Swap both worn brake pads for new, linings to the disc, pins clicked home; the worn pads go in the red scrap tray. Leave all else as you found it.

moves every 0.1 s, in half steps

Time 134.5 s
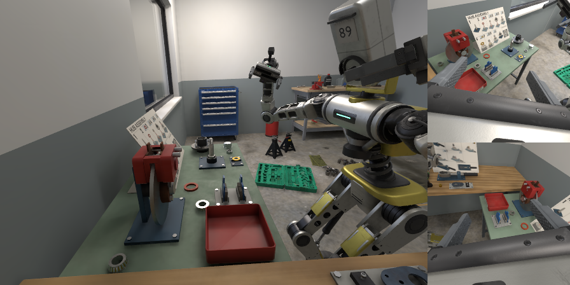C519 R552513467469533411409463518110e580562539 L574508362434537566573513567110e622554302

hold
B502500494
B508500481
B513500469
B513500468
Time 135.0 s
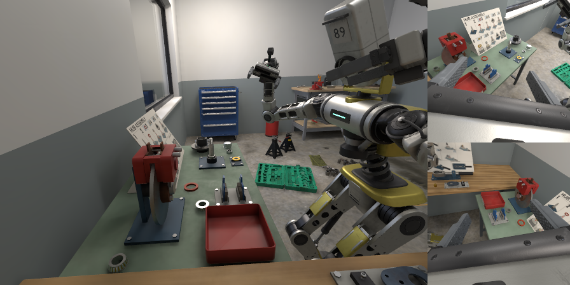C519 R550513473463533413410463524110e582562542 L566508367438537570578513562110e612554303

L499500501 B508500479
hold
hold
L501500499
hold
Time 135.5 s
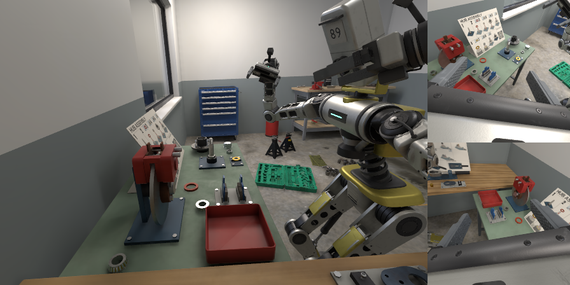C519 R550513475461533414411463526110e584562544 L563508368440537571579513560110e606554304

hold
L492508500500498500460
L480520503500494497460
L462540505500486494460
L446556507500480494460
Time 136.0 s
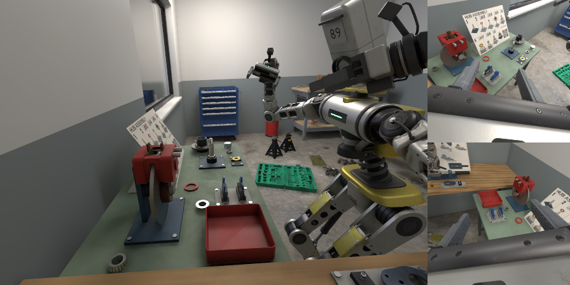C519 R550513475461533414411463526110e584562544 L557514369436538566575512565053e605557305

L432566510501476493462
L425568512500474492500
L423568512500472492500
L421564511500470492500
L427550511501474493500
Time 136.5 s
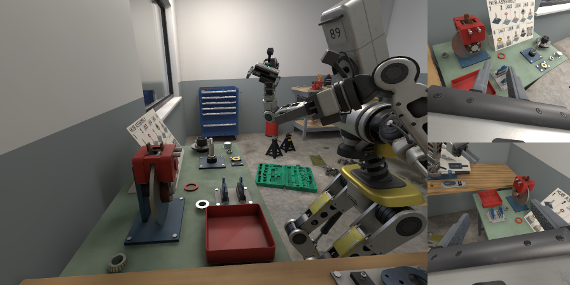C519 R550513475461533414411463526110e584562544 L537532373425544549557506582030e605562306

L437536509501478493500
L442532506501478493500e483462498
L432532505501474493500e430508525
L414530510500468492500e390532547
L407524514500466489500e381524561
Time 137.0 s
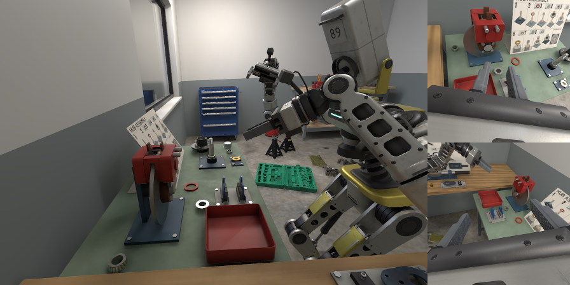C519 R550513475461533414411463526110e585562544 L517541376419550530536502593030e593559309

L408516515500466489500e393506564
L408506513500466489500e403490568
L408496513501464490500e411480570
L414488512500466492500e421474572
L422482509500470492500
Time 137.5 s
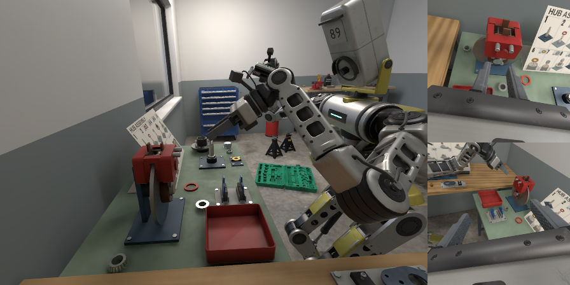C519 R550513475461533414411462526110e585562544 L495541380418557507508500600030e568556328

L442482506501478493500
L465488502501486496500
L482494499499492499500
hold
hold
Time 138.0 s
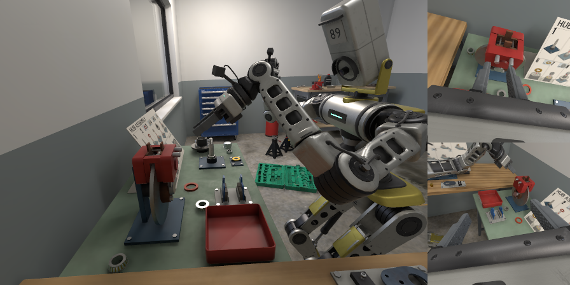C519 R550513475461533414411463526110e585562544 L486538381420560496496501600030e561552337

hold
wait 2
Le507488487
Le513466474
Le515452473
Re500502500 Le518454473
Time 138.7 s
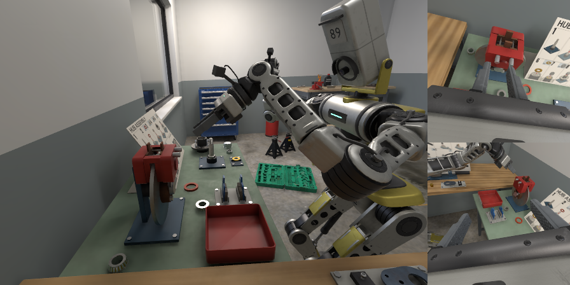C519 R550513475461533414411463526110e585562544 L486538381420560496496501600030e563545333

Re500498500 Le518454475
Le518452481
Le517452485
Le517454488
Le518458487
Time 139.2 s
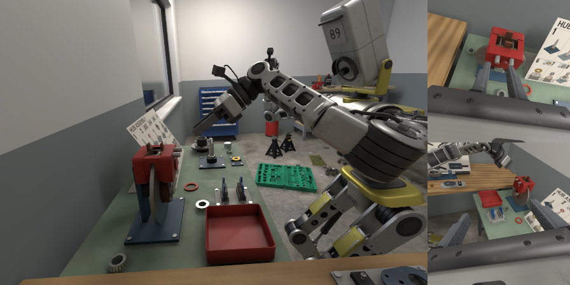C519 R550512475461533414411463526110e584562544 L486538381420560496496501600030e567533328

Le518458490
Le517460494
hold
hold
hold
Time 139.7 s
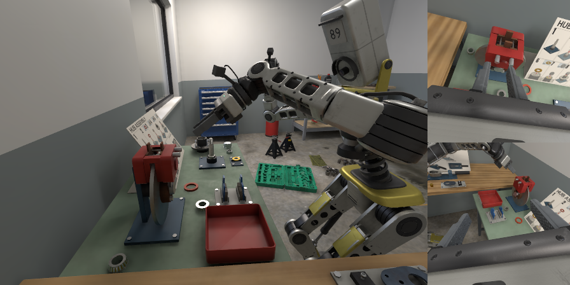C519 R550513475461533414411463526110e584562544 L486538381420560497496500600030e570526326

hold
L493510499501500499500
L484520499501500496500
L476532499501500493500
L470540499501500490500
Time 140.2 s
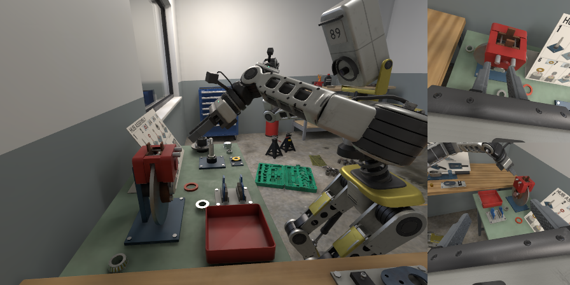C519 R550513475461533414411463526110e584562544 L482543381423563497496500600030e569527328

L467542497500500492500
L466540498500500494500
L469538498501500496500
L472536498
L476528499
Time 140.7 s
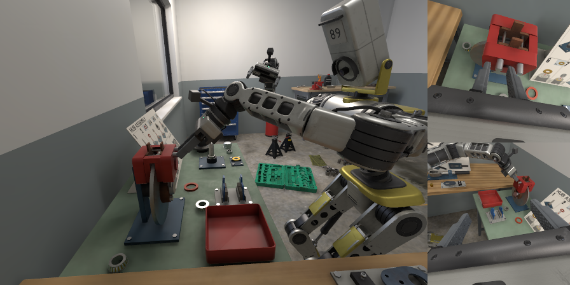C519 R550513475461533414411463526110e584562544 L474554380426567497496499600030e565531331

L482520499
L490512499
hold
hold
L501498501500500500470
hold
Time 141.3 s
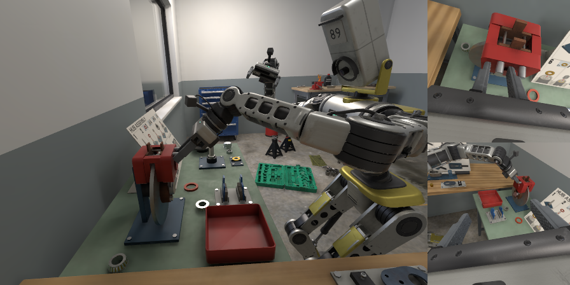C519 R550513475461533414411463526110e585562544 L472556380426567497496499600030e564532332

hold
hold
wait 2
L511500500
L527500501
L548500501
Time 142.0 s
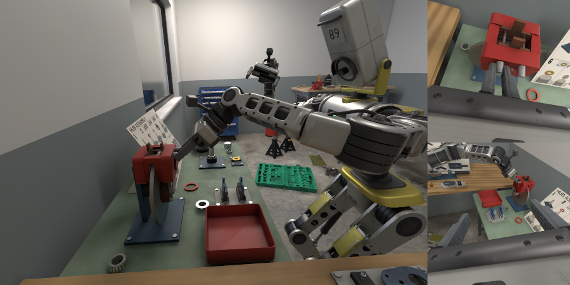C519 R550513475461533414411463526110e584562544 L473556380425566497496499600012e565532331

L564498502
L567498502
L564498502e525492474
L558498503
L548498501
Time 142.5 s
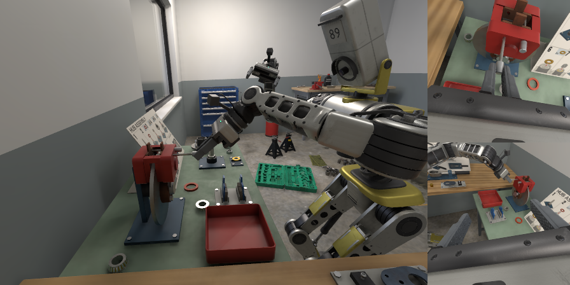C519 R550513475461533414411463526110e585562544 L485556381425566497496499600012e570532325

L524500501
hold
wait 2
L501500499500500500517
hold
L499500499
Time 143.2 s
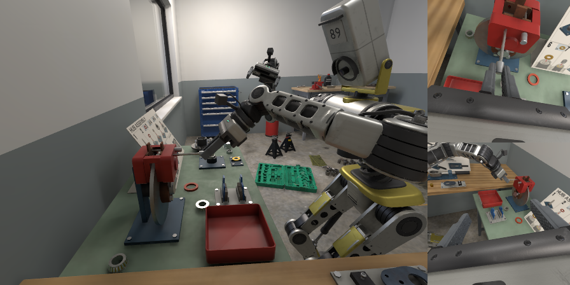C519 R550513475461533414411463526110e585562544 L490556381425567498496499600012e571532324

hold
L500500500
hold
L500494500
L497486500
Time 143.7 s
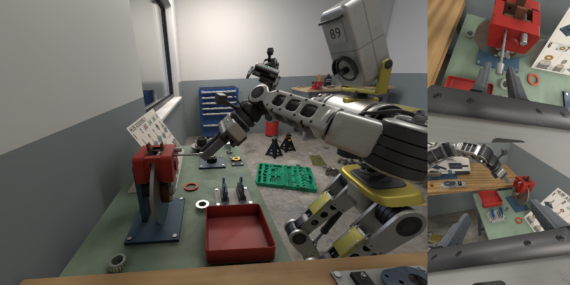C519 R550513475461533414411463526110e585562544 L490555381426567497496499600029e571532324

L490472505
L482460510
L467464524
L450482538
L445502541
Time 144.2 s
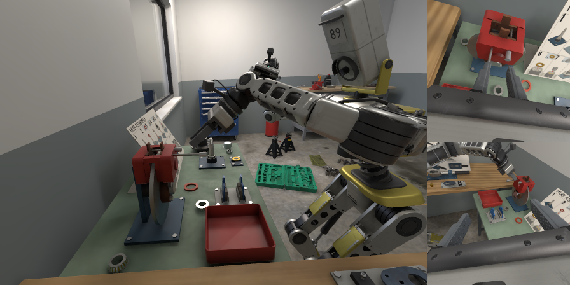C519 R550513475461533414411463526110e585562544 L481548387426567497496499600029e566528331

L453516530
L464522515500500500500
L470528505
L476528502
L482524499
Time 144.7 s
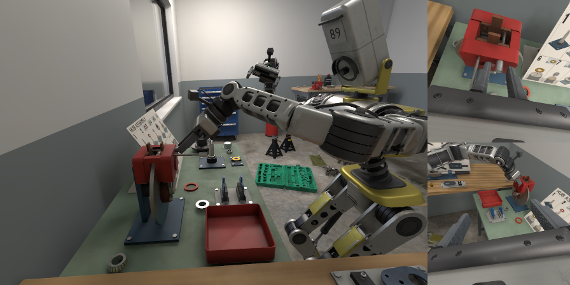C519 R550513475461533414411463526110e585562544 L473554390426567497496499600029e560531338

L489516500
L496506499
hold
L501500499500500500471
hold
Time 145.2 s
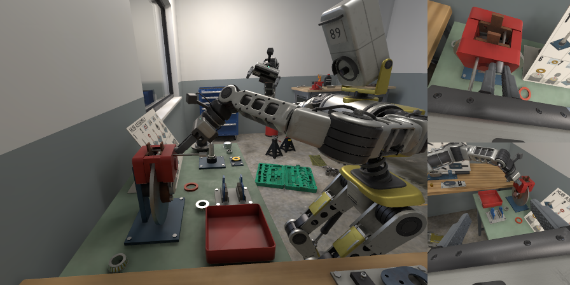C519 R550513475461533414411463526110e585562544 L471556390426567497496500600012e560532339

hold
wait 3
L513500501
L527500501e510490487
L548500501
L564498502
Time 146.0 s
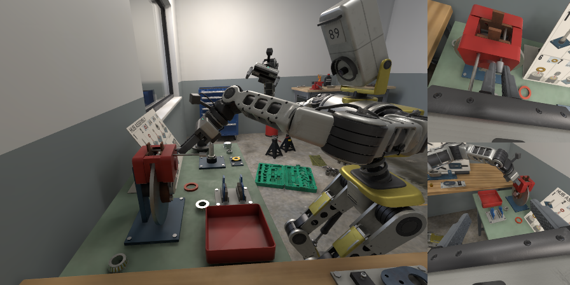C519 R550513475461533414411463526110e584562544 L475556390425566498496499600012e561531336

L568498504
L568498504
L558498503
L547498503
L521498501
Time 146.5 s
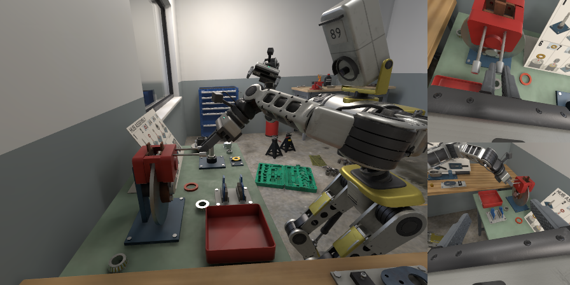C519 R551513475461533414411462526110e585562544 L489556391426567497496500600012e566530331

L506500500
hold
L500500500
L500500500500500500517
hold
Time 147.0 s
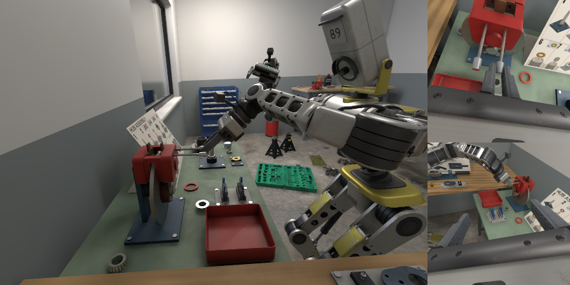C519 R550513475461533414411463526110e585562544 L490556391426567498496500600026e566530330

hold
hold
L499498501
L497488500
L493476499500500500506
L476458494
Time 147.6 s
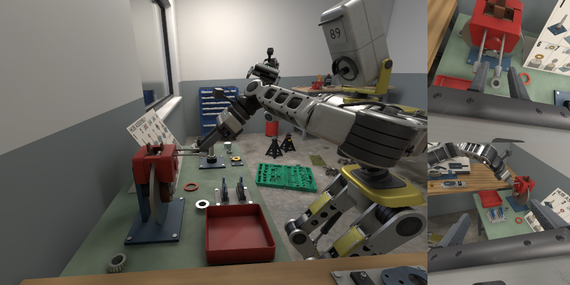C519 R550513475461533414411463526110e585562544 L489553391426567498496499600035e566529331

L456448489500500503500
L432456482
L417472477499500504500
L422490478499500504500
L433504484
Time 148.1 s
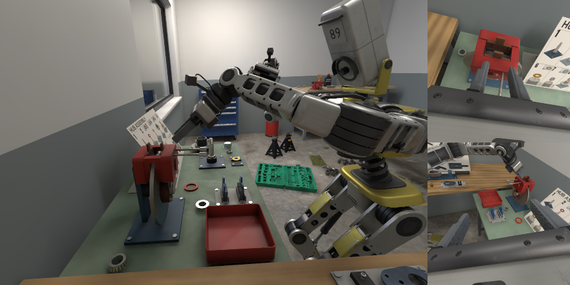C519 R550513475461533414411463526110e585562544 L470544386424565497496500600035e561527338

L447514489500500503500
L459522494e489506517
L469524498
L477518498
L489512500
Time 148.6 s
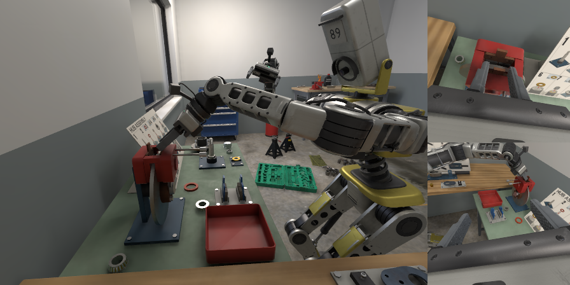C519 R550513475461533414411463526110e585562544 L460549384424565497496500600035e558529343

hold
L500500500
L500500500500500500465
hold
hold
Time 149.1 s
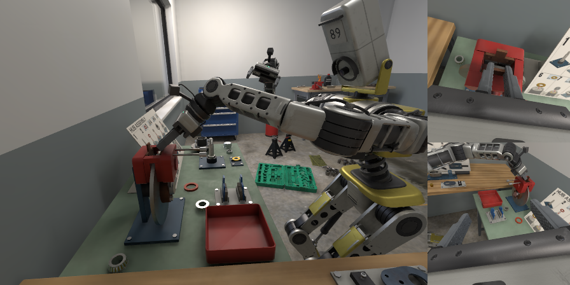C519 R550513475461533414411463526110e585562544 L460549385424564497496500600019e558529343

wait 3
L500488500
L499472499
L499448499
L500428500
L501410499
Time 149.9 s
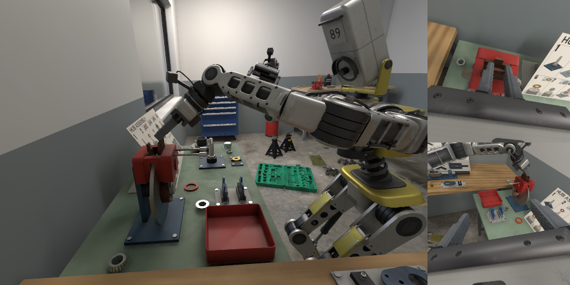C519 R550513475461533414411463526110e585562544 L460539384424565498496500600019e558525346

L510406493
L540432478501498499500
L572464461501498496500
L588488451500500494500
L591498451500500494500
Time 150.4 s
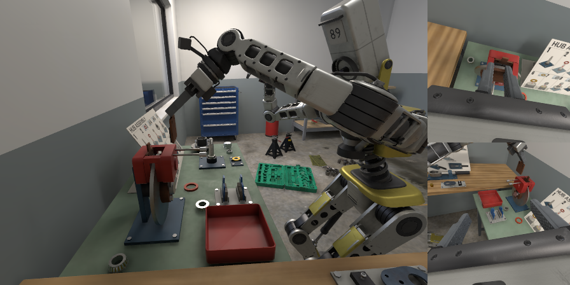C519 R550513475461533414411463526110e585562544 L470524378425566497496499600019e564519337

L592504452501498493500
L593506451501498493500
L593512451500500492500e560510436
L591522451500498492500e562514440
L582544457501498490500e559526446
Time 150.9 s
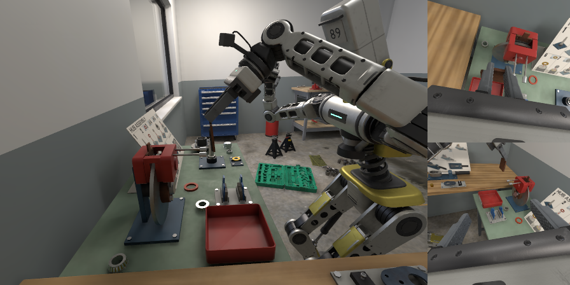C519 R550513475461533414411463526110e585562544 L495526365429570497495500600019e579522319

L570566464501498490500
L550586473501498490500
L536598482501498490500
L528602485501500490500
L525600488501500490500
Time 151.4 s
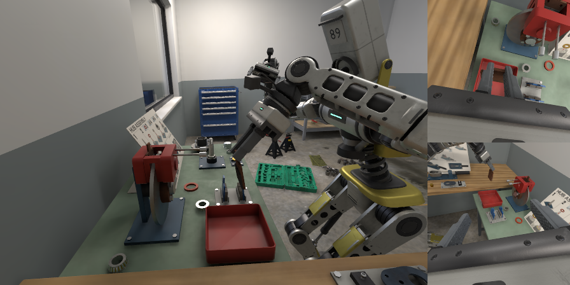C519 R550513475461533414411463526110e585562544 L511550357436577496493499600019e592533309

L521594489500498492500
L520582491500498492500
L514558494
L510534495500500497500
L504516498
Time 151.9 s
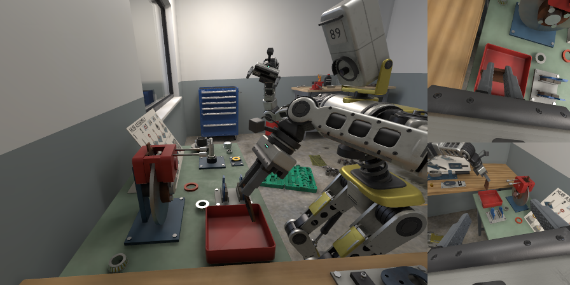C519 R550513475461533414411463526110e585562544 L515569354441580496492500600019e597539306

hold
hold
hold
hold
L500512500501500499500
L501528501
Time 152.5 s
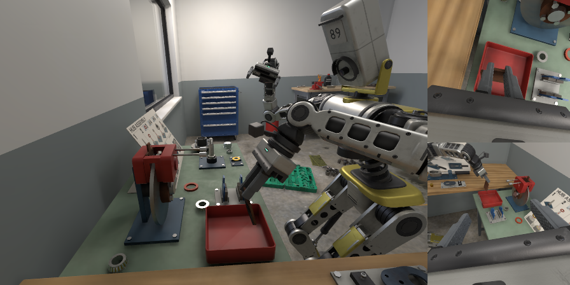C519 R550513475461533414411463526110e585562544 L515571354442581496492499600019e597539306

L503548500500500500500e507504498
L503562500
L501568501
L501570501500500500506
L497558500
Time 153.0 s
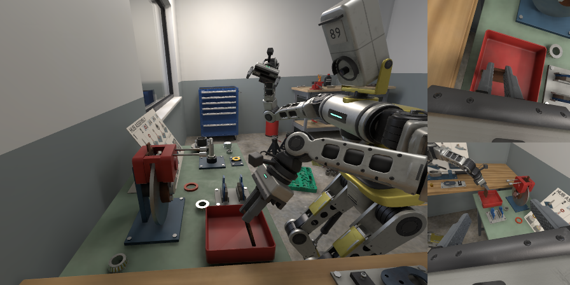C519 R550513475461533414411463526110e585562544 L515589354441581496492499600019e598542305

L490546499
L479534499
L470530499
L466534498
L466542498
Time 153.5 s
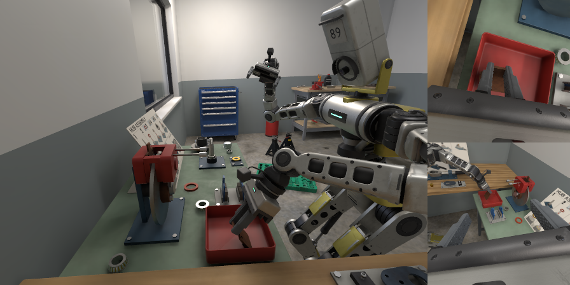C519 R550513475461533414411462526110e585562544 L508597354440580496493500600020e594544307

L473548497
L476548496
L483540498
L487530499500500500516e489504506
L494518500e494500503
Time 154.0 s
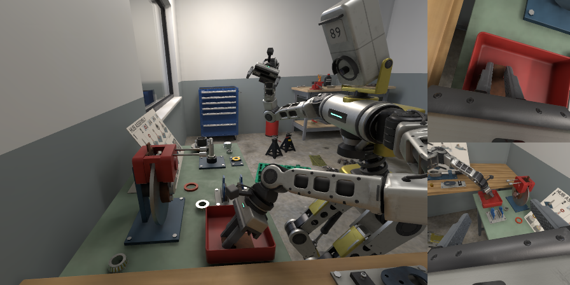C519 R550513475461533414411463526110e585562544 L503607354441581496492500600035e588547310

Le496496502
L500500500
hold
hold
hold
hold
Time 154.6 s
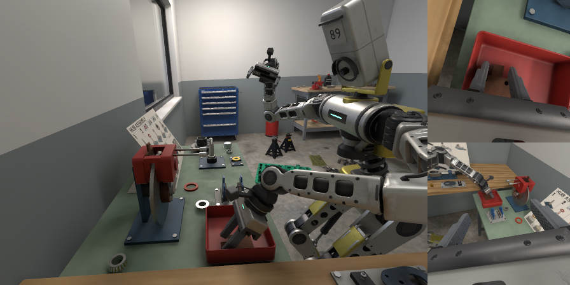C519 R550513475461533414411463526110e584562544 L502607354441581496492500600036e588546310

L501488499
L506472500
L510446501500500503500
L514426502
L519410509499502504500
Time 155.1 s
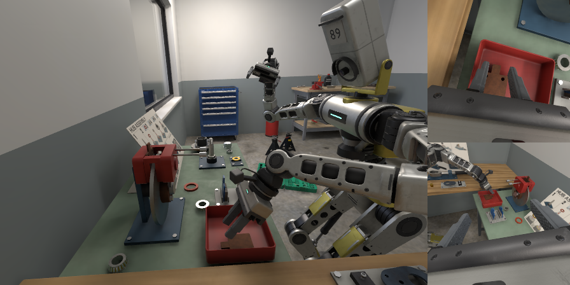C519 R550513475461533414411463526110e584562544 L504596354440580496492499600036e591544309

L523410522499502507500
L527428550500500508500
L530454576500500506500
L532478591499502507500
L530494597499502507500e444492530
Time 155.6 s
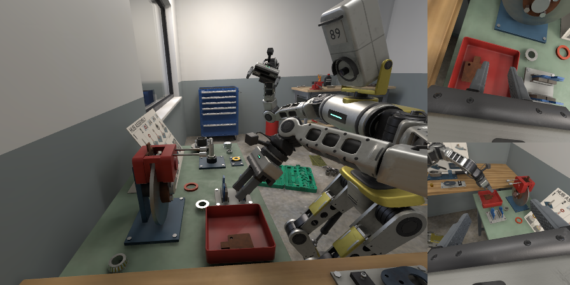C519 R550513475461533414411463526110e584562544 L512580369435576496494500600036e587541310

L530502600499502507500e433492542
L530502600499500507500e426496552
L530504600500500506500e424498563
L528502598502502507500e427498571
L528502593500502506500e433498574
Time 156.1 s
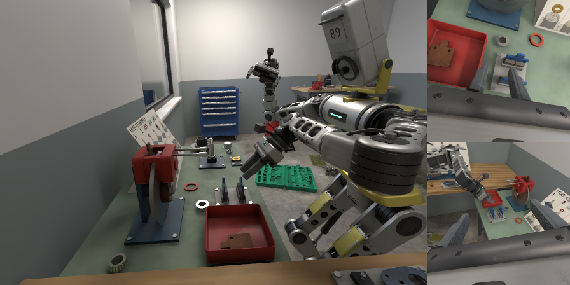C519 R550513475461533414411463526110e585562544 L521580396430571497495499600036e568539326

L526502580500500506500e441500579
L517502558499500504500e459500561
L511500535500502503500
L505500515
hold
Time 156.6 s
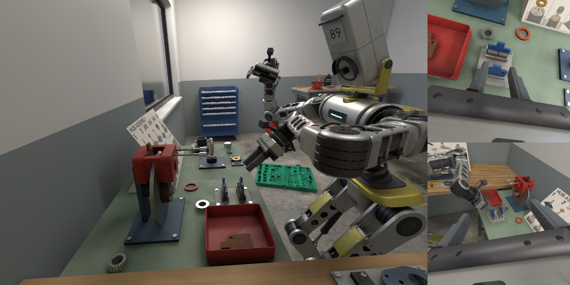C519 R550513475461533414411463526110e585562544 L525580410427568497496499600036e558539340

hold
L496508499
L492516500
L489524500
L486530500
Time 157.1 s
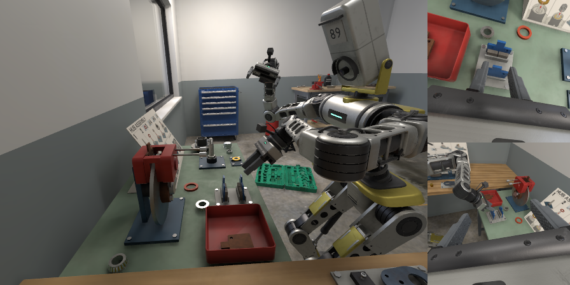C519 R550513475461533414411463526110e585562544 L524583410427568497496499600036e558541340

L483532500
L483530500
L487526499
L492518500
L496510499
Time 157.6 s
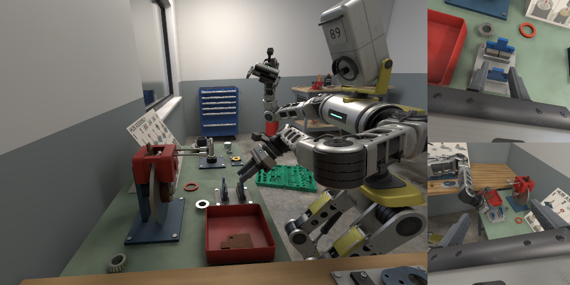C519 R550513475461533414411463526110e585562544 L520591410427569497496499600036e558545340

hold
hold
L500500500500500500464
hold
hold
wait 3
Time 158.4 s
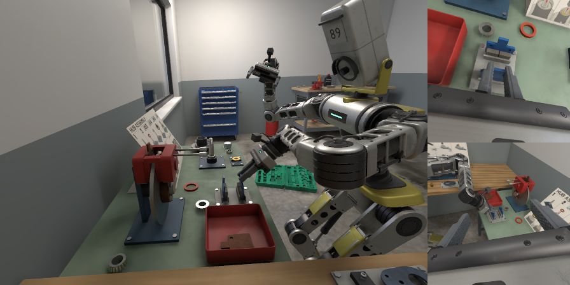C519 R550513475461533414411463526110e585562544 L520591410427568497496499600019e558546340

L500488500
L499474501
Re500502500 L497452500e501470499
L499434499e503458497
L500416500
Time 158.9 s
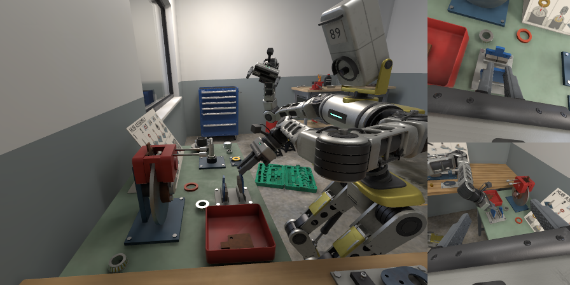C519 R550513475461533414411462526110e584562544 L519582410427569497496499600019e559540339

L500404500
L498398496
L494398492500500503500
L490398488
L484398482500500503500e517452491
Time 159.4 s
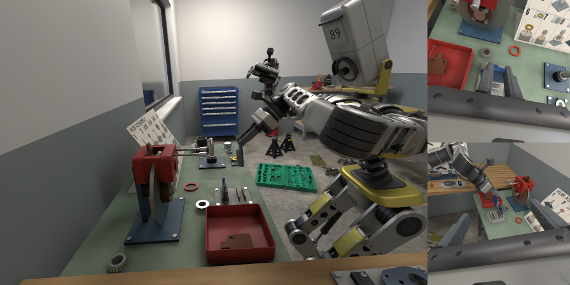C519 R550513475461533414411463526110e584562544 L518555408427568498496499600019e561527338

L478402477499500504500e519454488
L472406474
L457414470500500503500
L441426466502500504500
L425448465
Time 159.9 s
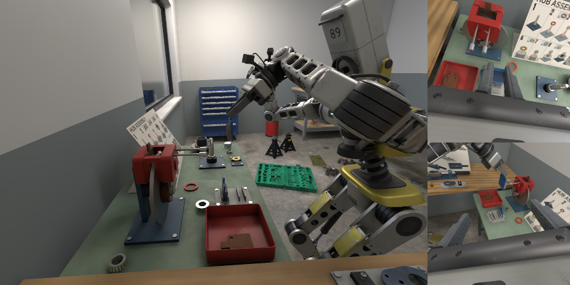C519 R550513475461533414411463526110e585562544 L510533402426567497496499600019e565519336

L413466467499500504500
L404482467
L403492469
L403494469500500503500
L403496469
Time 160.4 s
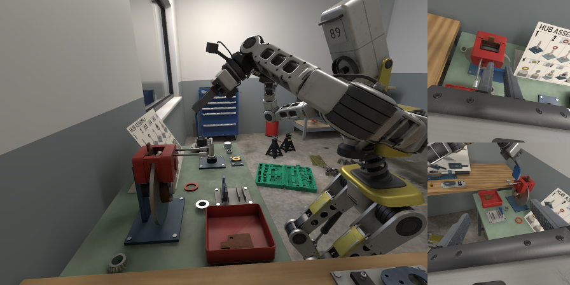C519 R550513475461533414411463526110e585562544 L483525392424565497496499600019e562520340

L403496469
L407498470
L423508477500500503500
L443518485
L469526492
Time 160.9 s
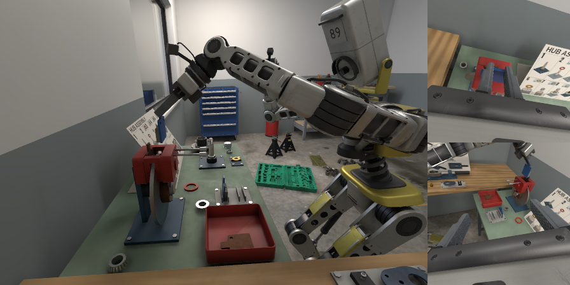C519 R550513475461533414411463526110e585562544 L462526385424565498496499600019e557521350

L490526499
L499516501
hold
hold
hold
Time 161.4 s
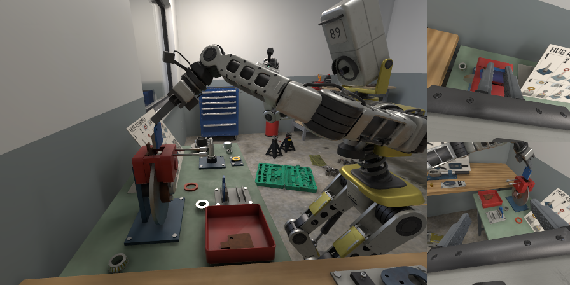C519 R550513475461533414411463526110e585562544 L459530384424564497496499600019e557523350

L500508500
L500516500
L501522499
L503520500
L507518501
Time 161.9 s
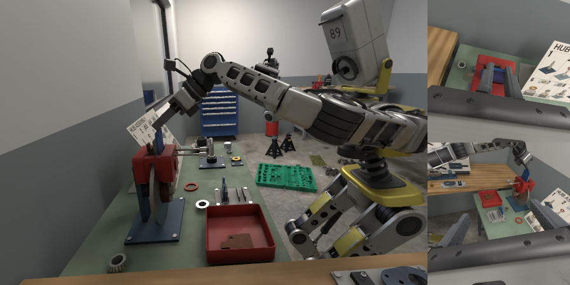C519 R550513475461533414411463526110e585562544 L459535384423564497496499600019e557525348

L510514501
L508516500
L504520501
L501526501
L500530500
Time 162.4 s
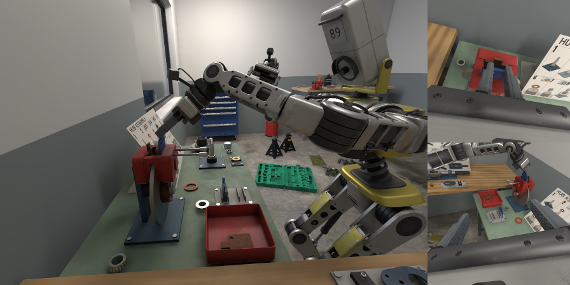C519 R550513475461533414411463526110e585562544 L460541385423564497496499600019e557528345

L500534500
L500538500
L500532500e501508493
L500524500
L500512500
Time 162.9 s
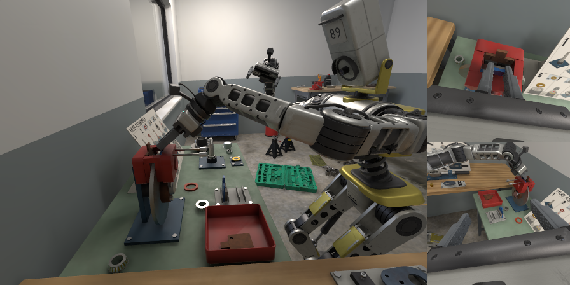C519 R550513475461533414411463526110e585562544 L460549385423564497496499600019e558531343

hold
hold
L500504500499500499516
hold
L499500501500500500500
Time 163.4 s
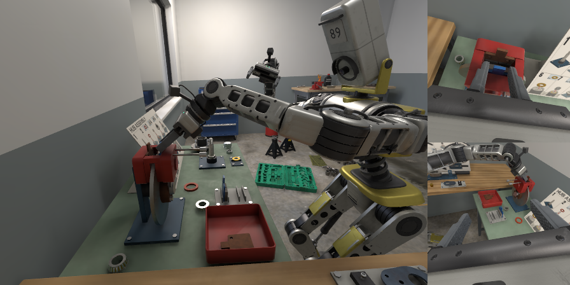C519 R550513475461533414411463526110e585562544 L460550385424564497496500600035e557532343

hold
L499498499
L491496497
L482492499
L470492499
L462496500
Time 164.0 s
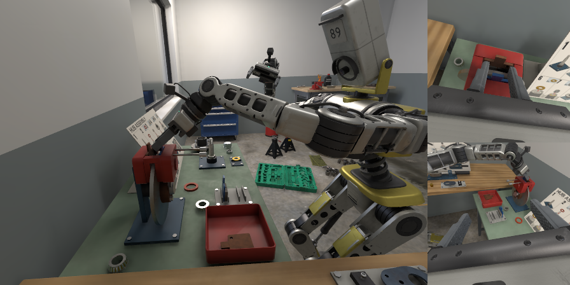C519 R550513475461533414411463526110e585562544 L457548384424564497496500600035e556531347

L466502498
L476506499
L487504499
hold
hold
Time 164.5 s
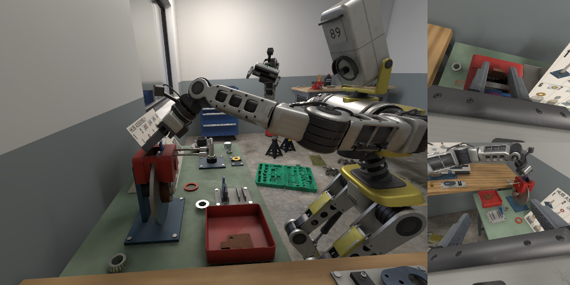C519 R550513475461533414411463526110e585562544 L451549384424564497496499600035e554531352

L501500499500500500465
hold
hold
hold
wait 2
L500488500
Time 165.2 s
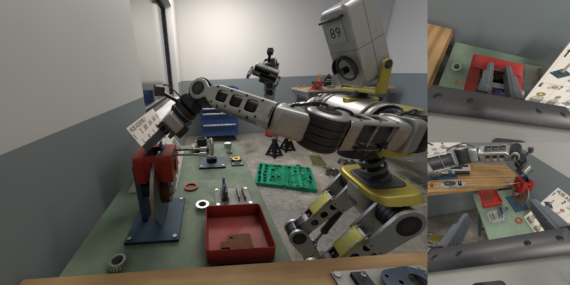C519 R550513475461533414411463526110e585562544 L451549384424565497496500600019e554531352

L500470500
L501442501
L504424501
L504406501
L510400498
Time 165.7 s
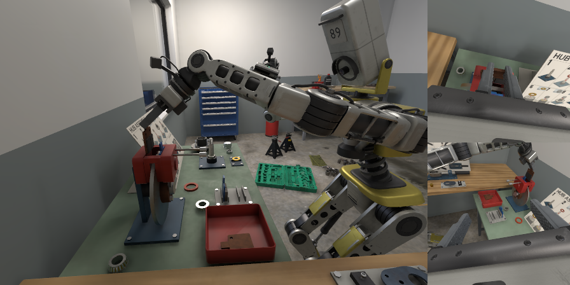C519 R550513475461533414411463526110e585562544 L451533384424565497496499600019e554523357

L539418493500500500500
L572448488500500497500
L594480482500498494500
L604502483501498493500
L607514483501498493500
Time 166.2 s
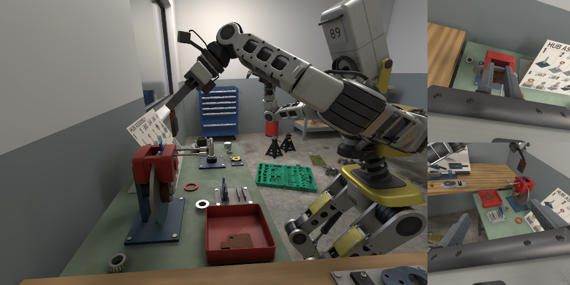C519 R550513475461533414411463526110e585562544 L473521380426567497495500600019e561518343

L608516481501500493500
L608518481501500493500
L607524483500498492500
L597544484501498490500e545512446
L584564486501498490500e542524449
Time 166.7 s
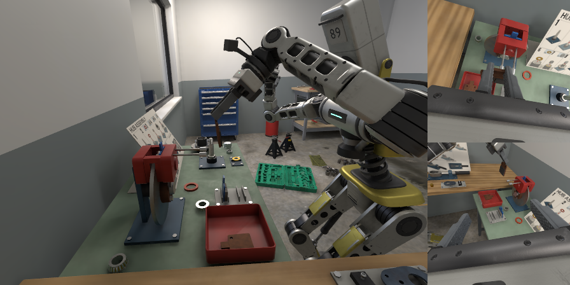C519 R550513475461533414411463526110e585562544 L499527376430571497494499600019e573522325

L566586488500498489500e534532458
L548600493500498489500
L534608496503498489500
L528608496503498489500
L525602496501500490500
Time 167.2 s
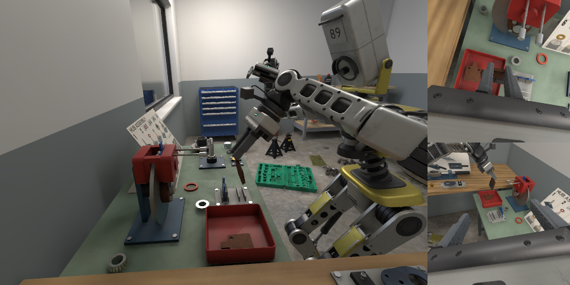C519 R550513475461533414411463526110e585562544 L511554374437578496493499600019e580532316

L524588498500500492500
L518564498
L510540498500500497500
L506518500500500497500
hold
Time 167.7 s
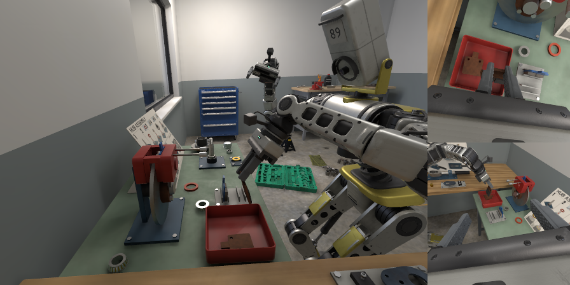C519 R550513475461533414411463526110e585562544 L515569373441581496492500600019e582538314

L500498500
hold
L500502500
L500512500
L500526500
L501546501
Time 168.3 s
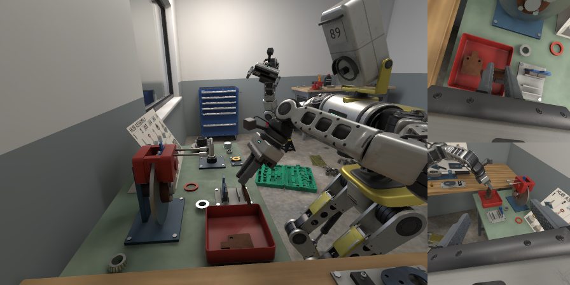C519 R550513475461533414411463526110e585562544 L515573373441581496493500600019e582539314

L501562501
L501570501e503520497
L499568501500500500506e501516499
L494558500
L487546499
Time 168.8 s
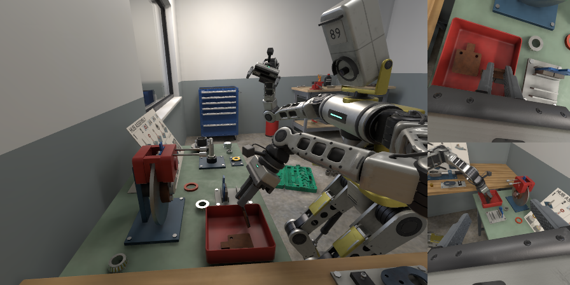C519 R550513475461533414411463526110e584562544 L515590373441581496492500600019e583544313

L479536499
L472530498
L467534497
L467542497
L472548498
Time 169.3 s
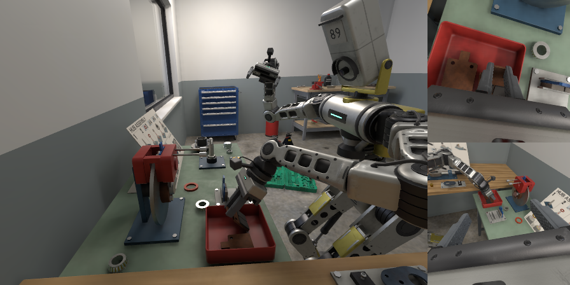C519 R550513475461533414411463526110e585562544 L506599373441581496492500600020e579548316

L474546498
L482540499
L487532499500500500516
hold
L499504499
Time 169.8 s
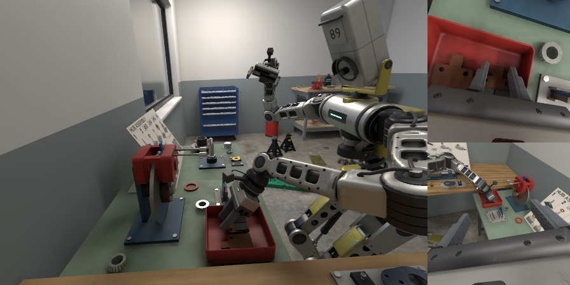C519 R550513475461533414411463526110e584562544 L502607373441581496492500600036e577551318

hold
hold
hold
L501488501
L504472501500500503500
L510446501
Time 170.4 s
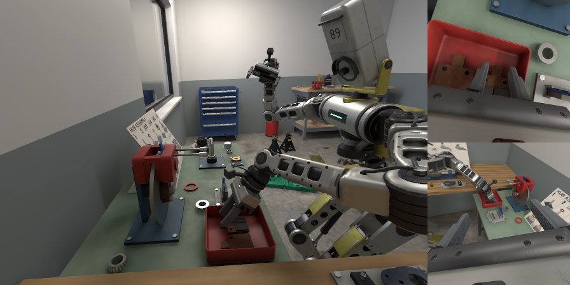C519 R550513475461533414411463526110e584562544 L503603373440580496492500600036e577551318

L514424502500502506500e514466485
L517410511499502510500
L519410524499500513500
L516428553500502514500
L512454583499502516500
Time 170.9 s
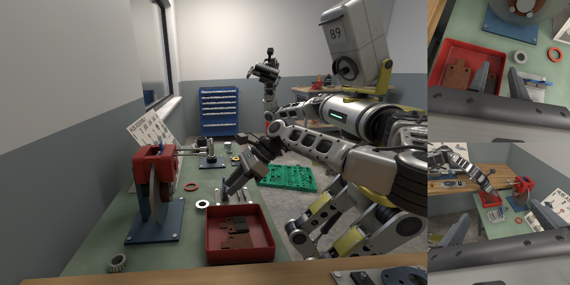C519 R550513475461533414411462526110e585562544 L507581381432573497494499600036e578543317

L508480599499502518500
L506496602498502520500e434504567
L507504595498502517500e440508570
L505502585499502516500e448506569
L503504561500502511500
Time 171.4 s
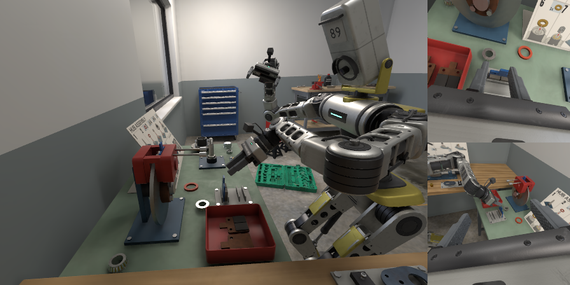C519 R550513475461533414411462526110e585562544 L509580406421561497496500600036e561545335

L501502537500500506500
L502500516500500503500
hold
L500500500
hold
L499502501
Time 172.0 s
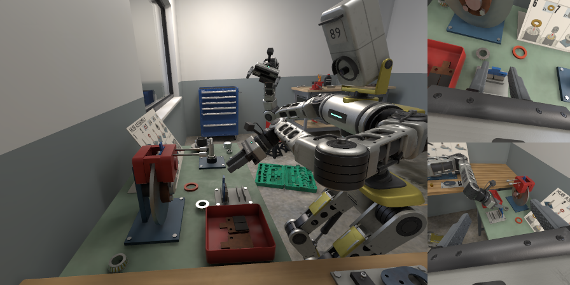C519 R550513475461533414411463526110e585562544 L510580410420560497496500600036e559545339

L496508499
L493516499
L489522497
L484528499
L483532498
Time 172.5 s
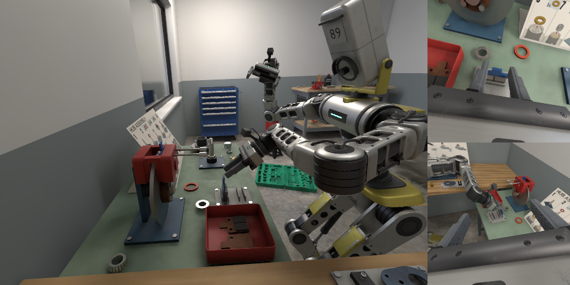C519 R550513475461533414411463526110e585562544 L507586409420560497496500600036e559548339

L484530499
L487526499
L490518499
L496510499
hold
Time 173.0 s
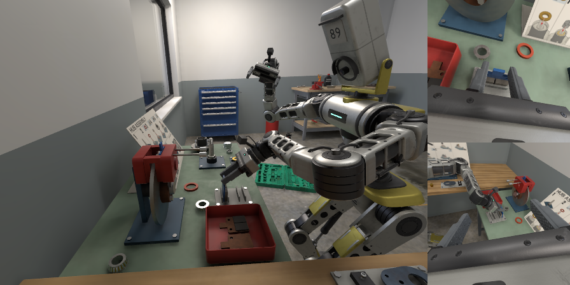C519 R550513475461533414411463526110e585562544 L504591409420560497496500600036e559551340

hold
L500500500500500500464
hold
hold
hold
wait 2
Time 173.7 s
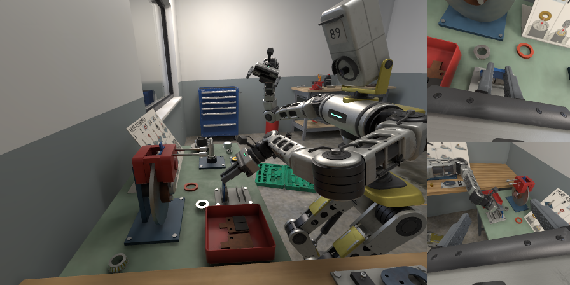C519 R550513475461533414411463526110e585562544 L504591409420560497496500600019e559551340

L500486500
L501472501
L501450501
L503432500e499464499
L500412497e499452499
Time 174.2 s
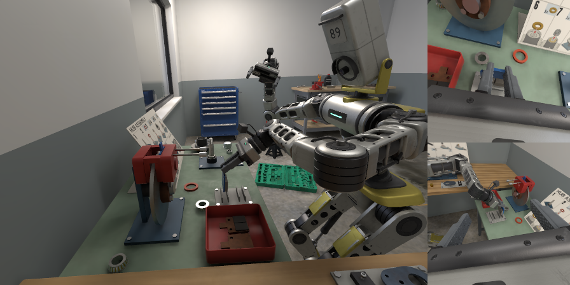C519 R550513475461533414411463526110e585562544 L504579409420560497496500600019e559546339

L499400499e500450500
L497396497e501450501
L496396493501500499500e506444500
L494396486500500497500e508450497
L492396482500500497500e510452498
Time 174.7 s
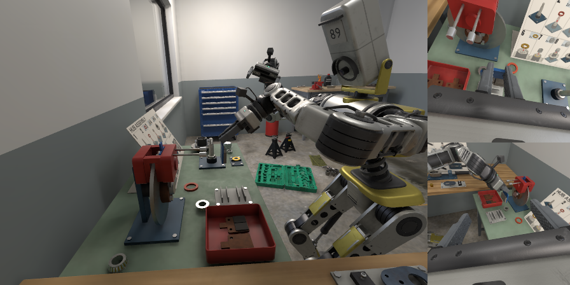C519 R550513475461533414411462526110e585562544 L503551407421562497496500600019e560532339

L491398478500500494500
L485400475500500494500
L469410471501500496500
L448420468
L428442465500500500500
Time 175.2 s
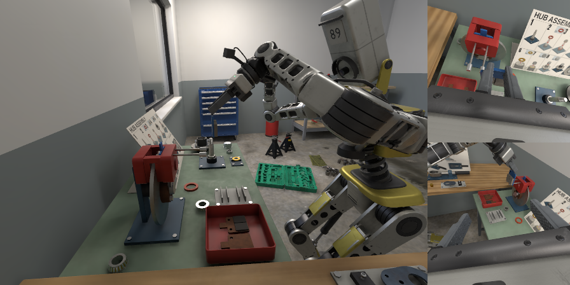C519 R550513475461533414411463526110e585562544 L496528400424565498496499600019e562522340

L416462464
L406480463
L401488465
L400494466
L401496467
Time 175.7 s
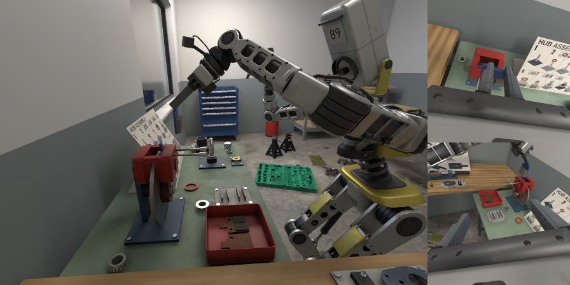C519 R550513475461533414411463526110e585562544 L471522390424565498496499600019e558520348

L406498469
L414504471
L441520480
L469536490
L487538496
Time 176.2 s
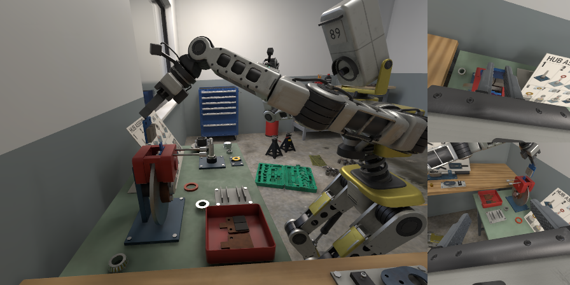C519 R550513475461533414411463526110e585562544 L452527384424565497496499600019e554521360

L496530499
L500516503
L501506501
hold
hold
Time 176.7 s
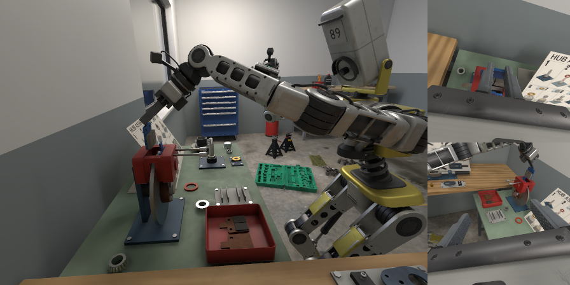C519 R550513475461533414411463526110e585562544 L452530384424565497496499600019e554523358

L500508500
L500516500
L500520500
L499518501
L494516500
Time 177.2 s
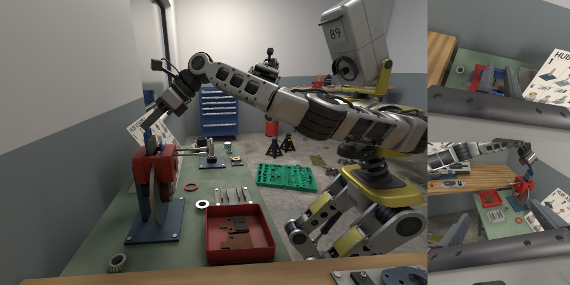C519 R550513475461533414411463526110e585562544 L451534384424565497496499600019e554525357

L492516500
L494516500
L497518500
L499524499500500503500
L500530500
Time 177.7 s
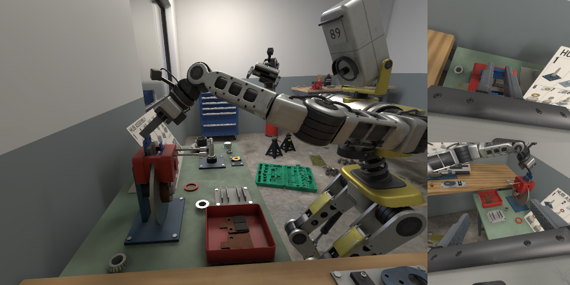C519 R550513475461533414411463526110e585562544 L450540384424564497496499600019e553528356

L501536499
L501538501
L501534501
L501524501
L503514500
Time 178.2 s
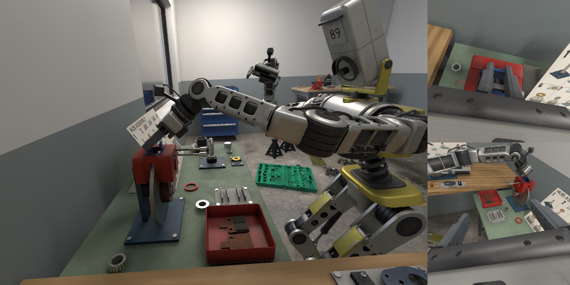C519 R550513475461533414411463526110e585562544 L450549384423564497496499600019e554533352

hold
hold
hold
L500502500500500497513
hold
hold
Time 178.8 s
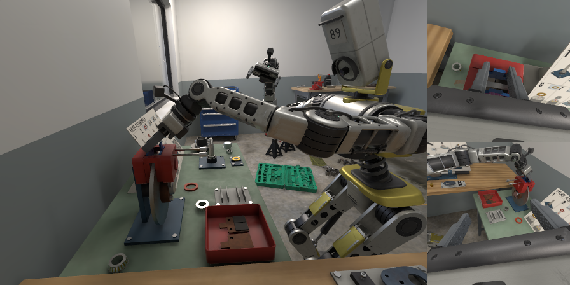C519 R550513475461533414411463526110e585562544 L451550384424564497496500600032e554534352

hold
L503494500
L508486500
L523472499500500500497
L540458499
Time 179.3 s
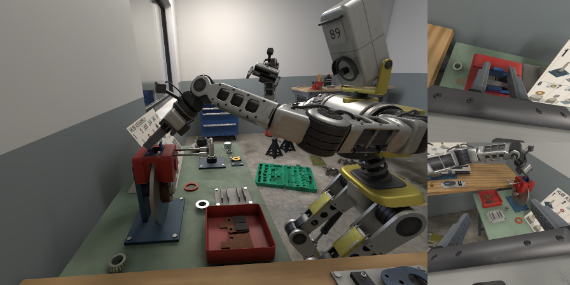C519 R550513475461533414411463526110e585562544 L453546384424564497496500600032e554532350

L562462498
L583486493
L596508492
L599518492e542508429
L595518490e542506438
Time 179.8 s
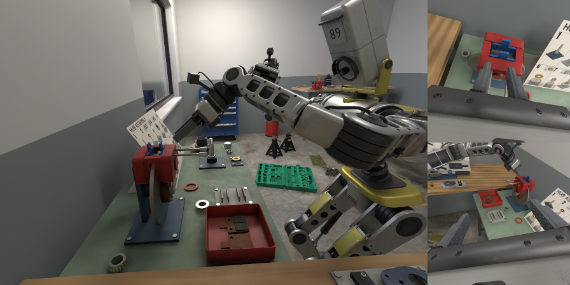C519 R550513475461533414411463526110e585562544 L473543383423564497496500600029e563532334

L586518490e540504449
L569514494
L547510497
L524506498
L508504500
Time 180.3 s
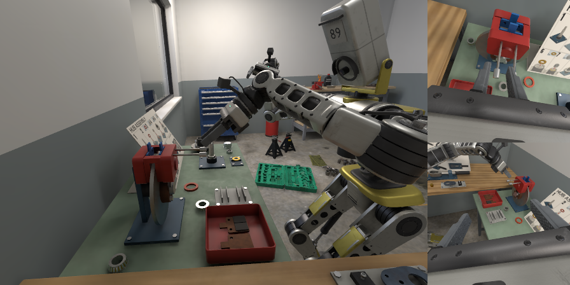C519 R550513475461533414411463526110e585562544 L491546381423564497496500600029e570533324

hold
hold
hold
L497510500
L497522500
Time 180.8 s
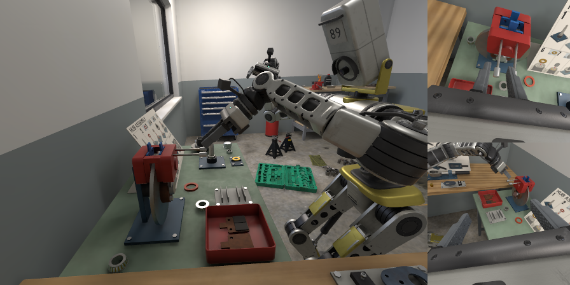C519 R550513475461533414411463526110e585562544 L491547381424565497496500600029e570533324

L497536500
L497540503
L497536503
L497526500
L500516500
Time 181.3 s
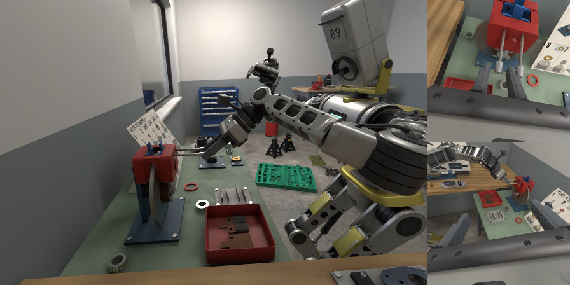C519 R550513475461533414411463526110e585562544 L490556381424565497496500600029e570537324

L500506500
hold
L500500500500500500471
hold
hold
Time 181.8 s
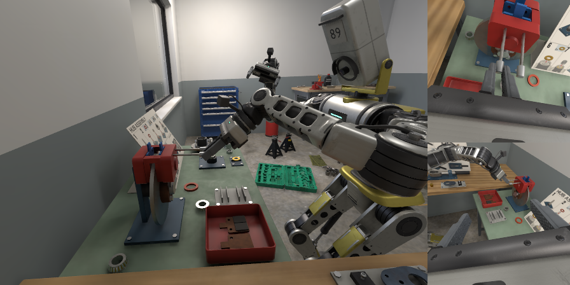C519 R550513475461533414411463526110e585562544 L490557381424565497496500600012e570538324

hold
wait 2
L493496499501502496500
L484494499501502493500
L473496497
L467498497
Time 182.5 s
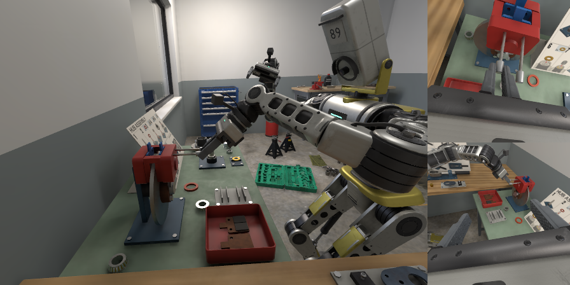C519 R550513475461533414411463526110e585562544 L487556381426567498497499600012e569537325

L463500498
L458500498
L453500497
L449500496
L450500497
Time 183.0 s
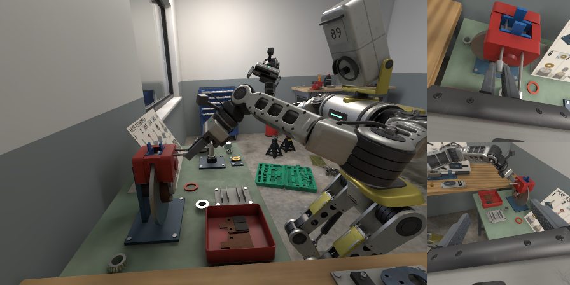C519 R551512475461533414411462526110e585562544 L478556380427568498496499600012e565537330

L450500497
L455500496
L462500497
L474500498
hold
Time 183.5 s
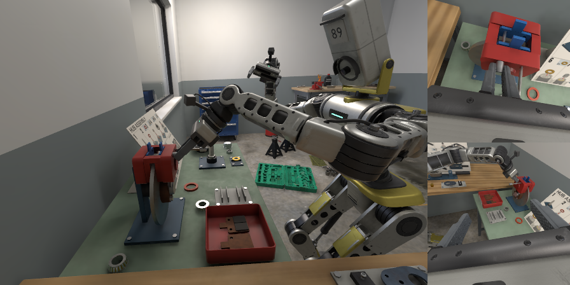C519 R551512475461533414411462526110e585562544 L472556380427568498496500600012e562537334

hold
L483500498
L490500499
L496500499
L500500500500500503517
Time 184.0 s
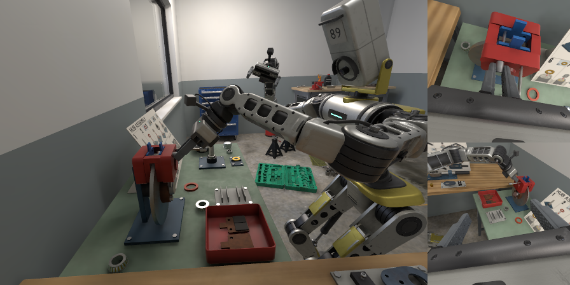C519 R550513475461533414411462526110e585562544 L472556380427568498496500600012e563537333

L501500501500500503500
hold
hold
L501498499
L507490498
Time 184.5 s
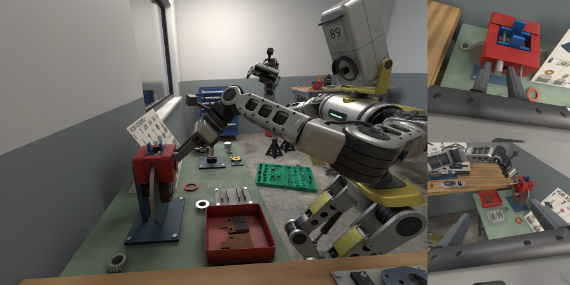C519 R550513475461533414411463526110e585562544 L472556380426567498496499600029e563537333

L517478502
L537464513e511480488
L553458525500500503500e512476487
L563476541499500504500e508486491
L562500548e503498497
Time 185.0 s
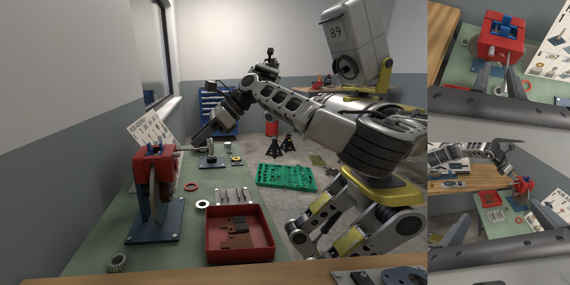C519 R550513475461533414411462526110e585562544 L485548387424565498497500600029e565533330

L545524537499500501500e499506501
L523536522e500514497
L509538508e501514496
L501532501
L500516500
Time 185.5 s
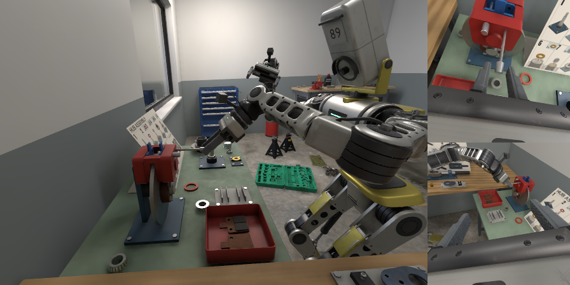C519 R550513475461533414411463526110e585562544 L490556391424565497496500600029e565536330

hold
hold
L500500500501500501471
hold
hold
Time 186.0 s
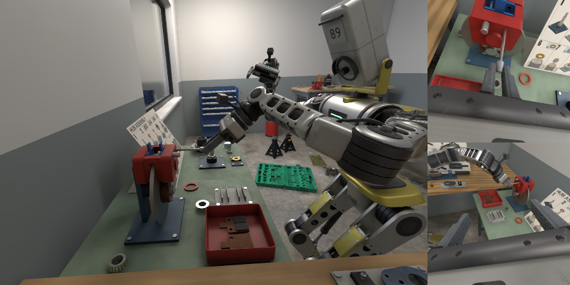C519 R550513475461533414411463526110e585562544 L490556391424564498496499600012e565536330

hold
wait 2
L493498499500500497500
L484496499500500494500
L473496499500500494500
L465498500
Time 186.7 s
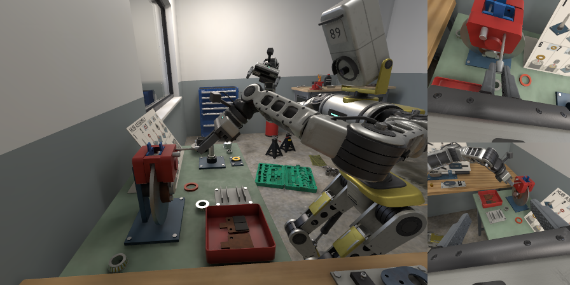C519 R550513475461533414411463526110e585562544 L487556391426567498497500600012e564536332

L463500498
L460500498
L455500498
L448502497
L448502497
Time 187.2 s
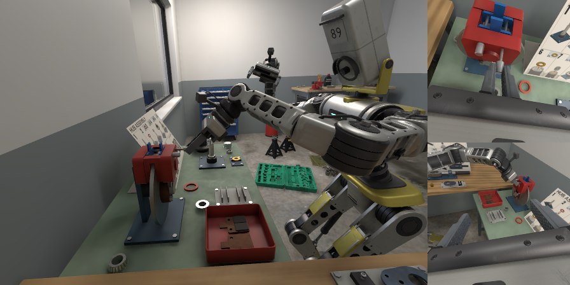C519 R551512475461533414411462526110e585562544 L477556390427568498496500600012e561536336

L448502497
L453502497
L459502497
L472502498
hold
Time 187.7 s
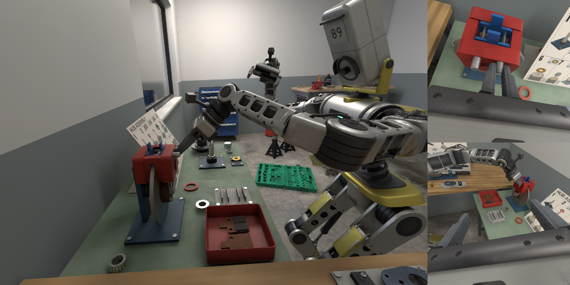C519 R551512475461533414411462526110e585562544 L471556390427568497496500600012e558536340

hold
L484500499
L490500499
L496500499
L500500500500500503517
L501500501
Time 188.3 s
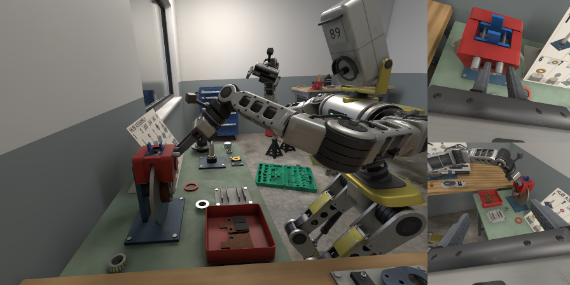C519 R550513475461533414411463526110e585562544 L471556390426568497496500600029e559536340

hold
L501500499
L501500499
L508492500
L517480500500500500540
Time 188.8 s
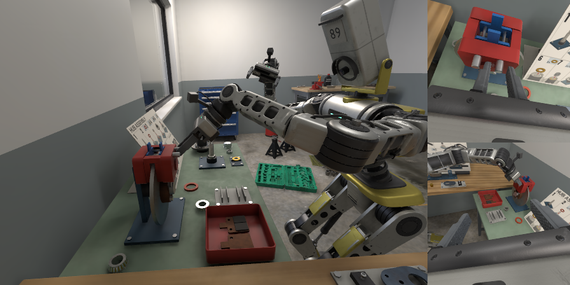C519 R550513475461533414411463526110e585562544 L473555390426567497496500600029e559536339

L533462500501500501540
L547448500500500503540
L562438498499500504540
L571438495499500507536e527470468
L569442494500500508500
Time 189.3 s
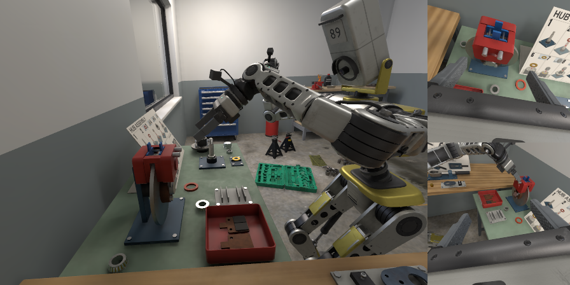C519 R550513475461533414411463526110e585562544 L486541390423564497496500600110e564530333

L561450494500500508500
L544466497500500506500
L527480498500500503500
L511490497
hold
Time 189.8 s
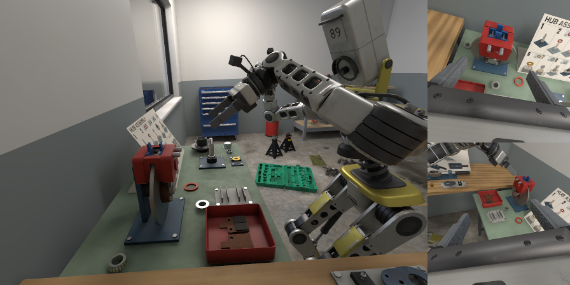C519 R550513475461533414411463526110e585562544 L497533388420560497496499600110e568527329

hold
hold
hold
hold
hold
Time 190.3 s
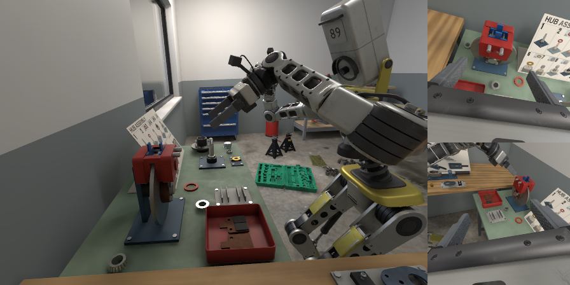C519 R550513475461533414411463526110e585562544 L497533388420560497496499600110e568527329

hold
hold
hold
hold
hold
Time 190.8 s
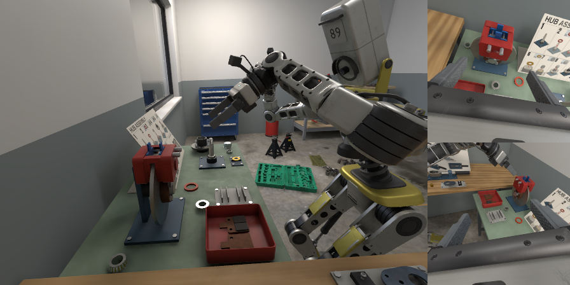C519 R550513475461533414411463526110e585562544 L497533388420560497496499600110e568527329

done
